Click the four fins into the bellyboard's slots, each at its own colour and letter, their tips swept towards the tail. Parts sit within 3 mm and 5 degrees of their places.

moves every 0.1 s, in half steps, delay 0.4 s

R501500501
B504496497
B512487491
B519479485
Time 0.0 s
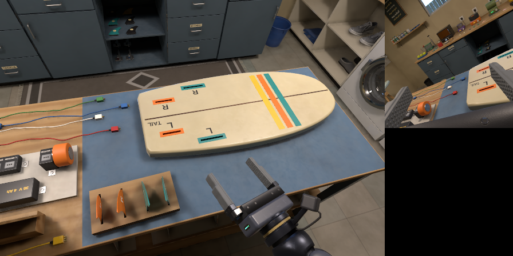C556 R525614301449507586583528548110e515584183

R500502508 B520478484
B512486490
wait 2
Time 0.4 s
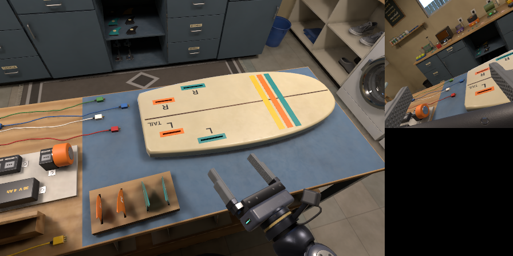C556 R528614308451507587585528546110e514584191

hold
hold
R499502501501498499460
R492510500506490492460
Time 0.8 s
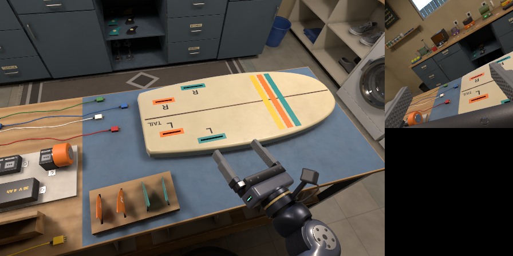C556 R530614314452507588585528544110e514584196

R482522499510482484463
R472534497517472477500
R466542494523464472500
R465546493524462470500
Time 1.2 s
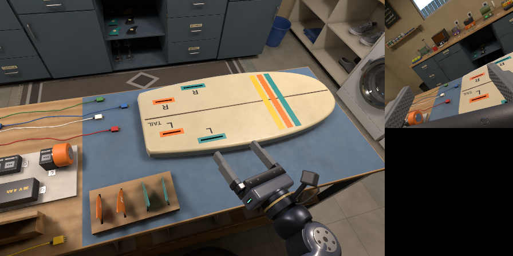C556 R529615313450506586585525547096e514583197

R462546490524462470500
R462548490525460469500
R463548491525460469500
R465550490524460468500
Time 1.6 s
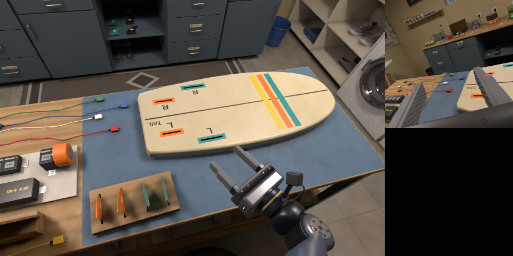C556 R522624312432506573573500568068e523577209

R463550489524460468500
R465552490524460468500
R466552489524460468500
R467554487524460468500
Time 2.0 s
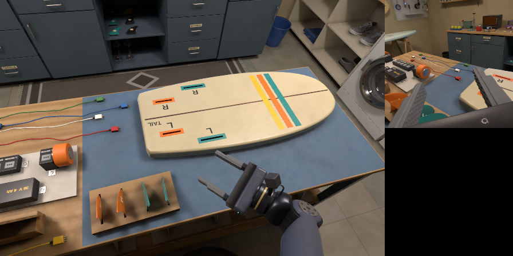C556 R513634310415513552547471583068e533574222

R467554490525460469500
R466556491524462470500
R466558494520468472500
R467552496513478482500
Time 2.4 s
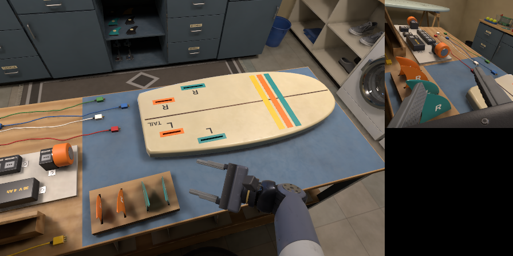C556 R505647307408529526506445583068e538573233

R473540499507488490500
R486522500
hold
hold
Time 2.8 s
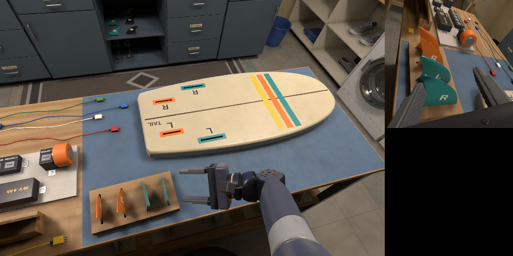C556 R498658306410541512481436575068e540574242

R500500500
R499502499
R493516499
R486534500
R476546501
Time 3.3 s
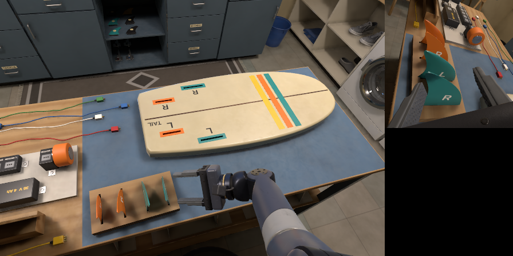C556 R497661306410543511478436573068e540574244

R470548501
R467542501
R466534503
R472524503
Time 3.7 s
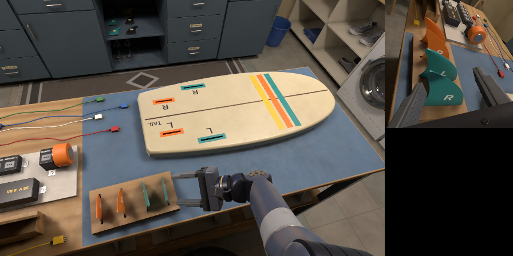C556 R494666306410543511478436573068e540575250

R482516501
R492508500
hold
R500500500
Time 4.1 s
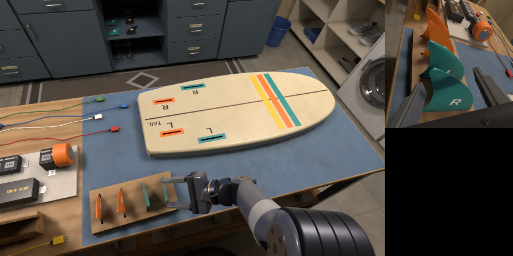C556 R487675306410543510478436573068e539577259

R500500500500500500460
R500500500500500500460
R501500499500500500460
R501500499500500500460
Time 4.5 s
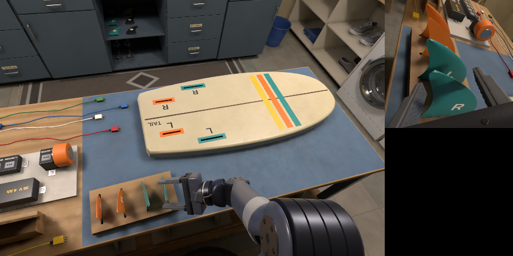C556 R485676306410543511478436574067e538578260

R500498500500500500460
R500498500500500500490
R500498500500500500490
R500488500500500500490
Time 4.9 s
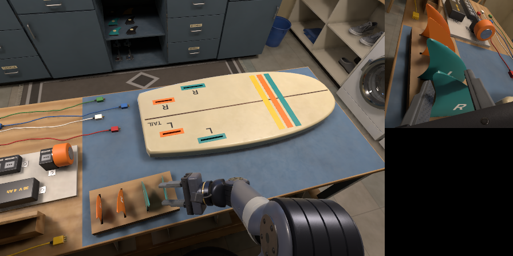C556 R485676306410543510478436574042e538578260

R500476500
R500464500500498500490
R501458501500498500490
R501470499500500500490
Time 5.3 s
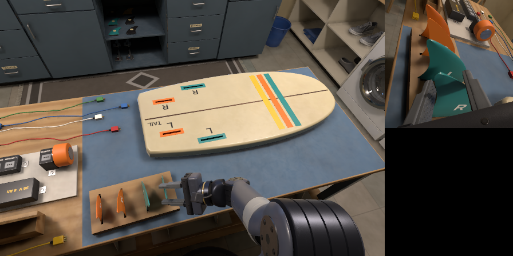C556 R485675306410543511478436574039e538577259

R501488499500500500469
R500498500
hold
R500498503500502500500
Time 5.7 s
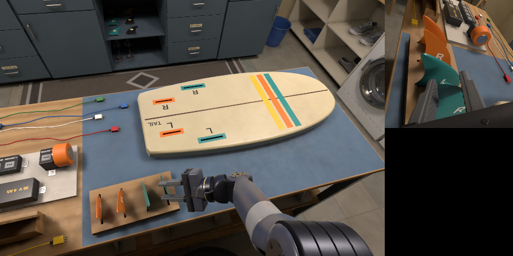C556 R485668306410543510478436574030e538575251

R503486520503508497500
R506472540507516493500
R511470568510526487500
R515474589513536484500
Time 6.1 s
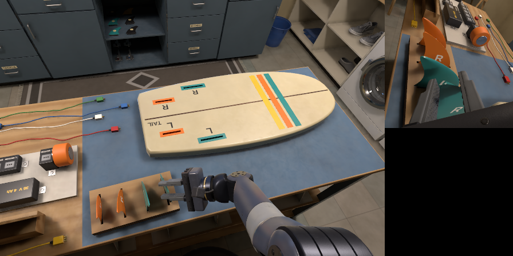C556 R485667307410543511478436574029e538575251

R518480603511542486500
R517486582507536490500
R508494540
hold
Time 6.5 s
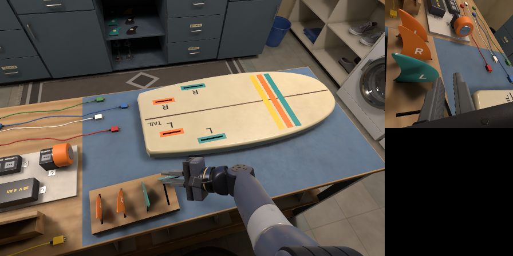C556 R487662320418548529486432572006e538574244

hold
hold
hold
hold
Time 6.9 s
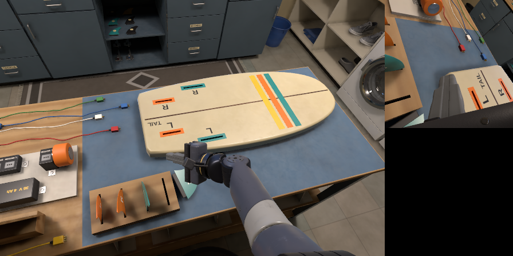C556 R489660331425550543495431572000e537574244

R503502500507492493540
R504508499514484486540
R506512500521474479540
R507514499525468472540
R510516499527466470540
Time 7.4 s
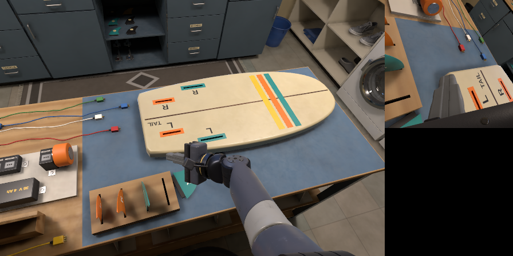C556 R489660331425551543494430571000e537574244

R510516499528464472540
R510516499528464472540
R508516497528462472540
R508516497527460473540
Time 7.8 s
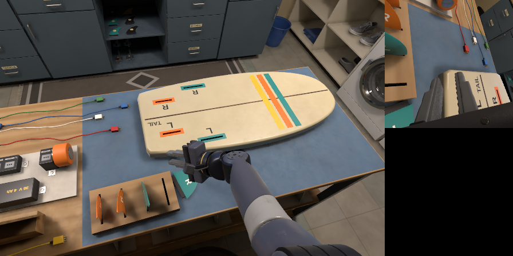C556 R491662331427557537468423555029e537574246

R510516499527460473540
R510516499527460473540
R510516499524460473500
R510516499523458475500
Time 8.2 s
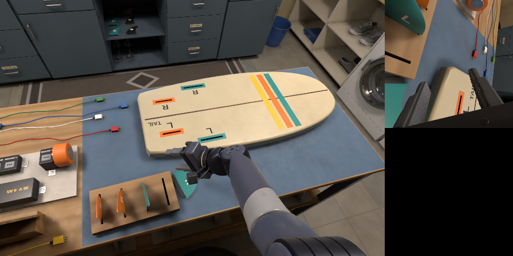C556 R492666331430565531440424525065e537575249

R511516497524456476500
R511516497523456477500
R510516499521456476500
R510516499521456476500
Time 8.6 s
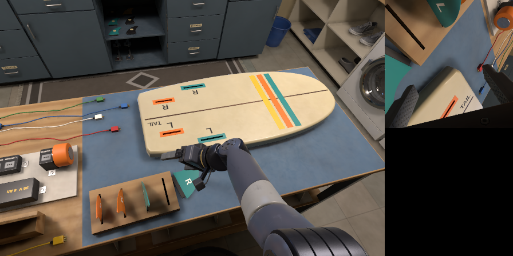C556 R495670331437574522422439485106e537575251

R510514499520456477500
R511514497518454479500
R513514499518454479500
R513514499518454479500
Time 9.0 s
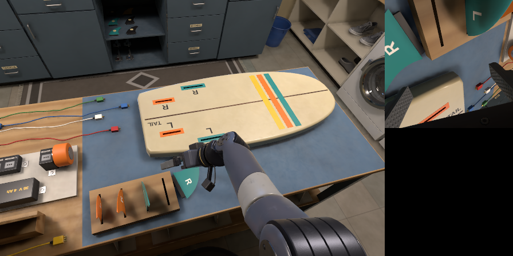C556 R497673330445582516424459450110e536576254

R511514497516452479500
R510514499514452480500
R511516500514452480500
R514514500514450480500
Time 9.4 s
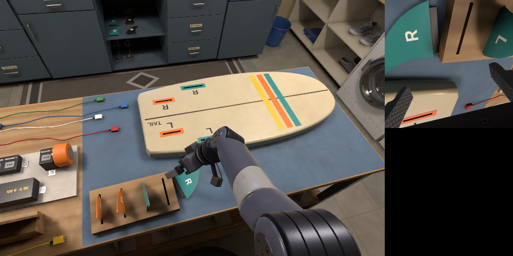C556 R499677330454588511442479421110e535577256

R513514499511452480500
R513514499509452480500
R513514499509450480500
R511512500509450480500
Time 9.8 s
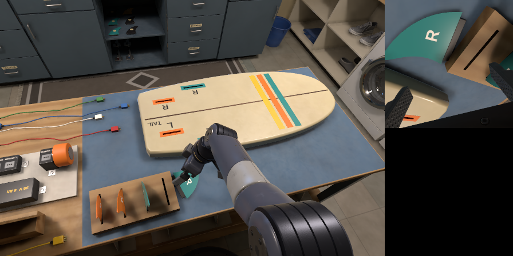C556 R501680330464593506469494405110e534577259

R511512500507450482500
R514514500504450482500
R514514500504448482500
R511514500503452483500
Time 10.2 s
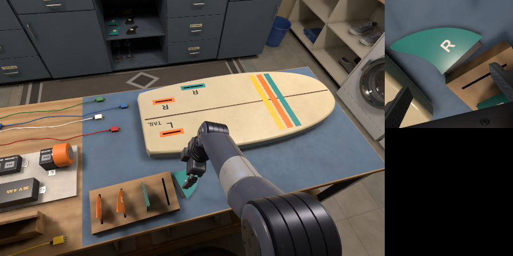C556 R504683330477597502506504400110e532578262

R511516500501456484500
R508518500501466487500
R507518499500476492500
R504512499
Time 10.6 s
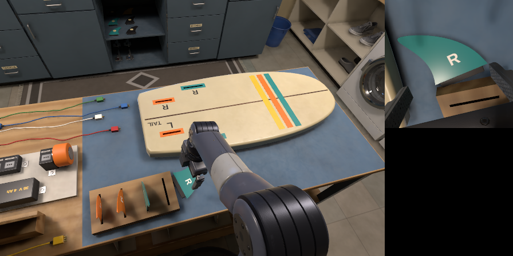C556 R506686330491600500543504410110e530580265

R501504499501496499500
hold
R500498500500500500500
hold
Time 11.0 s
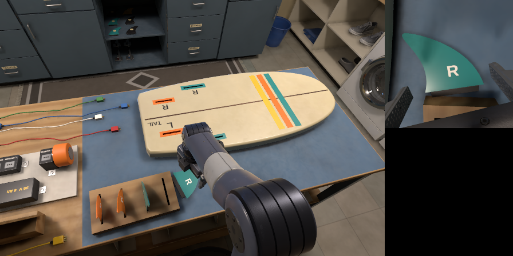C556 R508690330500600499563500423110e528581267

hold
R499516499
R497532500
R497540500
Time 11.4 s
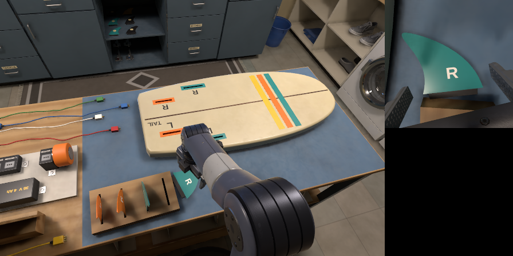C556 R508690331500600500564500423110e528581267

R497540500
R499532501
R500522500
R500510500
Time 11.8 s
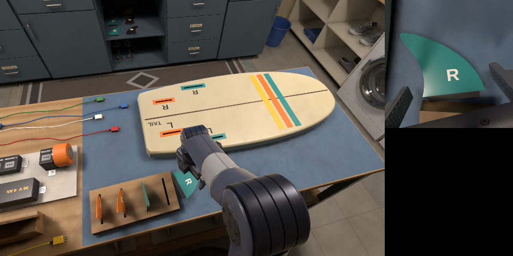C556 R507695331500600500564500423110e527582270

R500504500
hold
hold
hold
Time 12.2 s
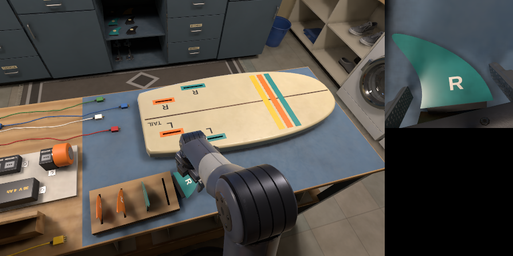C556 R507701331500600500564500423110e526584274

R501502499
R501504499
R501506499
R500506500
R500504500
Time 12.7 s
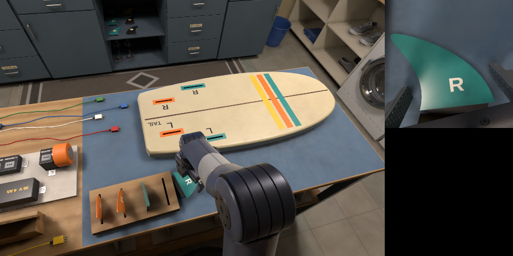C556 R507701331500600500564500423110e526584274

R500504500
R500500500
hold
hold
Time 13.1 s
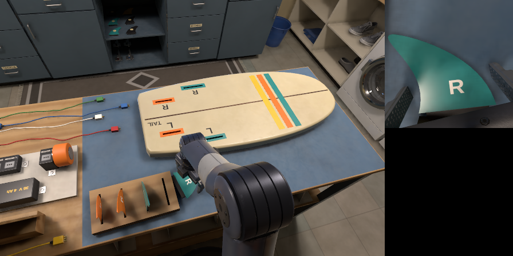C556 R507702331500600500564500423109e525585275

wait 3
R501498499500500500497
hold
R501500499500500500497
R500500500
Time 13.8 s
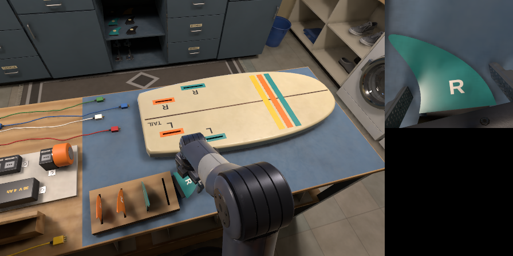C556 R507702331500600500564500423110e525585275

R500500500500500500497
hold
R501498499500500500497
hold
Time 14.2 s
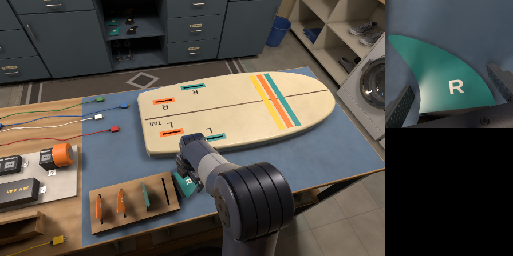C556 R507702331500600500564500423104e526585275

R500500500500500500497
R500500500
R500498500500500500497
R501498499
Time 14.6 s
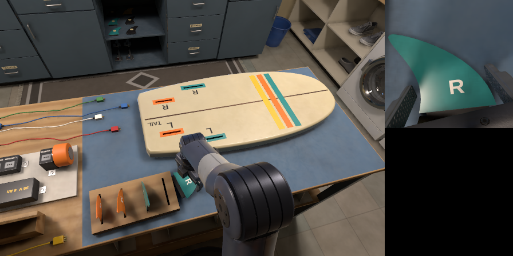C556 R507702331500600500564500423095e526585274

R501500499500500500497
hold
R501500499500500500497
hold
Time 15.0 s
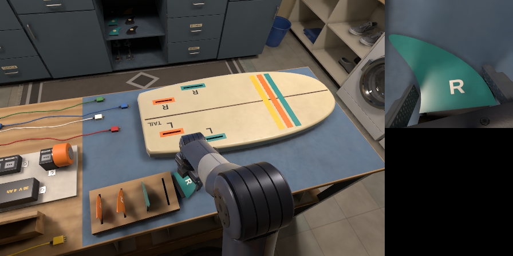C556 R507702331500600500564500423090e525585275

R501496499
R503486500
R507474501
R508462503
R508464503
R504480501
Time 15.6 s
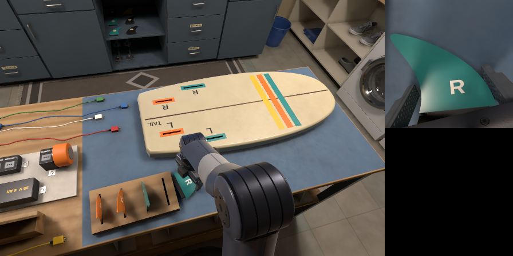C556 R507701331500600500564500423089e526584274

R501494499
hold
hold
R504476504500504500500
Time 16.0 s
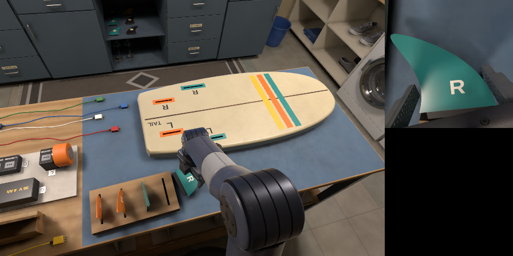C556 R509695332500600500564500423089e527582270

R510454507500512500500
R524456513500530500500
R537474520500544500500
R542486526500552500500
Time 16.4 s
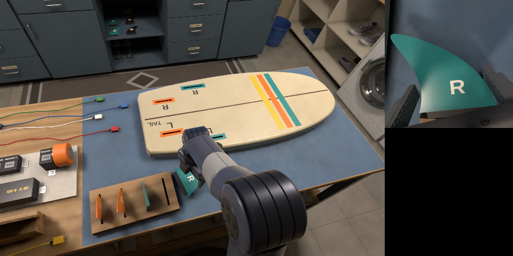C556 R509691332500600500562500421089e528582269

R542492526499554499500
R544496527499556499500
R544496527500556500500
R542496526500554500500
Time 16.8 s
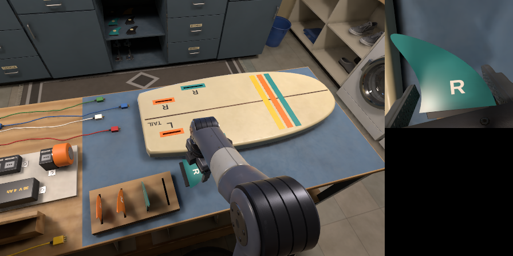C556 R516686336499600500537500407089e531581268

R544494527499554499500
R545496526499554499500
R544498524501554499500
R542496526501554499500
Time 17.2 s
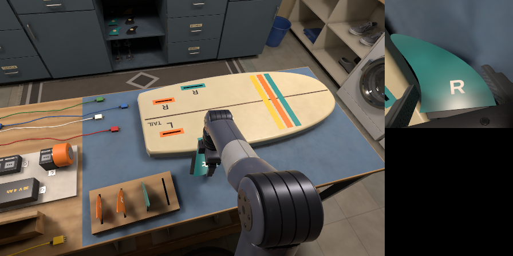C556 R526685343499600499491499400089e534583272

R544496527499554499500
R544496527499554499500
R542494526501554499500
R544496524500554500500
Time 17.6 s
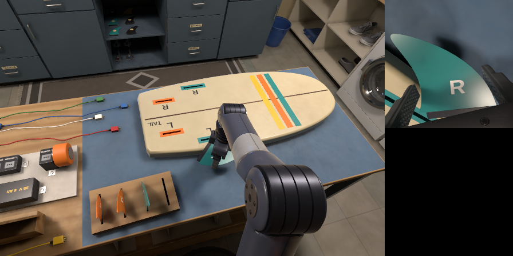C556 R536685349498600500452499413089e538585276

R544496524499554499500
R544496527499556499500
R544496527501556499500
R544496527501554499500
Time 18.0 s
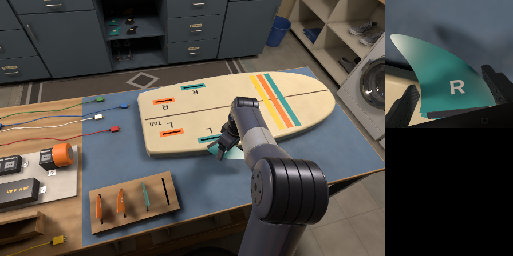C556 R545684355498600499421498439089e542587280

R542494526500554500500
R542496526499554499500
R542498526499554499500
R541504524500550500500
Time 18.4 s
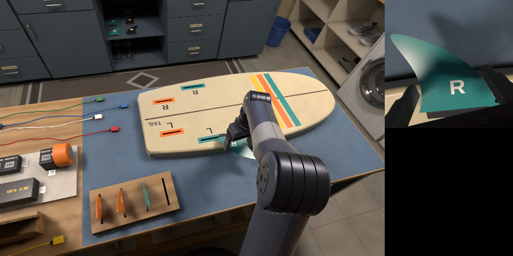C556 R554683360498600500404498472089e546590284

R535512521501544499500
R524524513501530499500
R511530506500516500500
R504518501500506500500
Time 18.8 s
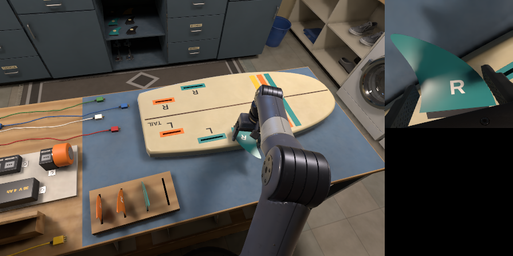C556 R564684367497600501401497516089e550595289

hold
hold
hold
R499500499
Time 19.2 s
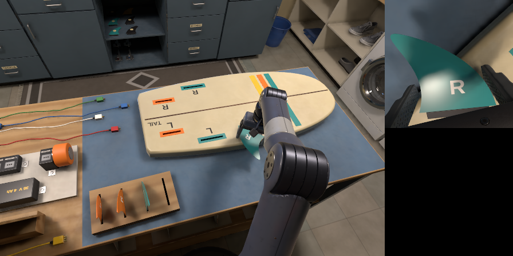C556 R566688368497600501404497527089e552598292

hold
R497502497
R499504496
R499504496
R499504499
R499504499
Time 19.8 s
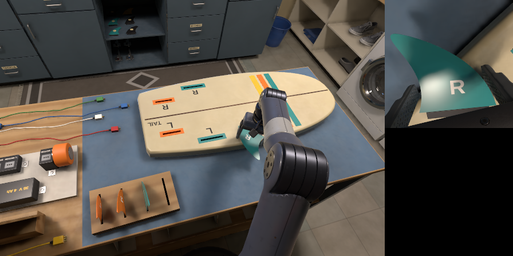C556 R566689368497600501404497527089e552598292

R499504499
R500498497
hold
hold
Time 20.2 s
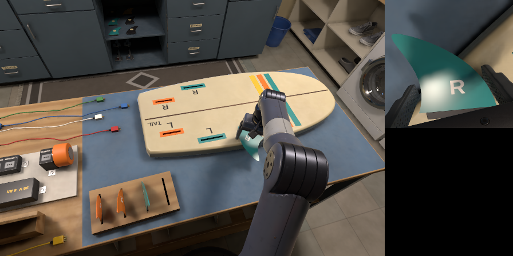C556 R566690368498600501404497527089e552598292

hold
hold
hold
R500498500500500500521
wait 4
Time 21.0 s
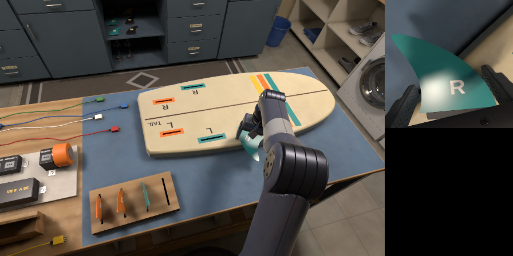C556 R566690368497600501404497527100e552598292

hold
R499492499
R499478499
R499456499
R500434500
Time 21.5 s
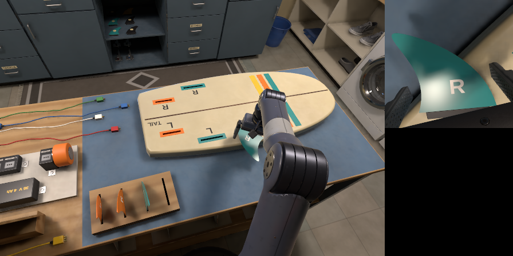C556 R566690368497600501404497527110e552598292

R501440499
R500468497
hold
hold
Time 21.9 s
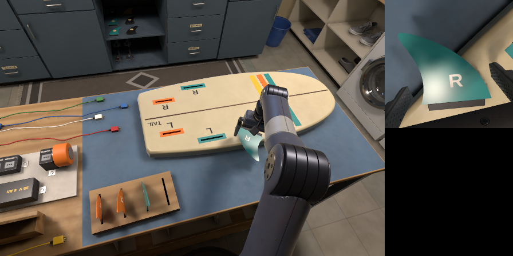C556 R566681368497600501404497527110e552596290

R500500500
R499494496504504504487
R500484489510510510500
R500474480517518520500
R497466475523524528500
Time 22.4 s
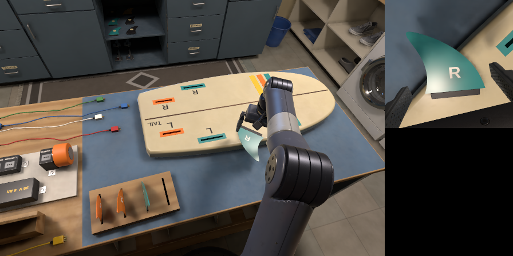C556 R566677368497600501404497527110e552595289

R497464472525528531500
R499468470527530533500
R499476470527530533500
R500480469528532534500
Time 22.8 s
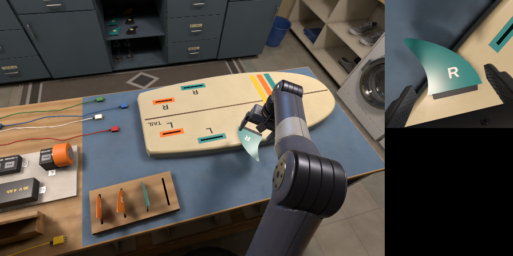C556 R566672365484598513409481537097e553589281

R500486469528530534500
R500492472528530534500
R500500472528530534500
R503506472528530534500
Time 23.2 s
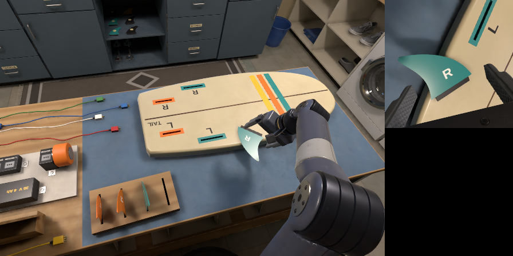C556 R566667357465584541431447550097e555582267

R504514470528530534500
R504520470528530534500
R506526472528532534500
R509532472528532534500
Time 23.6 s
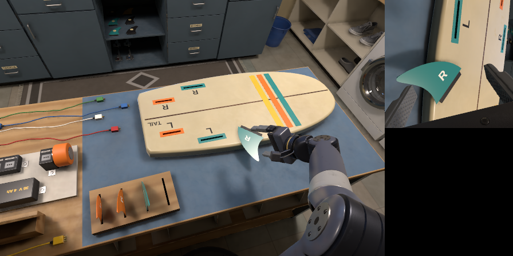C556 R567668351458563565459423549097e556579258

R510538473527530533500
R511540477525528528500
R510538490521526521500
R506528508516520516500
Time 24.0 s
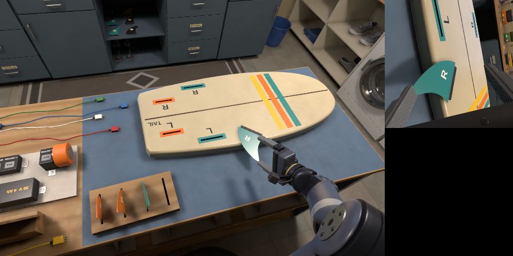C556 R569674344462538584491408537097e562581259

R500518514508512508500
hold
R499500501
hold
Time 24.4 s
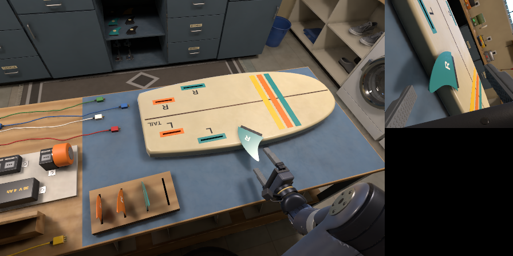C556 R570681343471521593510404525097e572589269

hold
R497506517497498503500
R493510535494498503500
R490508549
R487504555499500501500
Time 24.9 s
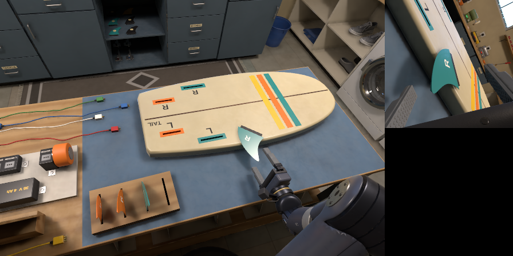C556 R570682344473520594511403523097e573590271

R487502552
R489500545
R491498534
R493498524
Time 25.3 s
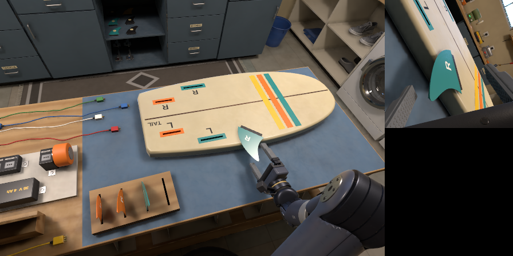C556 R568684354471522593513404526097e571592277

hold
hold
R500500500
R500500500500500500460
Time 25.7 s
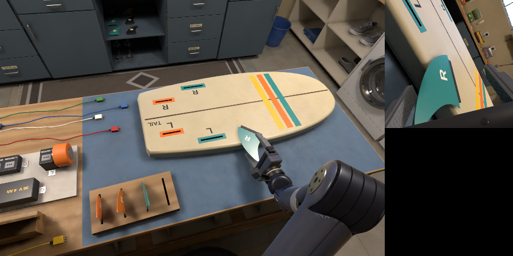C556 R566684362471521593513404526097e568593280

R499500499500500500460
R499498499500500500460
R500498500500500500460
R500498500500500500460
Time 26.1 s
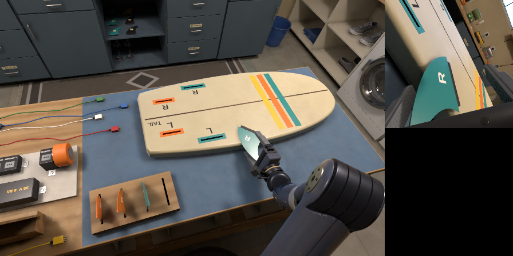C556 R566684362472521593513404526097e568594281

R499500499500500500460
R499500499500500500460
R499500499500500500460
R500498500500500500460
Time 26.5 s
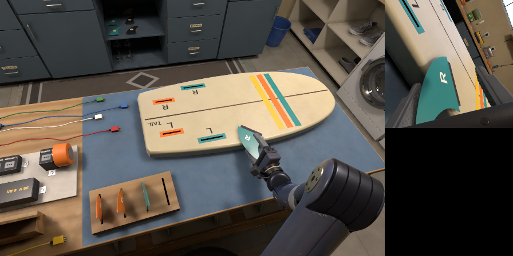C556 R566684362471522593513404526060e568593280

R500498500500500500467
hold
hold
hold
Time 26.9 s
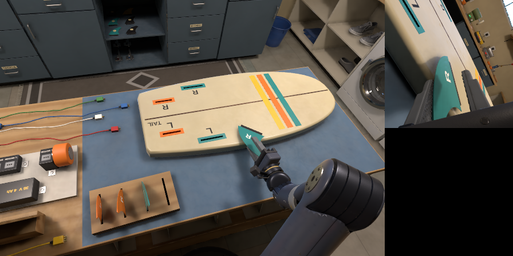C556 R566684362471522593513404526024e568593281

hold
R499492499
R499482499
R499468499
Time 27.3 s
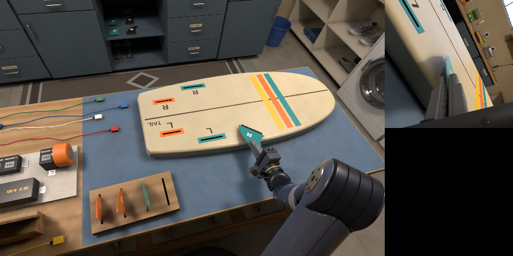C556 R566684362471522593513404526004e568593280

R500454500
R500446500
R500444500
R499456499
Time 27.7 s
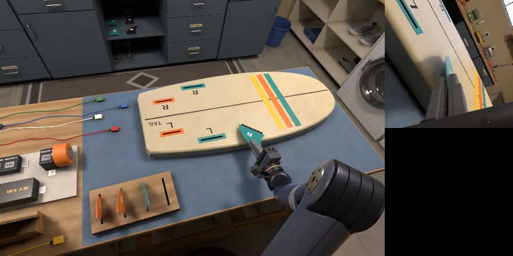C556 R566680362472522593513404526003e566591278

R499478499
hold
hold
R482498490492504506500
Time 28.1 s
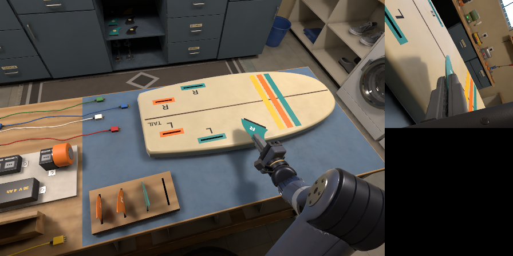C556 R566670362472522593513404526003e562585270

R462498479482510516500
R442496467475514523500
R428498459469518528500
R418498452467520532500
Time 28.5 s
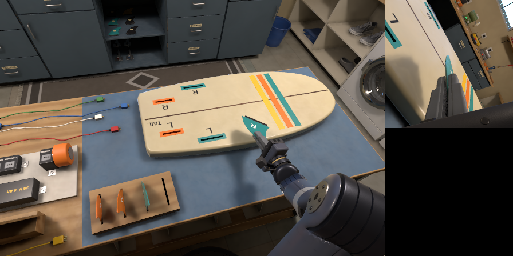C556 R565669361472524593515405528003e560584268

R415496449467522532500
R412496446469522531500
R411496445472522531500
R412496446475520528500
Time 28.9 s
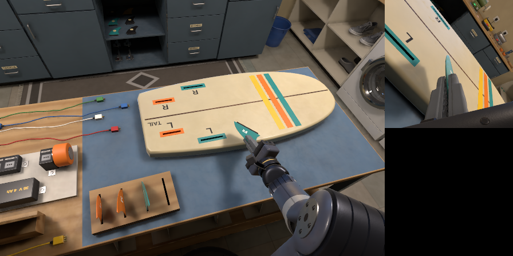C556 R553669354478537590535416542003e547577256

R414496448476520527500
R412496449477520528500
R410496446477522528500
R410496446477522528500
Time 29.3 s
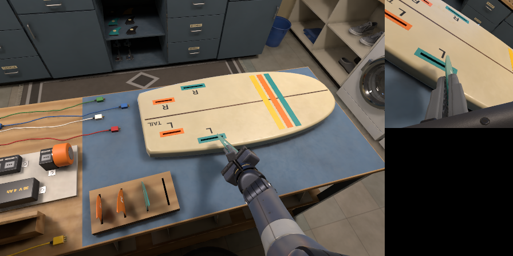C556 R531668340483553583563441551003e538573237

R410498449479520527500
R410498449479522524500
R410500449479522521500
R418508452482520518500
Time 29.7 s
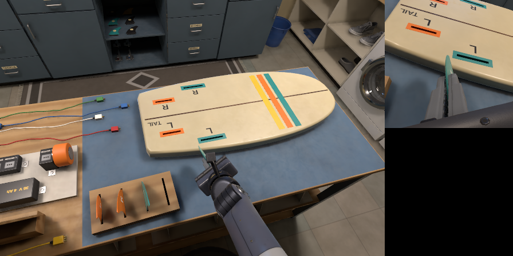C556 R515667330484562577579462548003e540573224

R431516459482520516500
R453526473487514510500
R475530486493506504500
R492520494
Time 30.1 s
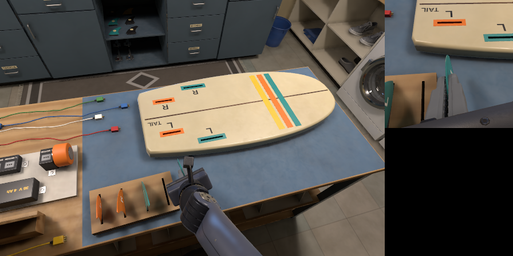C556 R495667317485572568592485536003e543574224

hold
hold
hold
hold
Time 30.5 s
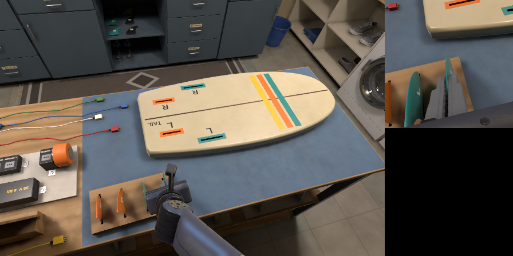C556 R488672312487575564595491530003e540573229

hold
R500500503
hold
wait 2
R500504494500502503500
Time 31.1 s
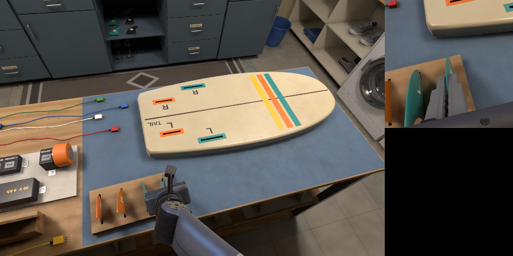C556 R488672313487575564595491530003e540573229

R500510489
R500508492499500501500
hold
hold
hold
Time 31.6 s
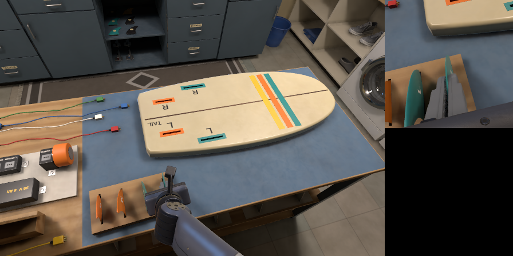C556 R488673312486575565595492529003e540573229

R501502501
R501506501
R501508501500502500500
R500508500
R501510499
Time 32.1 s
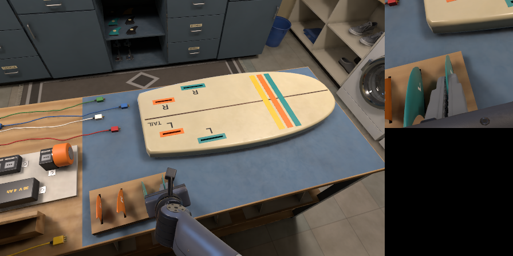C556 R488673311486575564595492530003e540573230

R501510499
R503508500
R501508501
R500508500
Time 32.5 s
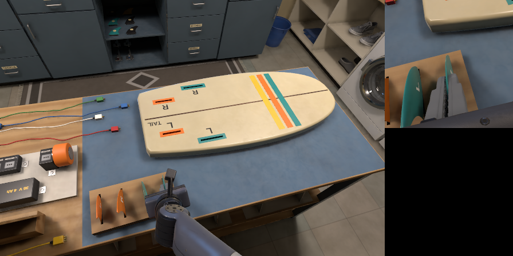C556 R488676311486575564595493529003e538573231

R500508500
R500506500
hold
hold
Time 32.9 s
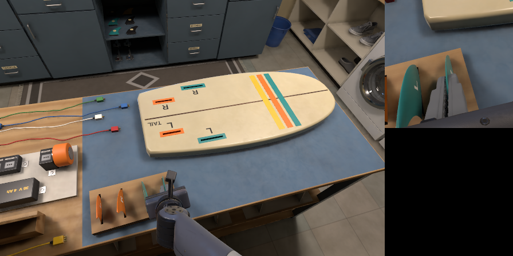C556 R488678311486575564595492529003e537573232

R501502501499500499521
hold
hold
hold
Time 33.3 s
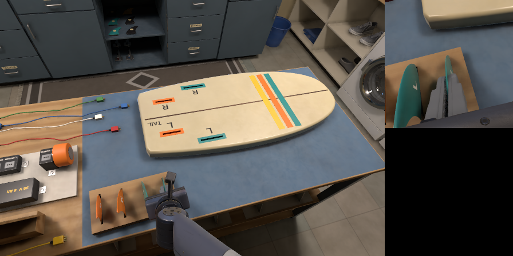C556 R488678311486575565595492529003e537573233

hold
hold
R501474499501500501540
R503444497503500500540
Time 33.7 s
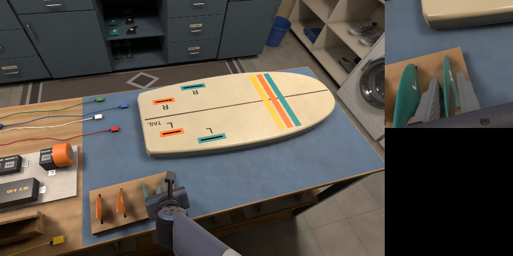C556 R488678311487576564595492529024e536573233

R504418493501500499540
R504406487500500500500
R501396484501498501500
R503400486506494500500
R507422493518482496500
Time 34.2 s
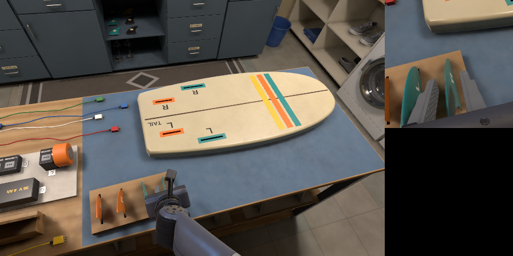C556 R488668311487575565595491529046e544574226

R510450501533468493500
R510476504540462492500
R510488504538462490500
R510494504538462487500
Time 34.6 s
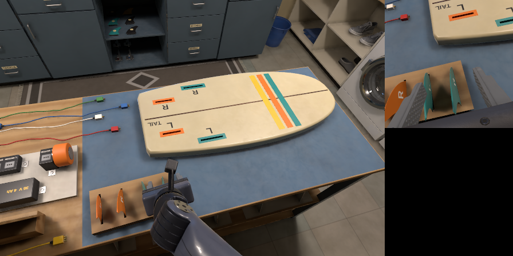C556 R489648307483571568593489535068e556577214

R511496503538462484500
R513500501537462480500
R513502501535462479500
R514510500533460476500
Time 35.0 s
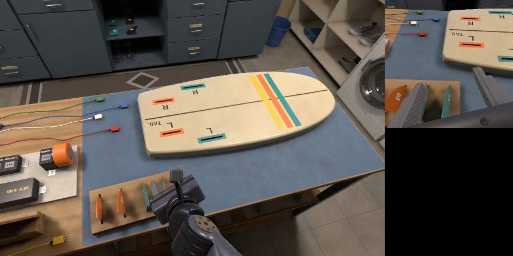C556 R491644308468554578581472552068e561581204

R514516497525462475500
R508514497513476484500
hold
hold
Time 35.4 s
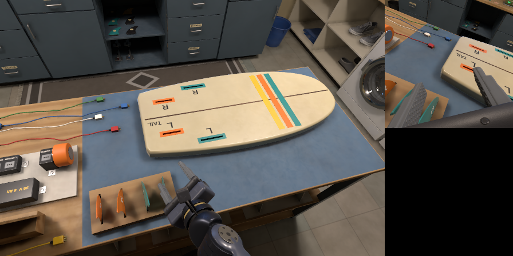C556 R494645309450536579555442561068e554582197

R499498501
R499498501500500500500
hold
R499500504
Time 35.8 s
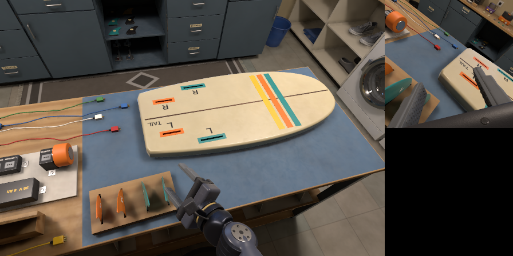C556 R495646308445535575543435562068e548581196

R489500523
R479498544503498500500
R470496561507494499500
R470494564513486496500
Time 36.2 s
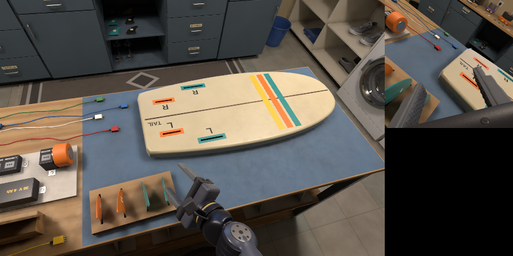C556 R495646308445535575543435562068e548581197

R493496530521474490500
R520500489524462484500
R533514462516454484500
R533534453504448484500
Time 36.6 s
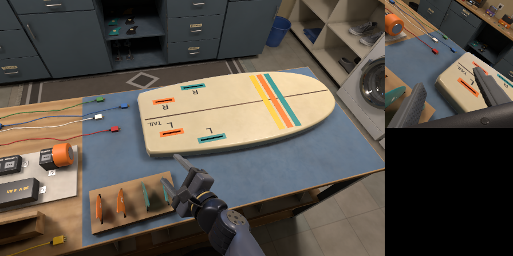C556 R490646318442533575541433562068e543575213

R530548453492448489500
R528552455480450491500
R523552460476452496500
R517552466475458500500
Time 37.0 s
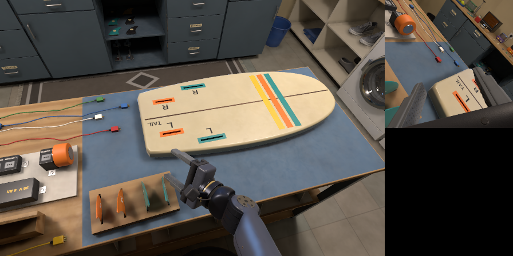C556 R493647315426531559514421560068e537574219

R501546479480470500500
R489538489486480500500
R487522493
hold
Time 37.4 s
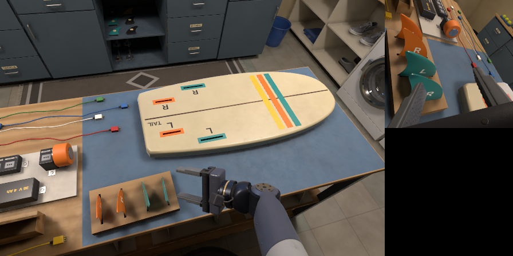C556 R499660306411541521485431571068e540573239

hold
hold
R490512504
R476524507499498499500
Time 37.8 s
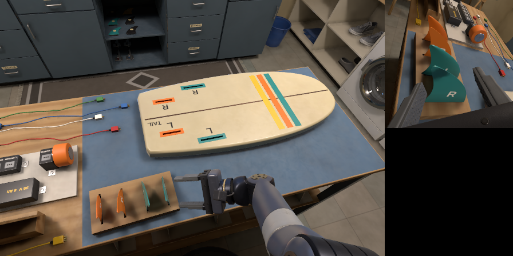C556 R497665304410542511478435573068e541575247

R467532507
R465532507
R467530507
R473526504
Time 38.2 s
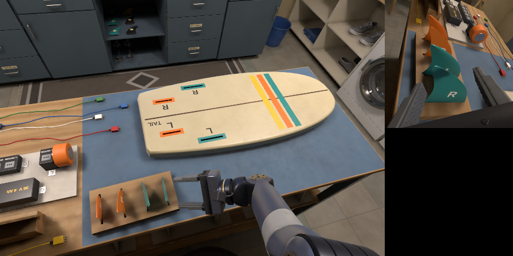C556 R495668305410543510478436573068e541575250

R479518501
R483514500
R492508500
hold
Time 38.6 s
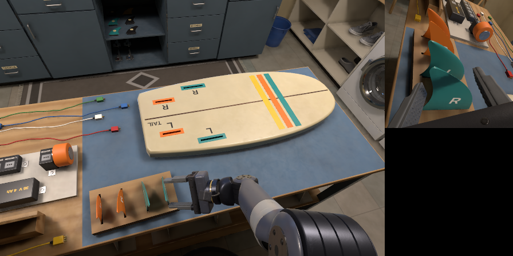C556 R488674306410543509477436573068e539577258

hold
R500498500500500500460
R500498500500500500460
R500500500500500500460
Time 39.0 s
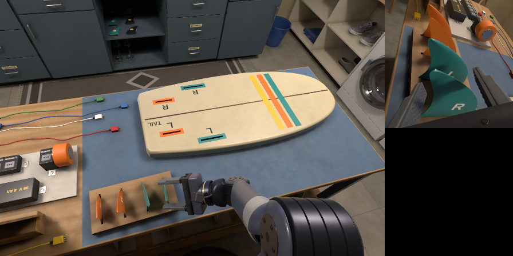C556 R485676306410543509477436573068e539578260

R500500500500500500460
R500500500500500500460
R500498500500500500490
R501500501500500500490
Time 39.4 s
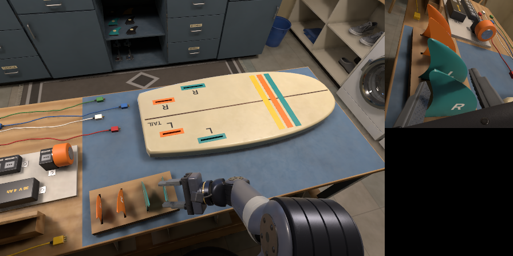C556 R486676306410543510477436573048e539578260

R500500500500500500490
hold
hold
hold
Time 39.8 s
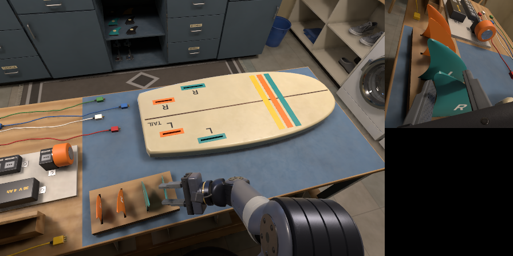C556 R485676306410543510477436573040e539578260

hold
R501496501
R501490501
R500486500
R500484500
R501480499500500500490
R501476499
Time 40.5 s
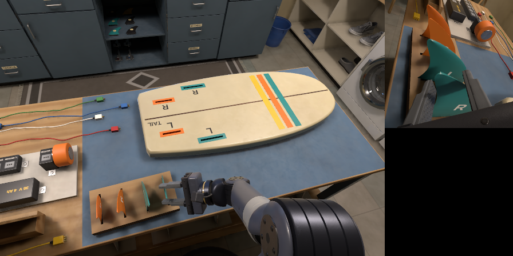C556 R486675306410543510477436573039e539577259

R501466499
R500462500500500500490
R500474500500500500490
R500490500500500500490
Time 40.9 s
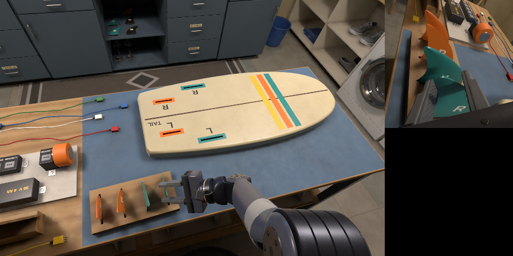C556 R486670306410543510477436573035e538576254

R500498500501500501490
R500500500501500501490
hold
hold
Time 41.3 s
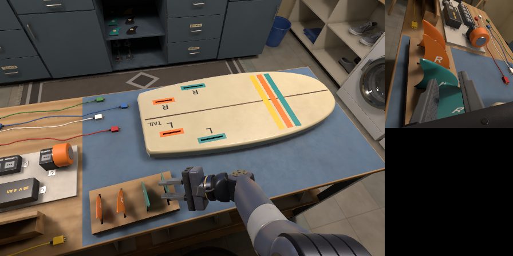C556 R486666306410543510477436574029e538575249

R500504497504506501500
R499510493510512504500
R497516489510514504500
R499520490508512503500
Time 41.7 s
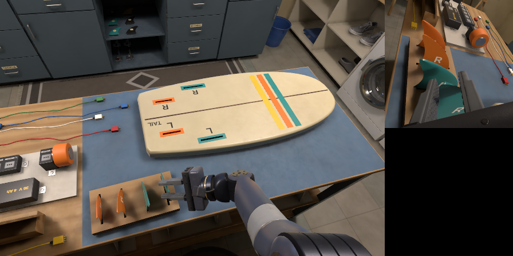C556 R486666306410543510478436573029e538575249

R499512493
R500504497
hold
hold
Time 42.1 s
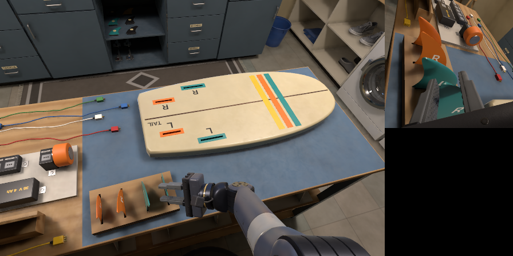C556 R485669304410539521486431570029e538575248

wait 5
R499502499501502501500
R500506497
R501508499503502500500
R500508500
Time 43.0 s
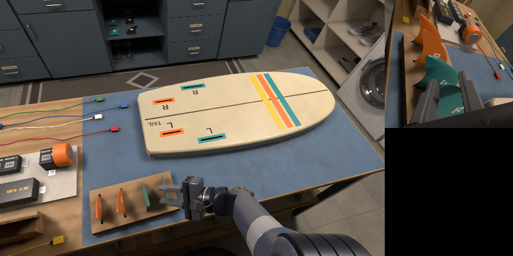C556 R485670304411539521486430570029e538575249

R500510500500500500500
R500510500
R500508500
R500508500
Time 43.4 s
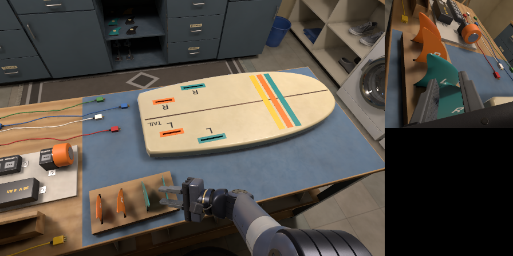C556 R485671304411539523487429569029e538575250

R501508499
R501508499
R500508500
R500500500
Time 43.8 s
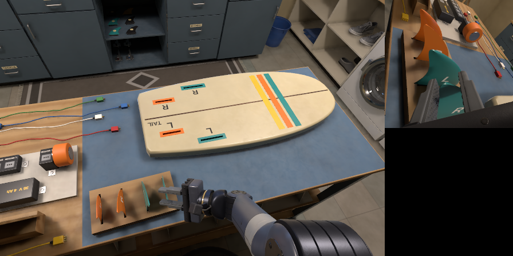C556 R485674304411539523487430570029e538576253

hold
hold
hold
hold
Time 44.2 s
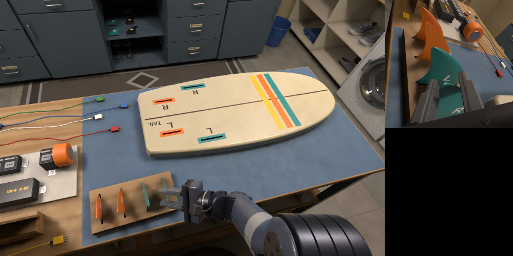C556 R485674304411539523487429570029e538576255

hold
R501500501500500500540
R501500501500500500540
R500500500500500500540
R500500500500500500540
R500498500500500500539
hold
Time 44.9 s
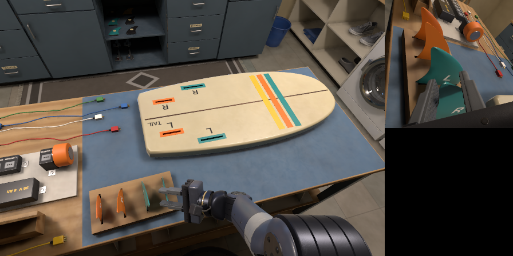C556 R485674304411539523487429570040e538576255

R500500500
hold
hold
hold
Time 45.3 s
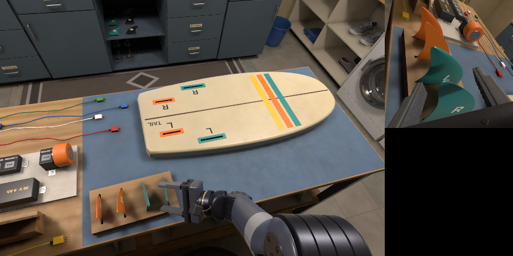C556 R485674304411539523487429570076e538576254

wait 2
B499497500
B493488500
B486475500
B481466500
B481467500
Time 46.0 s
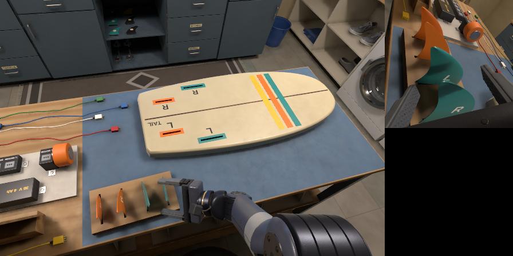C556 R485674304411539523487429570088e539576255

B487477500
B495491500
hold
hold
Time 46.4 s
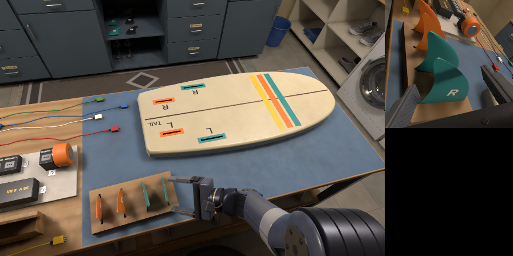C556 R498674307411539523487430570088e553576259

hold
hold
R496500501492496500500
R489500503483490500500
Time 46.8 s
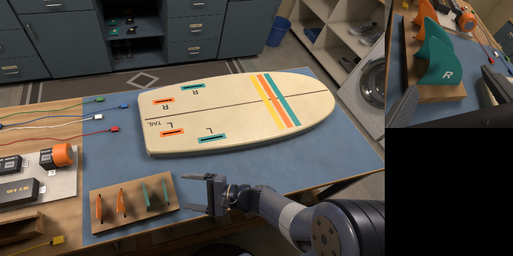C556 R502674308411539523487429570088e555576259

R486500506476486499500
R484500507472486497500
R482502507469484497500
R479502507469484497500
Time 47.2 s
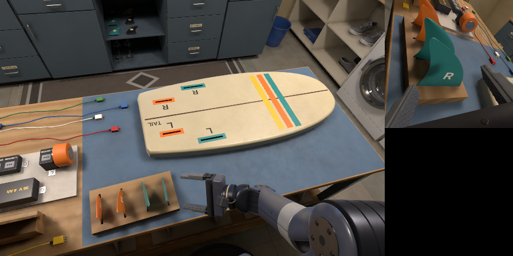C556 R501674309410540519486433572088e555576261

R472512506475486497500
R463520500479488499500
R462524499
R466524497
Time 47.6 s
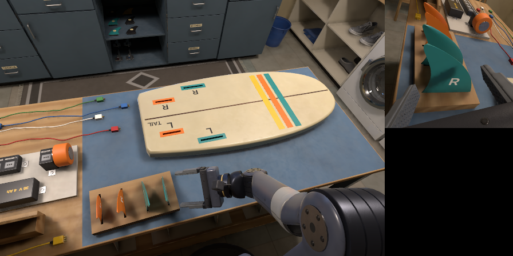C556 R497675310410543500476450583088e553578267

R475520497500500500500
R482516496
R492508497
hold
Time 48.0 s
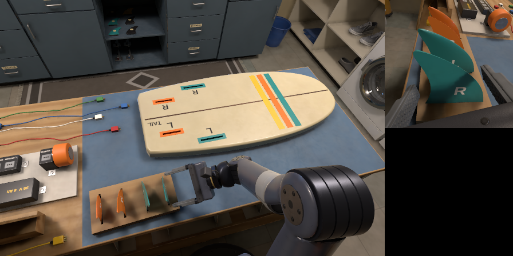C556 R488679310411544488469461587088e549582275

hold
R501500501500500500497
hold
R500500500500500500497
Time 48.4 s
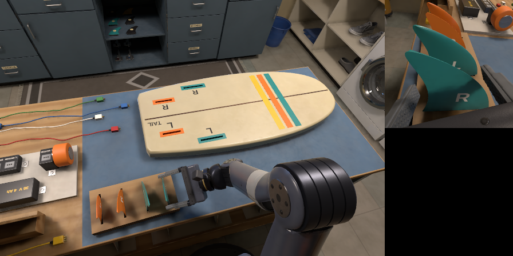C556 R486682310411544488469461587088e547583277

hold
R501498499500500500497
R501498499
R501498499500500500497
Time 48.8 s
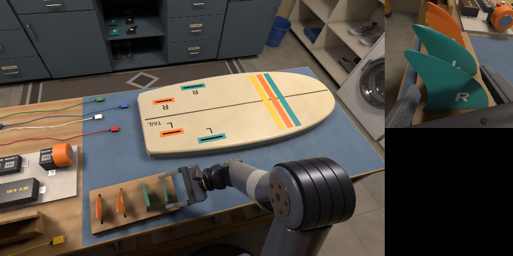C556 R486682310411544488469461587082e547583277

R500500500
R500500500500500500497
hold
R501500499500500500497
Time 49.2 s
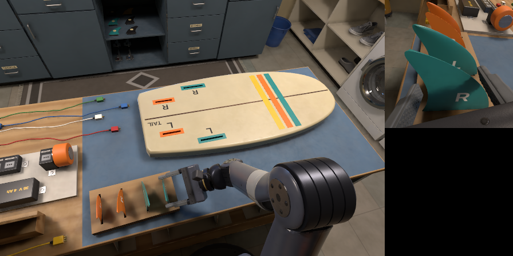C556 R486682310411544488469461587076e547583277

hold
R501500499500500500497
hold
hold
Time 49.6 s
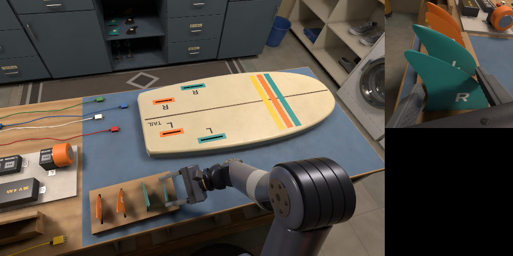C556 R486682310411544488469461587071e547583277

R500496500500500500496
R500492500500500500509
R500490500500500500497
R500488500
R500492500500500500497
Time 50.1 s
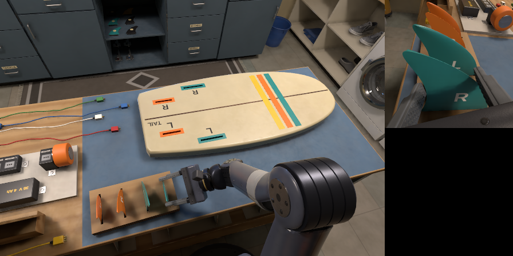C556 R486681310411544488469461587068e547583277

hold
hold
hold
hold
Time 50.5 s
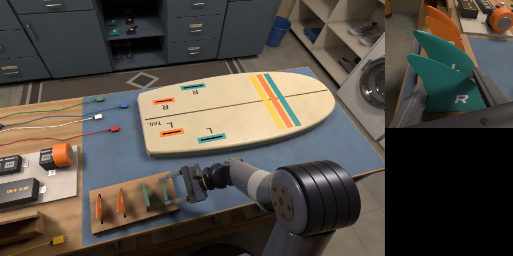C556 R486680310411544488469461587065e548582275

R500490500
R500484500
R501488499
R501496499500500500497
hold
R500500500500500500497
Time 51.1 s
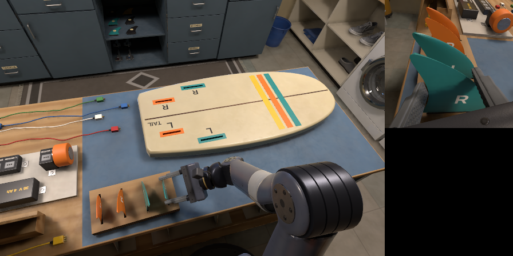C556 R486678310411544488469461587064e548581273

hold
R500500500500500500540
R500500500500500500540
R500500500500500500540
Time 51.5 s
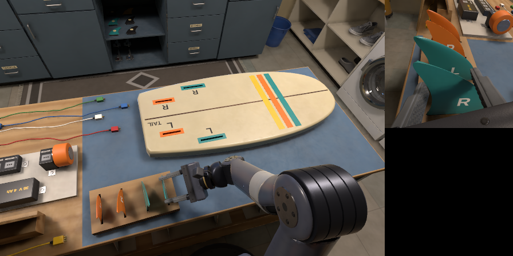C556 R486678310411544488469461587059e548581273

R501498499500500500540
hold
hold
R500500500
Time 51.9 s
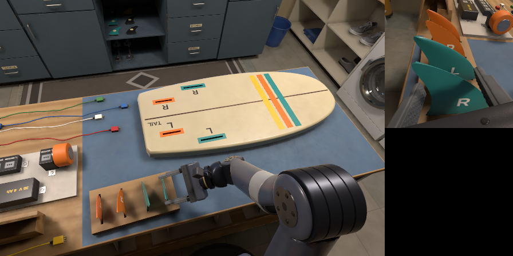C556 R486678310411544488469461587079e548581273

hold
hold
R500506503496500499500
R500516506487500496500
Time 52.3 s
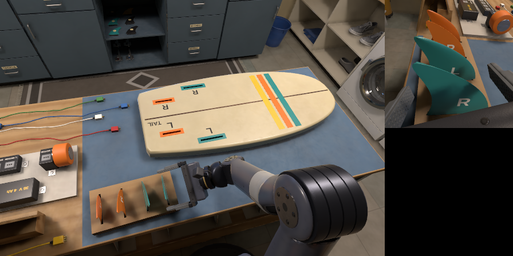C556 R486678310411544488469461587110e548581273

R497526508482500493500
R497532511477500489500
R497534511476498487500
R497532511476498490500
R497528511480500491500
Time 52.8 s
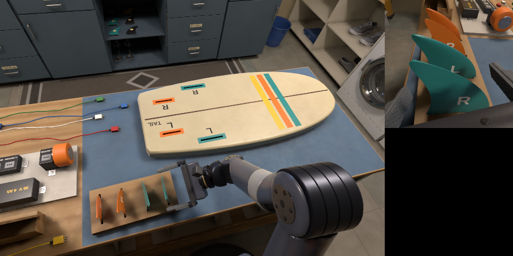C556 R486680311412545485468468589110e547583277

R499524510483500491500
R499518507486500494500
R499516504489500494500
hold
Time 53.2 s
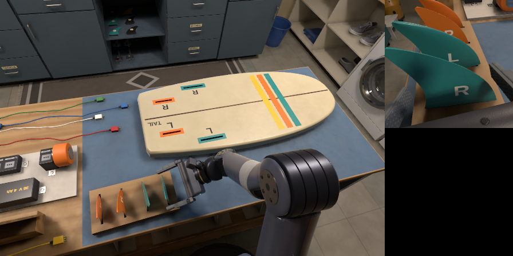C556 R485688314416549476466488593110e544588285

R500502500499500499500
R501500499500500500497
hold
hold
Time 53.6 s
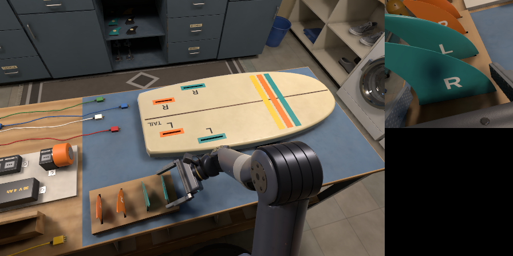C556 R484691315418550472465497594110e543591289

R500498500500500500497
hold
R501498499500500500497
R501500499
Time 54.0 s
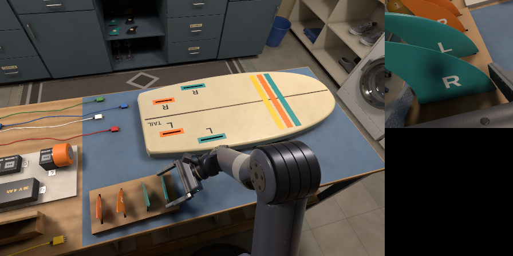C556 R484691315418550471465497594107e543591289

R501500499500500500497
hold
hold
hold
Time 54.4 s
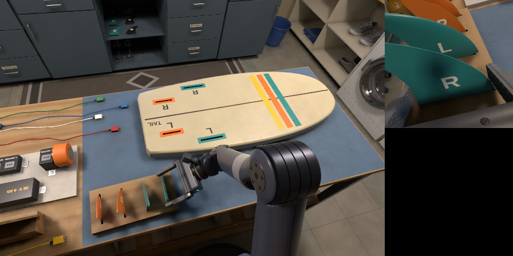C556 R484691315418550471465497594102e543591289

R500496500
R500492500
R500488500
R501486499
R501490499
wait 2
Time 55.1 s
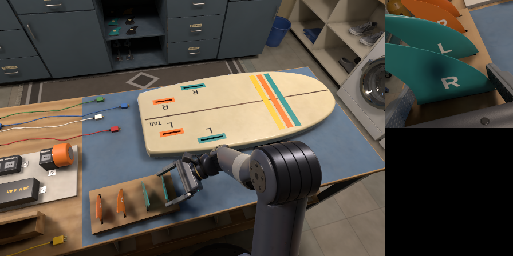C556 R484690315419550471465497594102e543590288

R500496500500500500494
R500492500
R501484499
R501474499
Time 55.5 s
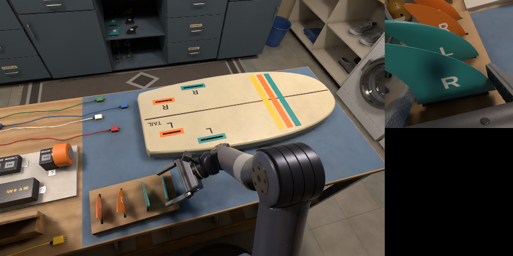C556 R484689315419550471465497594102e544590287

R501458499
R500448500
R500466500
R501488499
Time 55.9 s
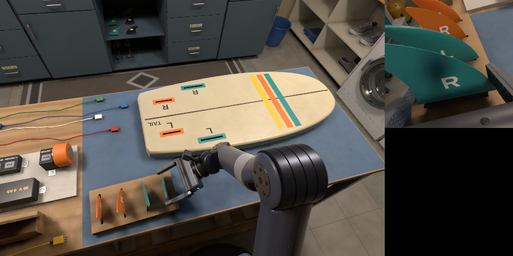C556 R484685315419551471466498594101e544588285

hold
hold
R503496517500506500500
R506492537500514500500
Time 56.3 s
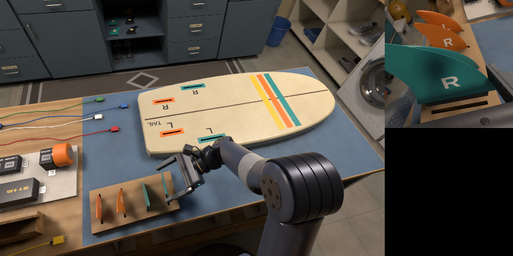C556 R484679315419551471466497594101e545585280

R510490555500520500500
R513490566501524501500
R514492579501528501500
R517492588500532500500
R517494591500534500500
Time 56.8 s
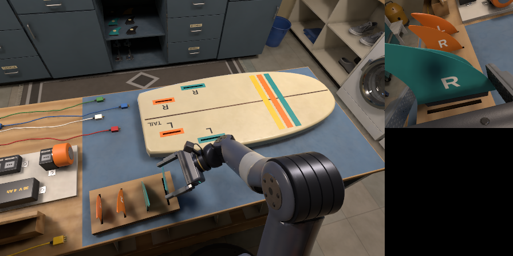C556 R485678320417550477472498596101e546585281

R517494591500534500500
R517494591500534500500
R520496591500534500500
R520496591501534501500
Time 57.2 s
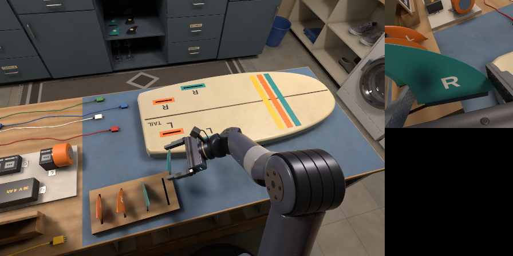C556 R488676338413550495493497600101e549587284

R520498591503534500500
R520498591501534499500
R521498592500534500500
R521500589500534500500
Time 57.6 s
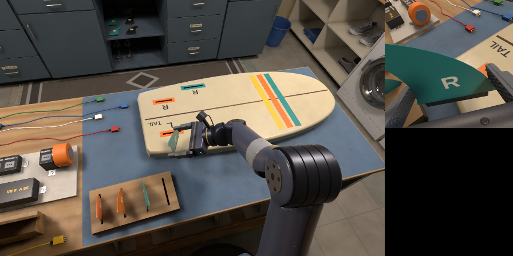C556 R492675358415549517518498598101e550589288

R521500589500534500500
R521502589501534499500
R521502589501534499500
R521502589500534500500
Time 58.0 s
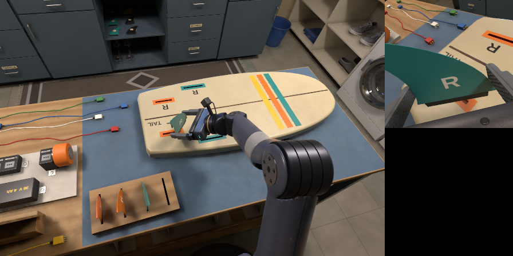C556 R496675381422549540545498589101e550593293

R523504588500534500500
R524506589501534499500
R524506586501534499500
R524506586500534500500
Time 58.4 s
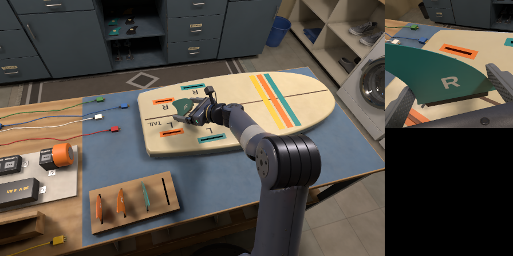C556 R500675398433549556563498578101e548598299

R523508582500532500500
R520506574501528499500
R518504564501526499500
R515504552501522499500
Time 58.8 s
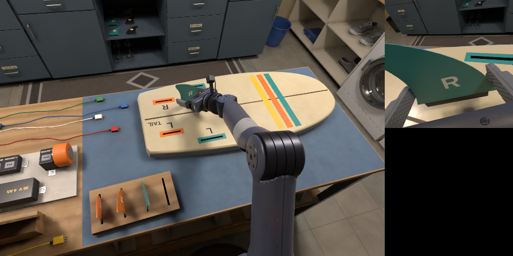C556 R506676420451549572582499557101e546606306

R513504544500518500500
R510504535500516500500
R508506528501512499500
R507504518501510499500
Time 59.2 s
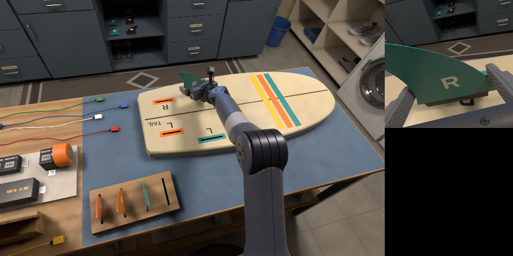C556 R509678434465549580591498541101e544615312

R507500513501506501500
R504498504501504501500
R503498500
hold
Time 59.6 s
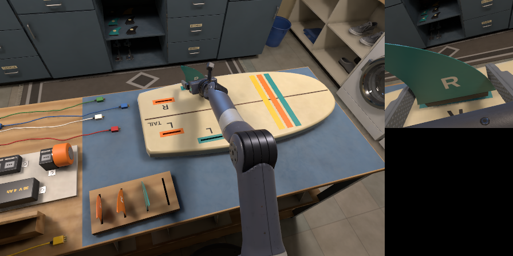C556 R511679441472548583594498533101e542621315

hold
hold
hold
hold
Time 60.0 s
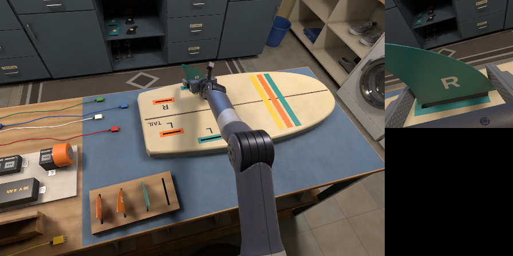C556 R511679442474548584595499530101e542622316

R501496496
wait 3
R499496499
R494496497501500499500
R490496496
R487496496503498500500
R489496497503498500500
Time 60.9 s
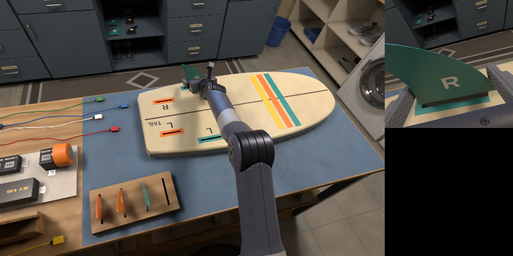C556 R511679442474548584595499530101e542621316

R492498497
R497500497
R500504497
R501508499
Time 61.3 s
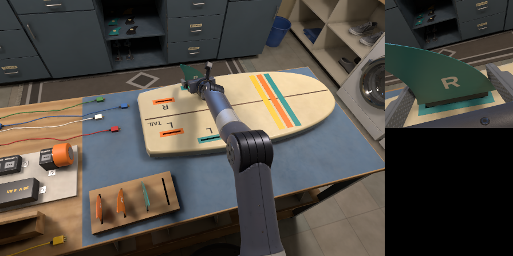C556 R509679442474547584595498531101e541621315

R501508499
R501508499
R500510497
R500510497
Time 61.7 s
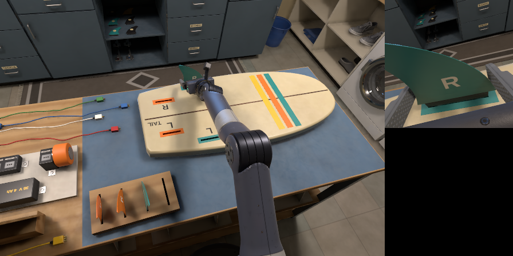C556 R508680442474547584595498531101e540622316

R500508497
R500508497
R500508497
R500514497
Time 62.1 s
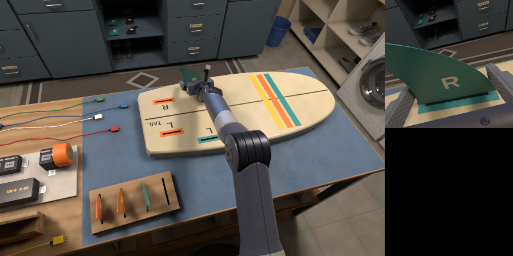C556 R508683442474547584595498531101e540623316

R500518497
R500522497
R500528497
R500532497
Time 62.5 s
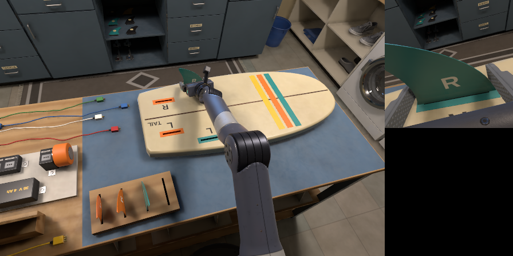C556 R508683442473546585595498531101e540624317

R500538497
R500540497
R499502501500500500500
R500502500497500497500
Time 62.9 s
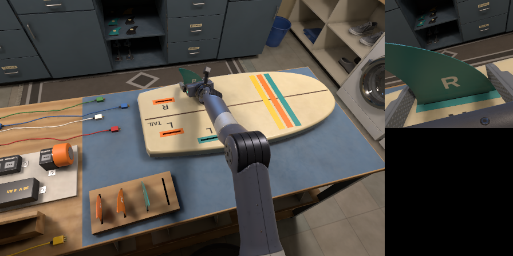C556 R508684442474545585595498531101e540624317

hold
hold
R499502499500500500500
hold
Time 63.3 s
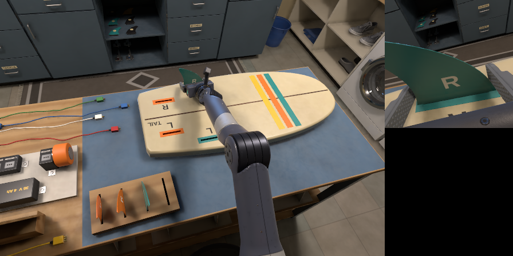C556 R508684442474545585595498531101e540624317

hold
R500500497499500499500
R500498497
R500496497
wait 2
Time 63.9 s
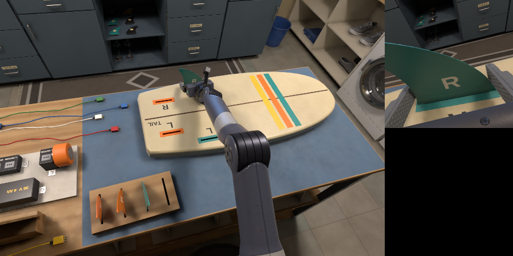C556 R508684442474546585595498531101e540624317

R500494497
hold
R500492497
hold
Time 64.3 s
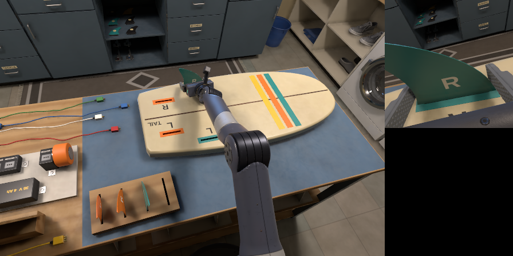C556 R508684442474546585595498531101e540623317

hold
R500496497
hold
R500498497500500500504
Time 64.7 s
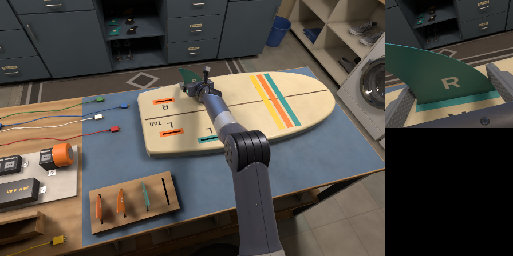C556 R508684442474547585595497531101e540623316

hold
hold
hold
hold
hold
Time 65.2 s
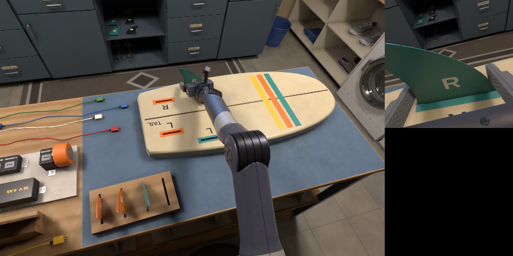C556 R508684442474547585595497531101e540623317

R500498497500500500510
hold
hold
hold
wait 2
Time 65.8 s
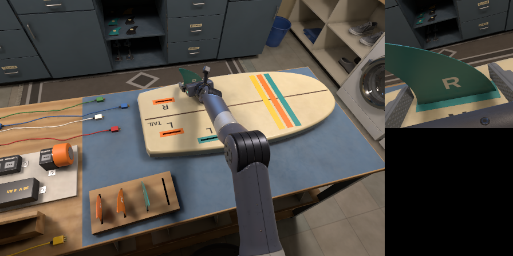C556 R508684442474547584595497531110e540623317

R506476480
R509456460
R507444439500502503500
R500448421499502504460
R487458405497504506460
R479474397494506506460
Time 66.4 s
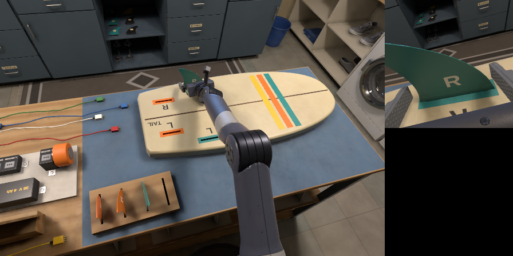C556 R509679438474546585595497531110e541617313

R476484400494506506460
R476486408497506506460
R476488408497508503460
R475488401496508501464
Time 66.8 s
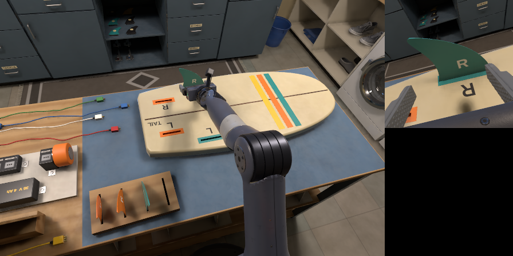C556 R507670419475547584596502528090e540600299

R475486395494508500500
R473486394493508499500
R473488394493508499500
R472488395494506500500
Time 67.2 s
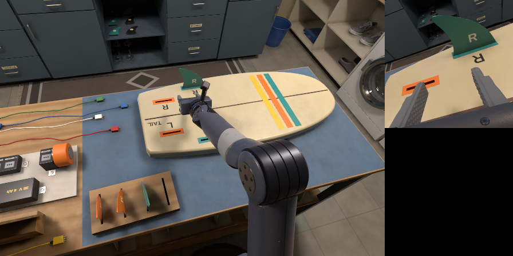C556 R502668398478548585597505523054e538589286

R472488395493504499500
R472486395493502499500
R472486395492502497500
R472488395492500497500
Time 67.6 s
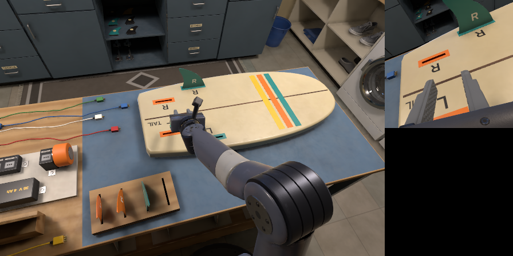C556 R496665372483553583599505516036e538581270

R470488394492498497500
R469486392490496499500
R469488395487496499500
R469488395484494499500
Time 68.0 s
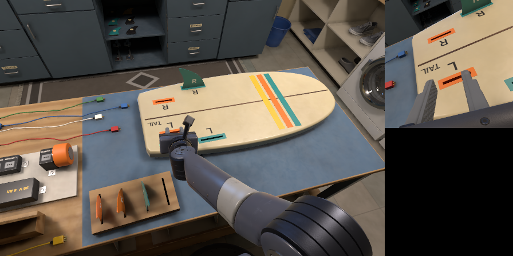C556 R491662349485558580599504515036e541576254

R468488394483492500500
R468488391483488500500
R468490397482486499500
R468496402480486500500
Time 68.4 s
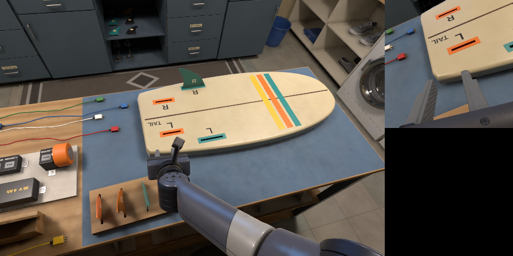C556 R485660326483565574598505518036e548574242

R470510425483488500500
R477526458487492499500
R486526483492496500500
hold
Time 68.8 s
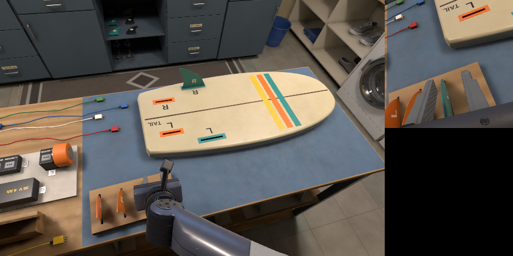C556 R478659304477574563596507527036e556573235

hold
hold
hold
hold
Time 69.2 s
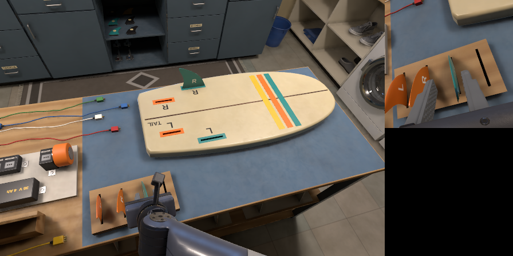C556 R476663300476577559595508529036e555573236

R499502504
hold
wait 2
R500516506
R497536511
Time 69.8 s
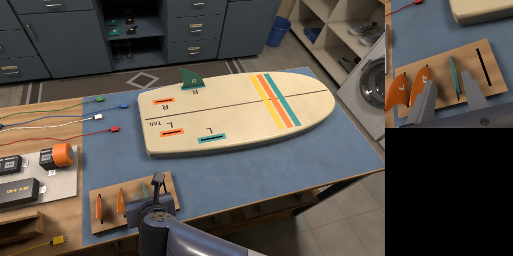C556 R476663301476577559595508529036e554573236

R494548517499498499500
R494552520
R494550520
R496544516
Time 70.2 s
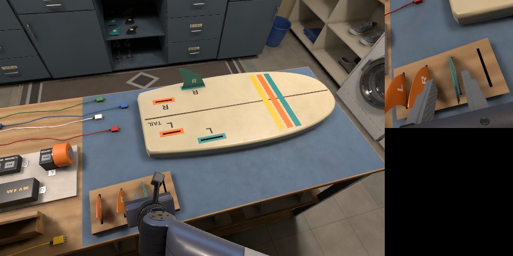C556 R475667302476577559595508529036e551573238

R497534511
R497524508
R499512504
hold
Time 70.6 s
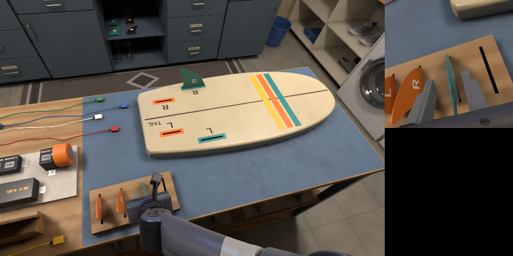C556 R473678306476578558595507530036e542574243

hold
R501498501500500500464
hold
hold
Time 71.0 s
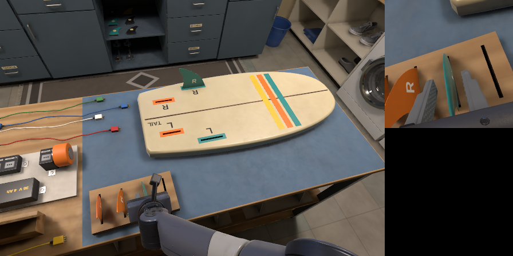C556 R473680307476578558595507530036e539575245

R501500499
hold
hold
hold
hold
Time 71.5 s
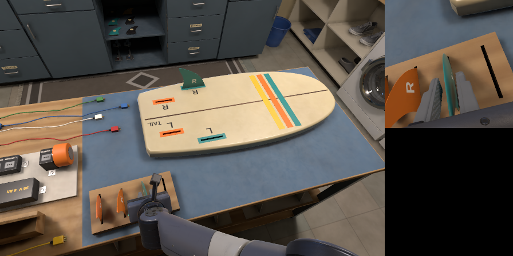C556 R473680307476578558595507530013e539575245

R501498501
R501488501
R501474501
R501460501
R501456501
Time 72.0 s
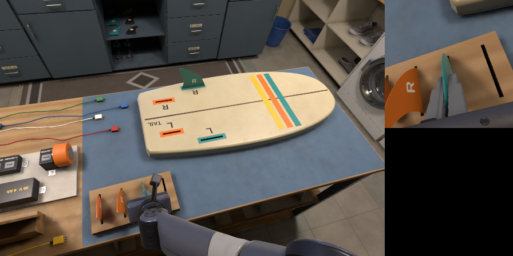C556 R473680307476578558595508529004e539575245

R501470501
R501488501
hold
hold
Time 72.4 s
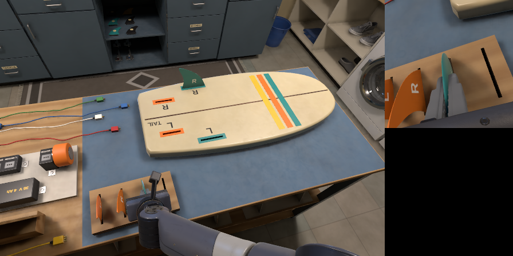C556 R473674307476578558595507530004e544574243

R511482511501508501500
R523466528501520501500
R538460547500532500500
R551464559500542500500
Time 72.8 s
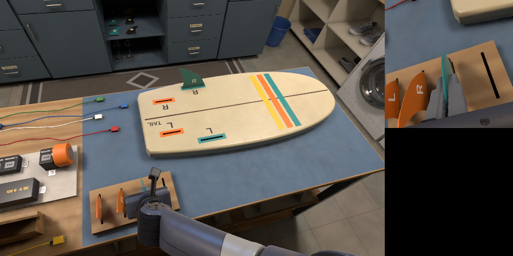C556 R473672307476578558595507529004e545574242

R558468567500550500500
R561472569500552500500
R562478571501552499500
R564482569503552500500
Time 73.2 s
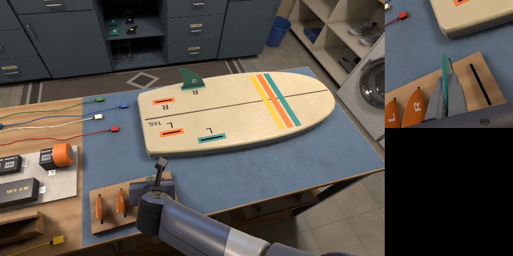C556 R482664318491578562600508504004e546574242

R564486569503554500500
R562488568500554500500
R562492568500552500500
R562494565501552499500
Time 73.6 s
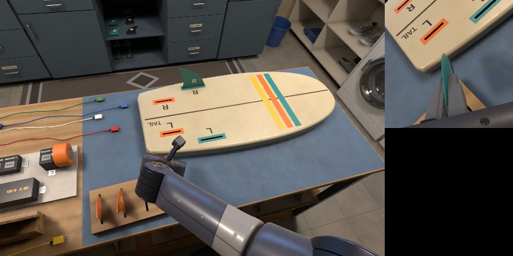C556 R493660331513578561595508470004e542575247

R561498564501552499500
R561502564500552500500
R561506564501552501500
R559510562503552500500
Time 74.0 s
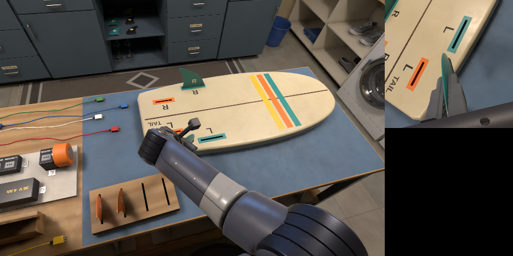C556 R508657347538578550573508432004e536578258

R555520555501546499500
R547528544500538500500
R532532530500526500500
R517528514501514499500
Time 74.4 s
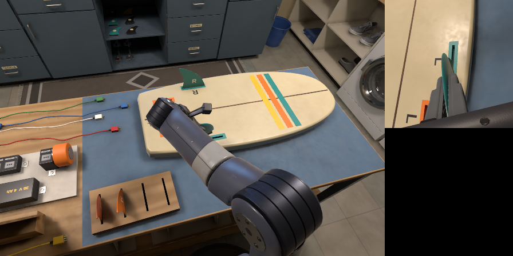C556 R520659361554578532541509409004e531585274

R507516504501506499500
hold
hold
hold
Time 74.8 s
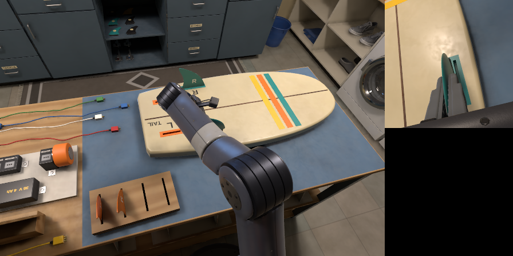C556 R525666367559578522525509404004e529591285

hold
hold
R501498496
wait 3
R503500497
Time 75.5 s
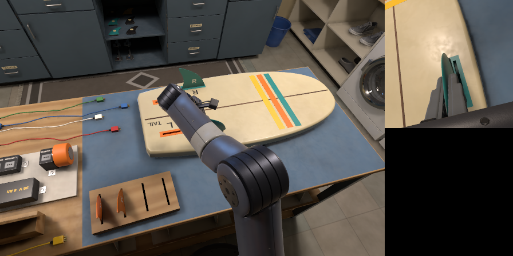C556 R526666367559578522525509404004e529592285

R504504496
R504506493500502500500
R503508494
R501510496
R501510499
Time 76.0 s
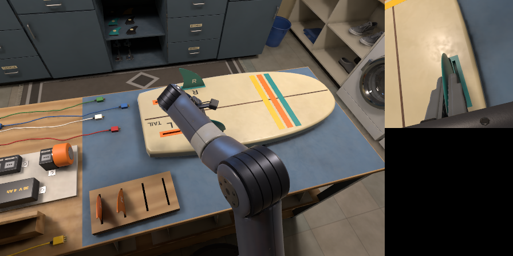C556 R526666366559578522525509404004e530591285

R501510499
R501510499
R501510499
R501510499
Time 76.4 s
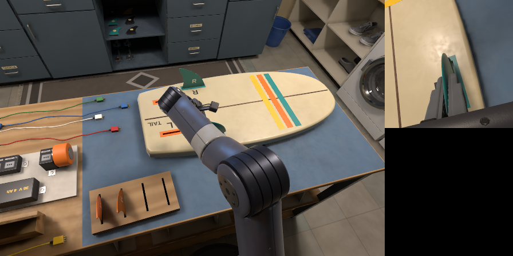C556 R526669366559578522524509403004e529592285

R501510499
R501510499
R501510499
R500510497
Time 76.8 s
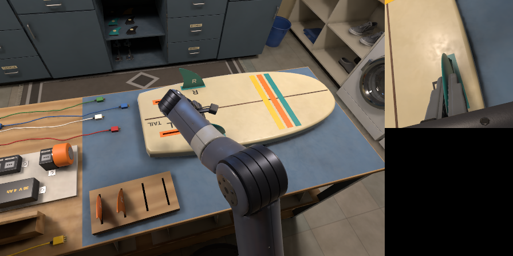C556 R526671366559578522524509403004e529592286

R500510497
R501510499
R501510499
R501512499
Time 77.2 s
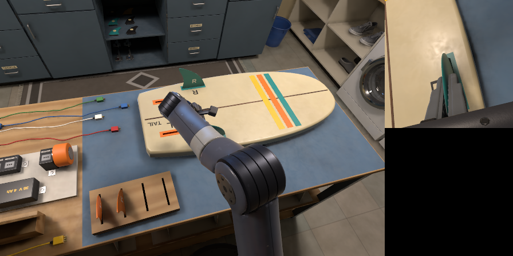C556 R526674366559578522524509403004e529593287

R501518499
R501522499
R501526499
R500500500
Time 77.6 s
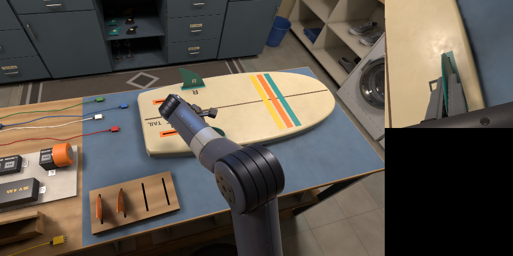C556 R526675366559578522524509403004e528593287

hold
hold
hold
hold
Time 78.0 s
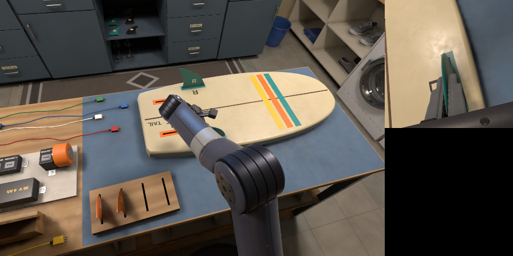C556 R527675366559577522524509403004e528593287

hold
R499496499
R499494499
hold
hold
R501498499500500500500
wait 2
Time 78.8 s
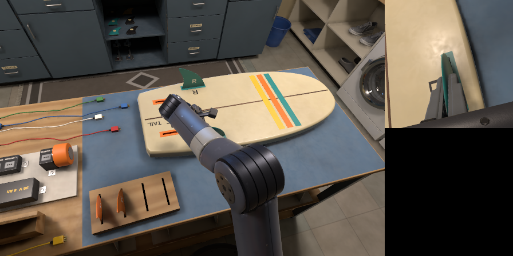C556 R527675366559578522524509403004e529593287

hold
R501498499500500500520
hold
hold
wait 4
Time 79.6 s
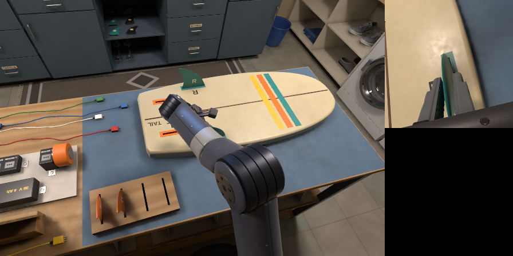C556 R527675366559578522524509403024e529593287

hold
R493474496499500501540
R484444496500498500540
R477422491501492499540
R473422487500486497540
R470442482501470496540
R470472482506456494540
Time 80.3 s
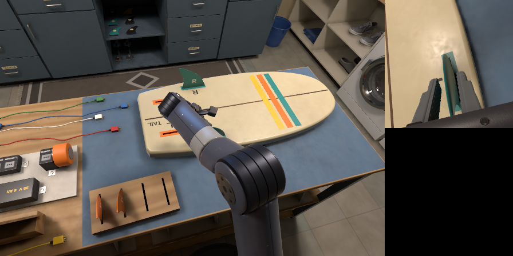C556 R524667365559578523525509404039e529592285

R472488480507452493539
R473496482506450494500
R475500480504450493500
R472500477504450493500
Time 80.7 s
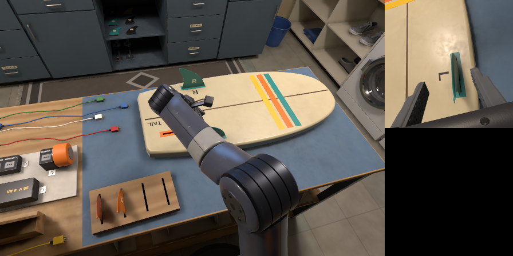C556 R518657362554575539549510413075e530586275

R469500477506450494500
R469502477506450494500
R470502476504450496500
R469502475504450496500
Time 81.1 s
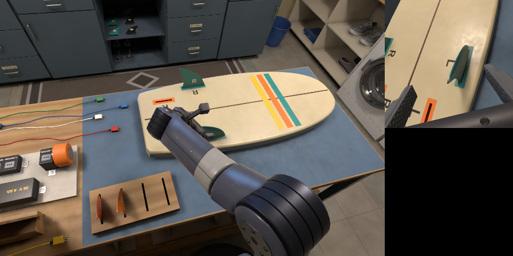C556 R512657357539570560578509438100e534580264

R469504475506450494500
R468506473506450494500
R466506472506450494500
R466506472506450494500
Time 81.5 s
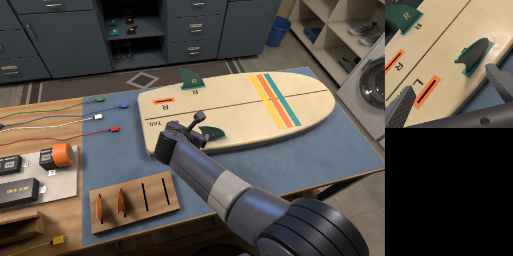C556 R505658352517566573596507472100e540576255

R465508470506450494500
R465510467506450494500
R465510467507450496500
R466510466507450496500
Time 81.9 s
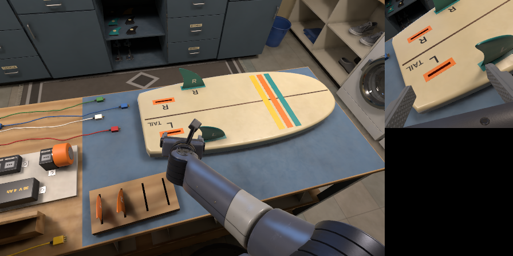C556 R497659346491562578599502510100e545574248

R463514463507450496500
R462516462506450497500
R463516460504448496500
R466516460506450497500
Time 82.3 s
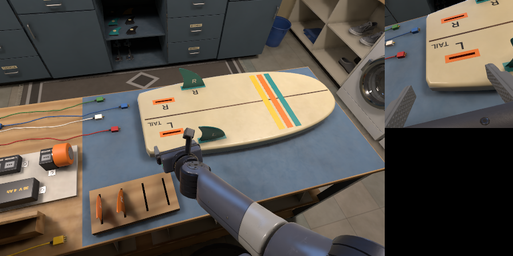C556 R491661340468560574591498541100e548574245

R465520459504450499500
R465520459503450500500
R466520458500448500500
R466520458499448501500
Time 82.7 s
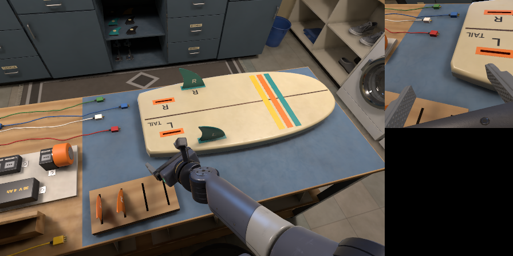C556 R482665331444558559569492572100e549574245

R468520459499450504500
R469522458500450506500
R470522456499450507500
R470520459497450508500
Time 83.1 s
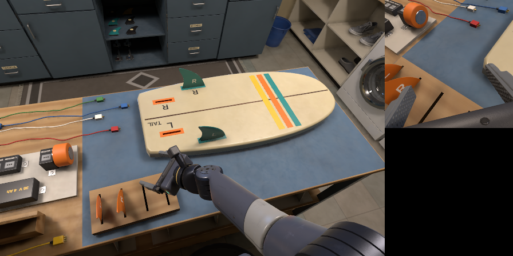C556 R475669322426558535536491593100e546575252

R470522459496452510500
R472526460496454510500
R472526469497466508500
R475526477497478506500
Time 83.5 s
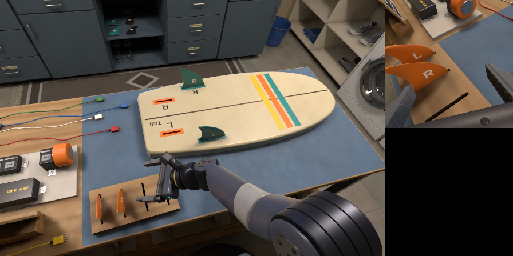C556 R467675312416554500495492600100e542578263

R484516487499490504500
R496504496
R501498499500500500500
hold
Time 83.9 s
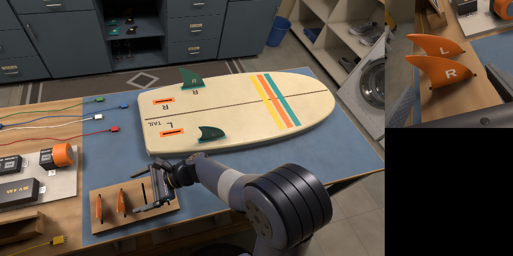C556 R461681306416550480473494596100e535584274

hold
hold
hold
R490510501
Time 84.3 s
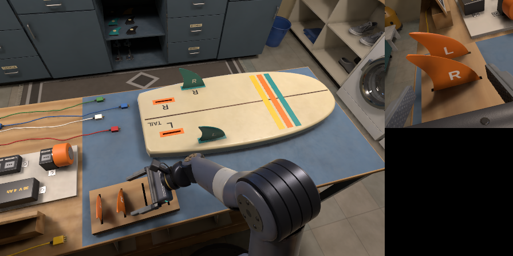C556 R461681305416549479473494596100e535584275

R479522501
R470530499503500500500
R467532496
R472528494
R475526494
R482518496
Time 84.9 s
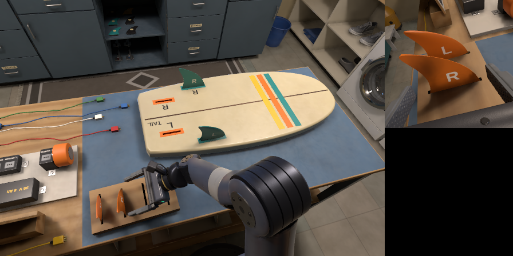C556 R456686305416550480473493596100e531587278

R487512496
R494506497
R499502499
hold
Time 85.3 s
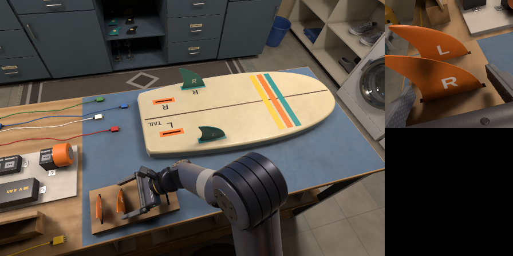C556 R450691304416550480473493596100e526590281

R501498499500500500494
hold
R501498499500500500494
R501500501500500500494
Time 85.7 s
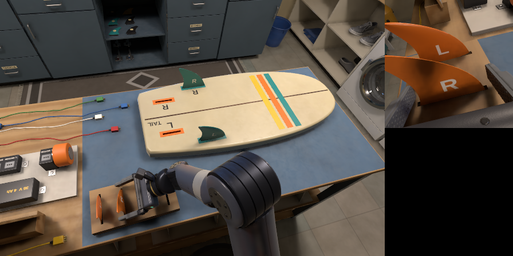C556 R450692304416550480473493596100e525591281

R501500501500500500494
R501500499500500500494
R501498499500500500494
R501498499500500500494
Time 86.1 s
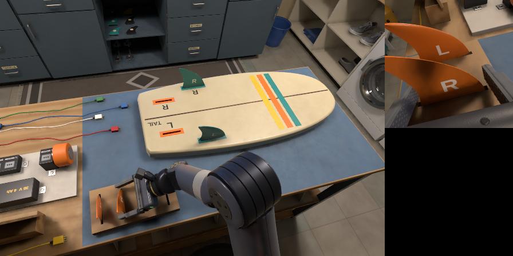C556 R450692304416550480473493596086e525591281

hold
R501498499500500500494
hold
R500494500
R500488500
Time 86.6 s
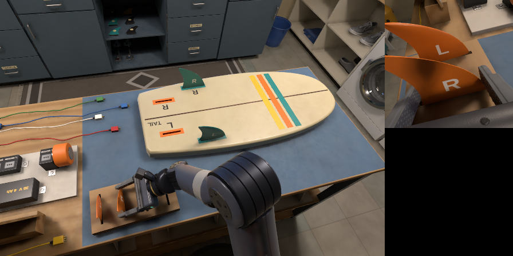C556 R450692304416550480473493596082e525591281

R501480499
R501474499
R500460500
R501450501
R503464500
hold
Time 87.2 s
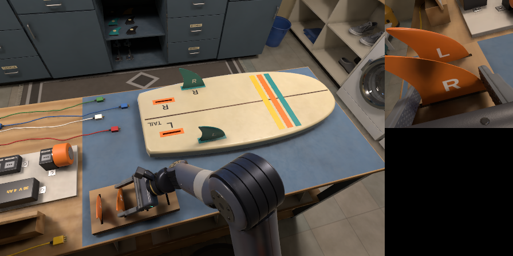C556 R450689304416550480473493596082e526589279

hold
hold
hold
hold
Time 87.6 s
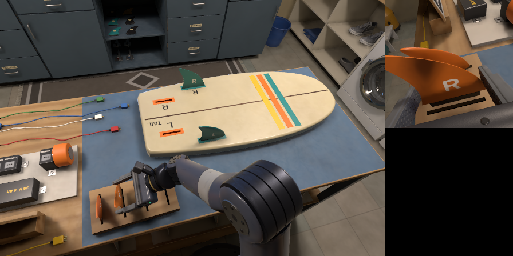C556 R450681304416550480473493596082e529586274

R501496516500506500500
R501490535500514500500
R503488554500522500500
R506486565501528501500
R508486576501532501500
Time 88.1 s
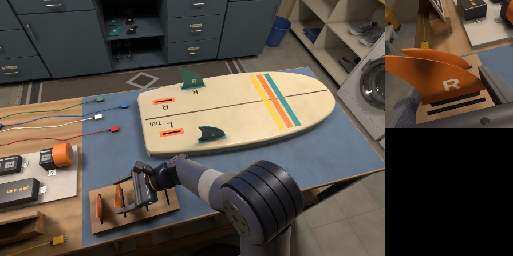C556 R450681305415550481475493597082e529586275

R510488583500536500500
R511490588500536500500
R513490589501536499500
R514492588501538499500
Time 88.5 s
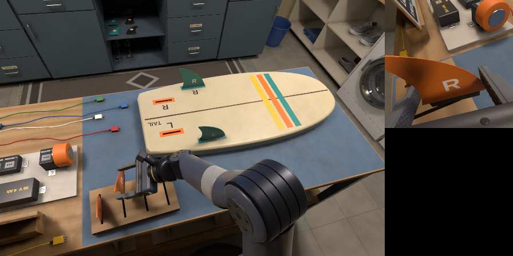C556 R450678319413549498494493600082e531585275

R514492585501538501500
R515494586501536501500
R520494588500536500500
R523496585500536500500
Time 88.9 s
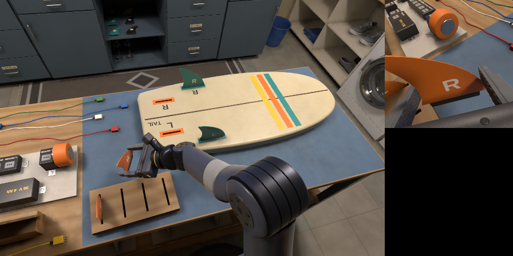C556 R453676341417549525525493597082e532586277

R523496585501536499500
R524498583501534499500
R528500582500534497500
R530500581500534497500
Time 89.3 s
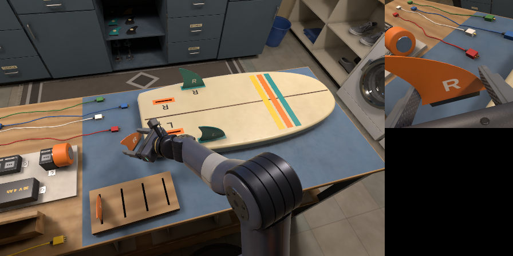C556 R457675360426549546549493587082e531588280

R530500581500534497500
R531500582500534497500
R532502581500534497500
R532500581501534499500
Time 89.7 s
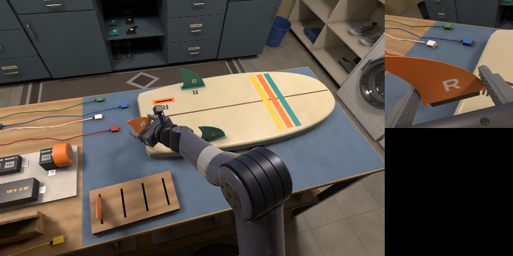C556 R462676378440550563569493572082e529591285

R531500579503532500500
R531502576501532501500
R531504576501532501500
R528504571501530501500
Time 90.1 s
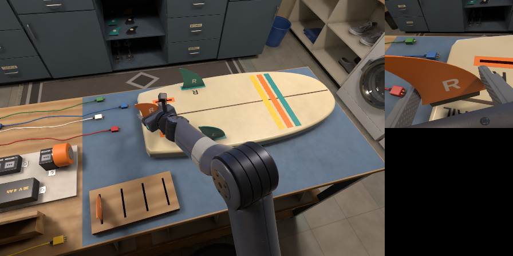C556 R468676393456551574583492555082e527597291

R524502561501526501500
R520500545503520503500
R514500531504514501500
R508498517
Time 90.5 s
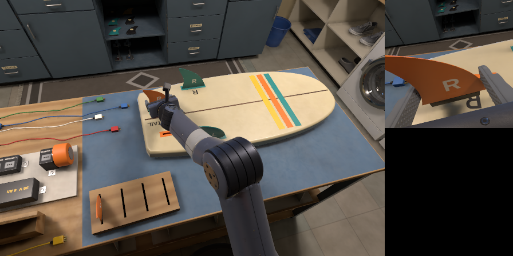C556 R474678409474550582594493534082e524605298

hold
hold
R501498499
hold
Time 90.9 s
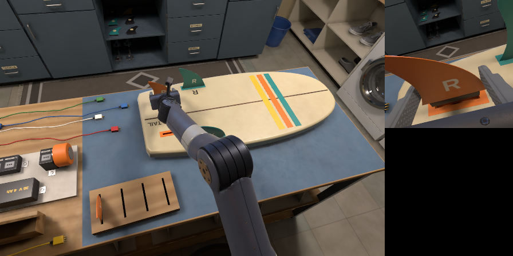C556 R477678417483549586597494523082e522610302

R500504500500502500500
R499508499
R497510497499502501500
R500510497
R501508499
R501506499
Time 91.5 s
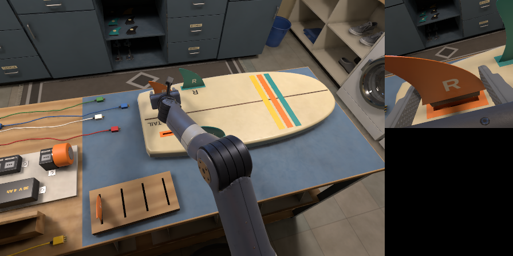C556 R477679417483549586597493523082e522610302

R501506499
R501508499
R501508499
R503510497
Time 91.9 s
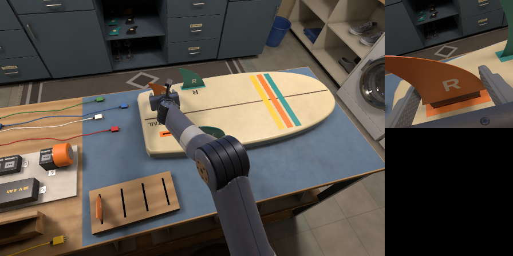C556 R477681417484549586597494522082e521611303

R500512497
R500510497
R501508499
R501510499
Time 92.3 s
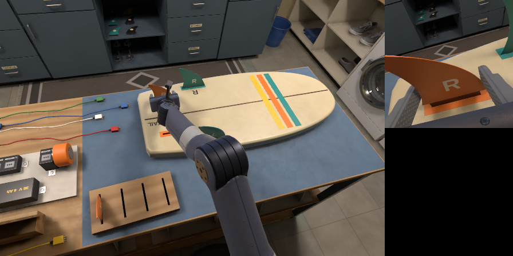C556 R477684417484549586597494522082e521612303

R500512497
R500518497
R500524497
R500528497
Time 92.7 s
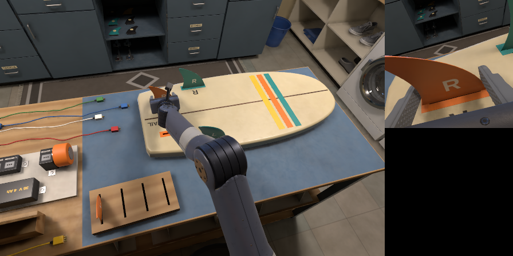C556 R477685417484549586597494522082e521613304

R501534496
R500538497
R500500500497500500500
hold
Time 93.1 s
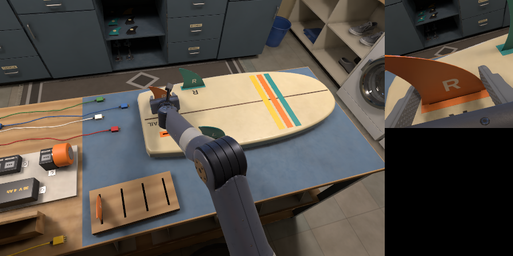C556 R477685417483547587597494522082e521614304

hold
hold
hold
hold
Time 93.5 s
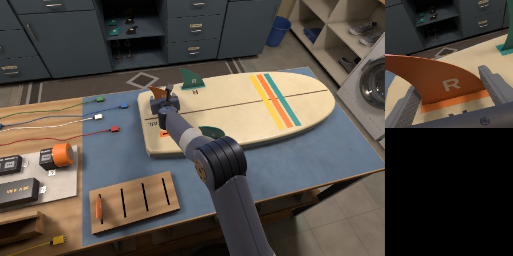C556 R477685417484548586597494522082e521613304

R499496499497498500500
R499492499
hold
hold
R501498499500500500500
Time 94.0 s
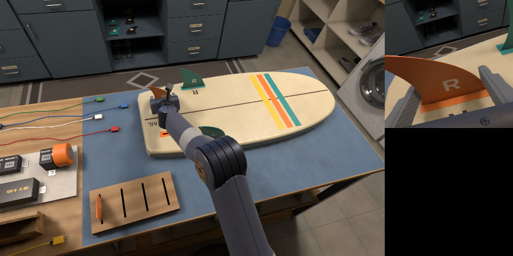C556 R477685417484549586597494522082e521613304

hold
hold
hold
R501498499500500500518
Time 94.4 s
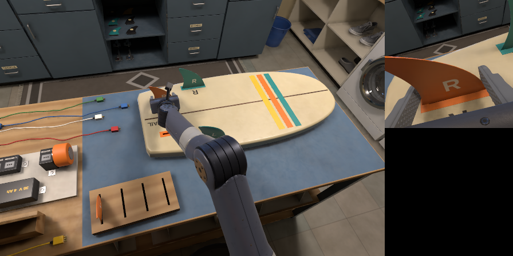C556 R477685417484550585597494522082e521613304

hold
hold
hold
hold
hold
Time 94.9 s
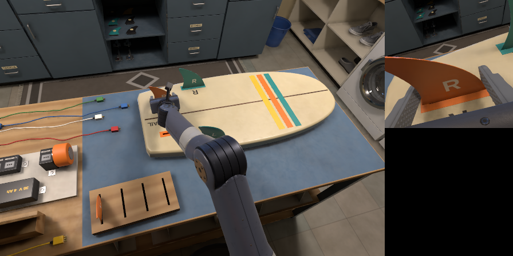C556 R477685417484550585597494522096e521613304

R503476480501500501500
R503454460501500501460
R500440438500498500460
R496448419497498500460
R485460405493500501460
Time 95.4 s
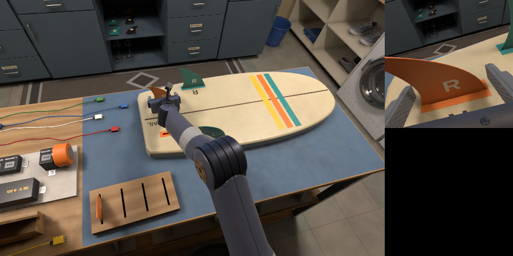C556 R477684416484549585597494522100e521611303

R473474400490500501460
R468482394490498501468
R468484394490498501500
R468484394490498501500
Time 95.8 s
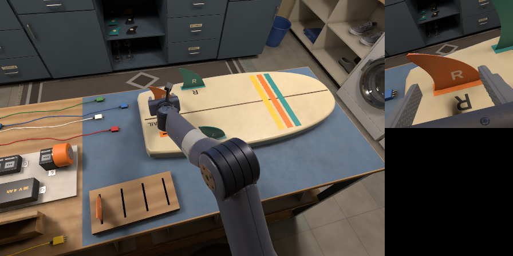C556 R477674402483550585597495523072e523598290

R468486394490498501500
R468486394489498500500
R468486394489498500500
R466484392490498501500
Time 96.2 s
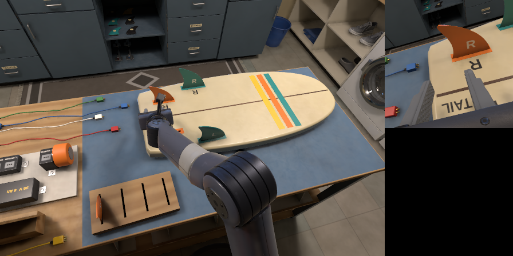C556 R470670380481555581597497524037e524589277

R468486394490498501500
R466486395489498500500
R466486392489498500500
R466486392490498501500
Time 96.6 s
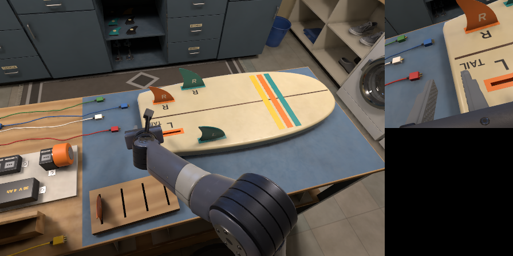C556 R462666354479561576596500526036e526582264

R468484397490498501500
R466484395489498500500
R466486395489498500500
R465486394490498501500
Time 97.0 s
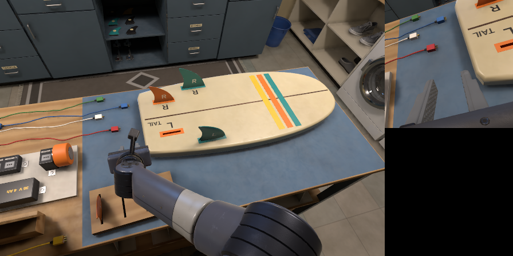C556 R456664334478566572596502528036e528579253

R466486395490498501500
R468490400489498500500
R469498409489498500500
R475512441492498503500
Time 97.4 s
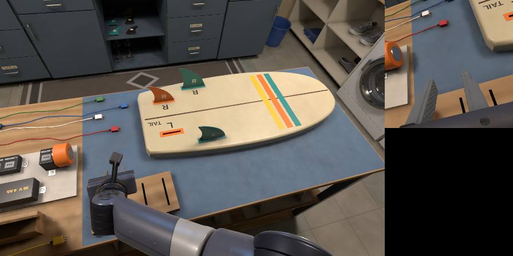C556 R449661311477571567596505529036e531577245

R482526470
R492522489497500500500
hold
hold
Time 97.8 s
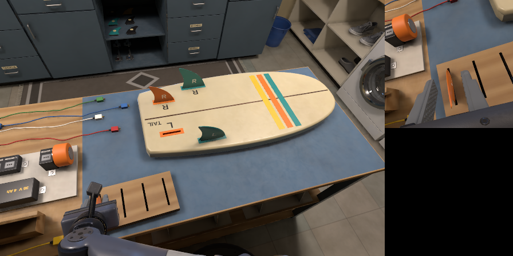C556 R442660290475575561595508530036e530577241

hold
hold
R501500501
R503500503
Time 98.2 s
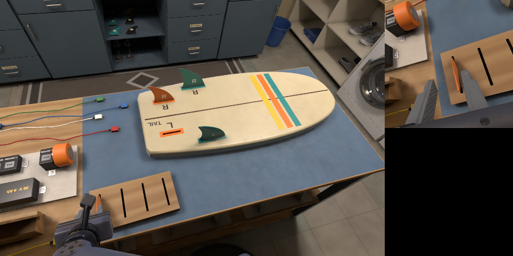C556 R441663288475576560595508530036e528577241

hold
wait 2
R500518506499500499500
R499536510
R497552517497500500500
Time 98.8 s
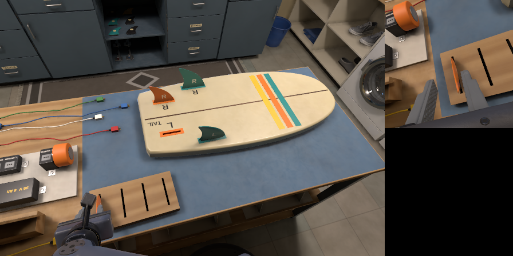C556 R441663289475576560595508530036e528577241

R496554518
R496552521
R496544518
R497534514
R500524508
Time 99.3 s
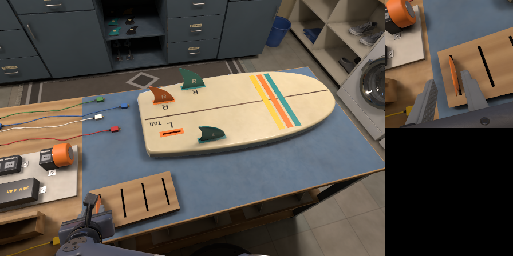C556 R440671291475577559595508529036e522580244

R501512504
hold
hold
R501498501500500500464
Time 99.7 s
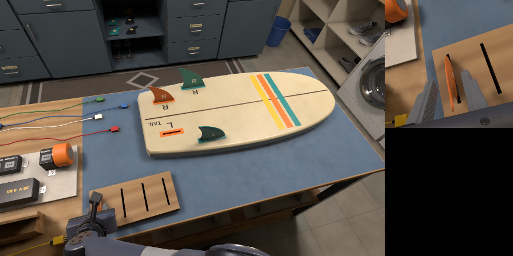C556 R439680295475577559595508529036e516582246

hold
hold
hold
hold
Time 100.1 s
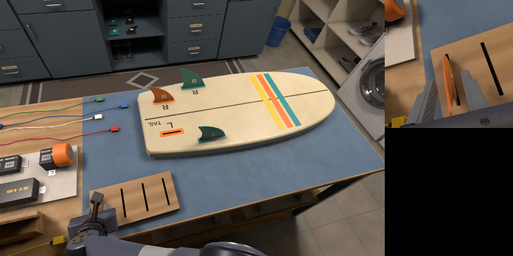C556 R439681295475577559595508529031e516582246

hold
hold
hold
R503496500
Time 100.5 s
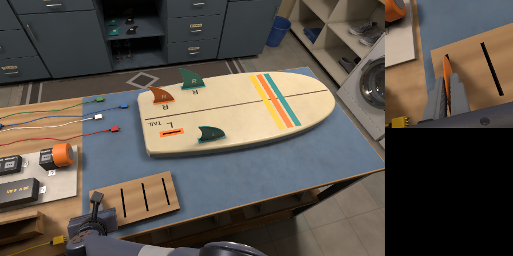C556 R439681295475577559595508529004e516582246

R503486500
R503474500
R503460500
R503454500
R501470501
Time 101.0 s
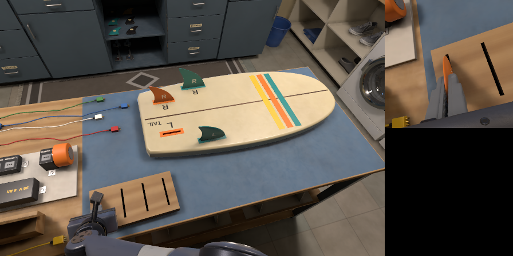C556 R439680295475577559595508529003e516582246

R500488500
hold
hold
R513486521500510500500
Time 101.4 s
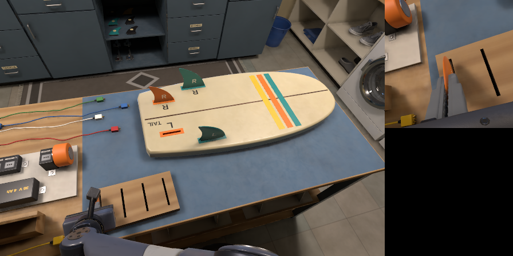C556 R439673295475577559595508530003e520580245

R527474544500524500500
R542474568500538500500
R552482586500550500500
R558488595500556500500
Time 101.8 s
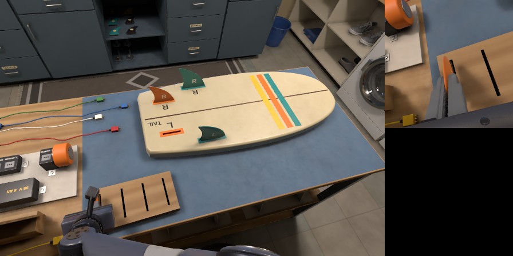C556 R440672297477577560596508527003e521580245

R562490596503558500500
R564490595503558500500
R562492596501558499500
R562492596501558499500
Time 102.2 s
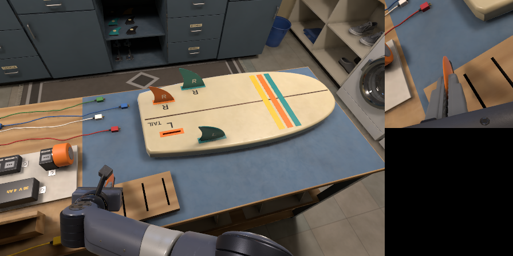C556 R450668314499578563599508492003e519582251

R562492593501558499500
R562490591503556500500
R561492589503556500500
R559492591500556500500
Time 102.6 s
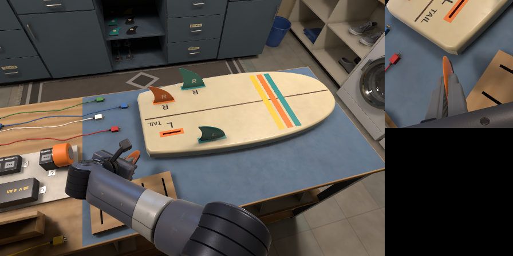C556 R462666335526577558587508451003e513587262

R558492589500556500500
R558498584503554500500
R552506572503548500500
R535518550501534499500
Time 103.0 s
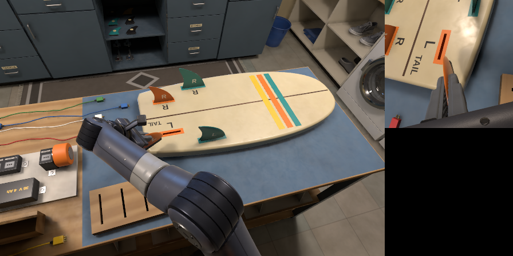C556 R474664354548577542559508419003e509597278

R520526525501518499500
R508516508
hold
hold
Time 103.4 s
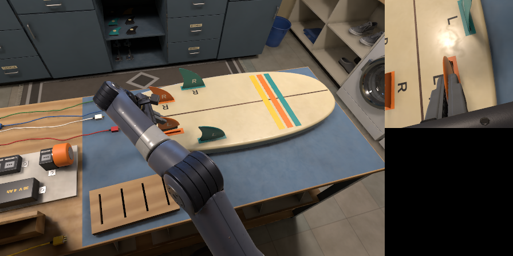C556 R485667370560577522526508404003e506613294

R501500499
hold
R501502496499500501500
R503506494
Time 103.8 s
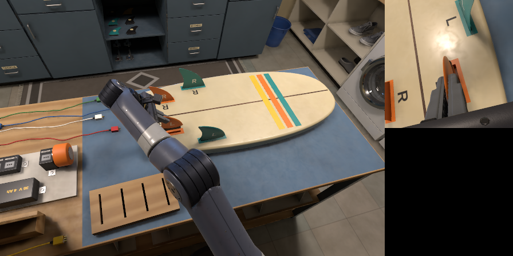C556 R485668371560577522525509403003e506615295

R503508494500500503500
R503508497
R503508497
R501510499
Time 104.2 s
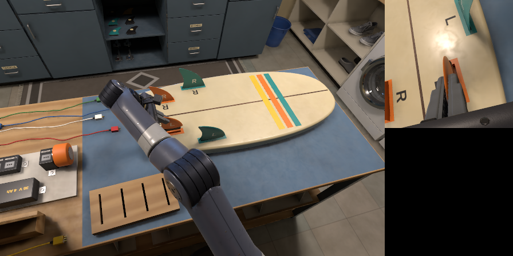C556 R485669370560577522525508403003e506615295

R501510499
R501510499
R501510499
R501510499
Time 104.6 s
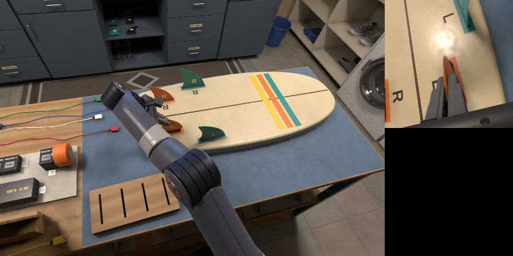C556 R486672370559578522525508403003e506614295

R501510499
R501510499
R501510499
R501510499
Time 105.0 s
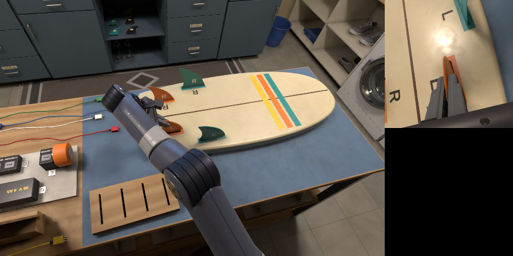C556 R486674370559578522525508403003e506615295

R501512499
R503516500
R503522500
R503526500
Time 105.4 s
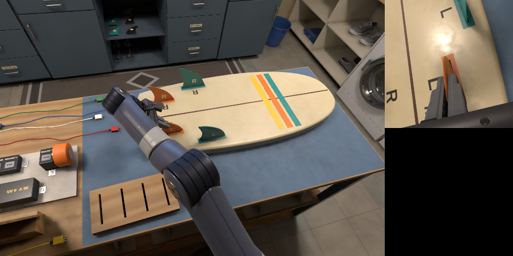C556 R486676370560577522525509403003e506615295

R501500501500500500500
R500500500499500501500
hold
hold
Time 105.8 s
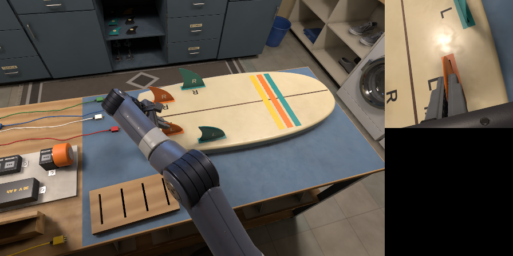C556 R486676370560577523524510403003e505616296

hold
hold
R501496499497500503500
R501494499
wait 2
R501498499500500500500
hold
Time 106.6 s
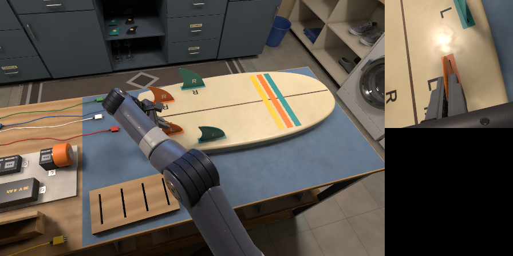C556 R486676370560577522525509403003e506615296

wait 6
R501498499500500500520
hold
hold
hold
hold
hold
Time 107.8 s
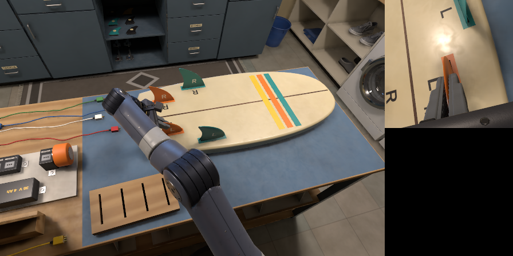C556 R486676370560577522525509403018e506615295

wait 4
R503500497499500501500
hold
R501498499
hold
hold
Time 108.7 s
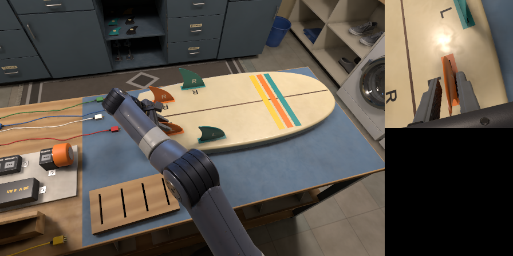C556 R486676370559577522525508403023e506615295

R501494499500500500532
R497474497
R490452496
R486430489
R490420479
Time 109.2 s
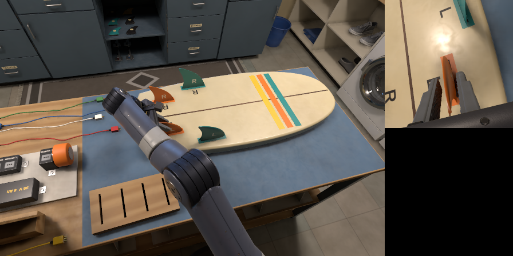C556 R486675370559577521525508403032e506615296

R509422458497500497500
R528434438496502496500
R541446425496502496500
R547456419
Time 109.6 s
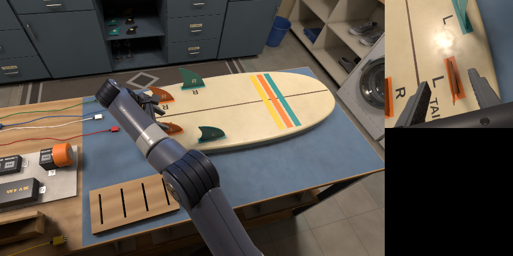C556 R483662367559578522525508403055e505613293

R550460419
R547462422
R545464427501500501500
R541466434504500504500
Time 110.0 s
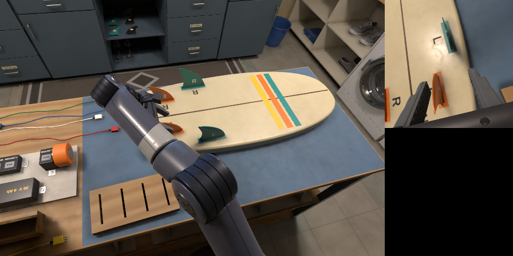C556 R492649350561576519524505403055e513597281

R533474448
R523482463501500504500
R511492480
hold
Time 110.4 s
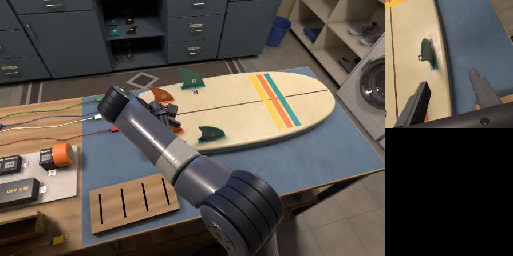C556 R501643337560577521525507403055e525584267

hold
hold
hold
hold
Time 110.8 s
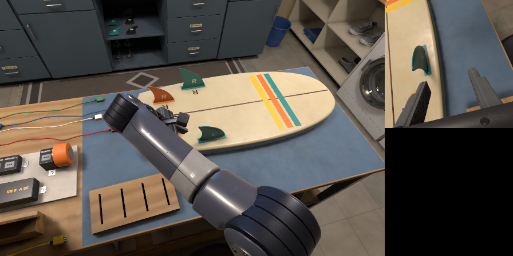C556 R504641332559578522525509403055e529581262

hold
hold
hold
hold
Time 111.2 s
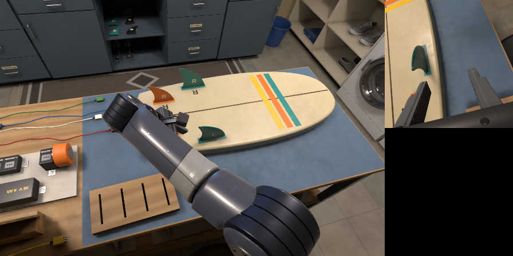C556 R504641332559578522524508403055e529581262

hold
hold
hold
hold
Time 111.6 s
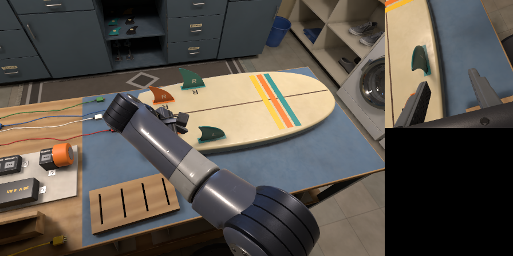C556 R504641332559578522524508403055e529581262

done
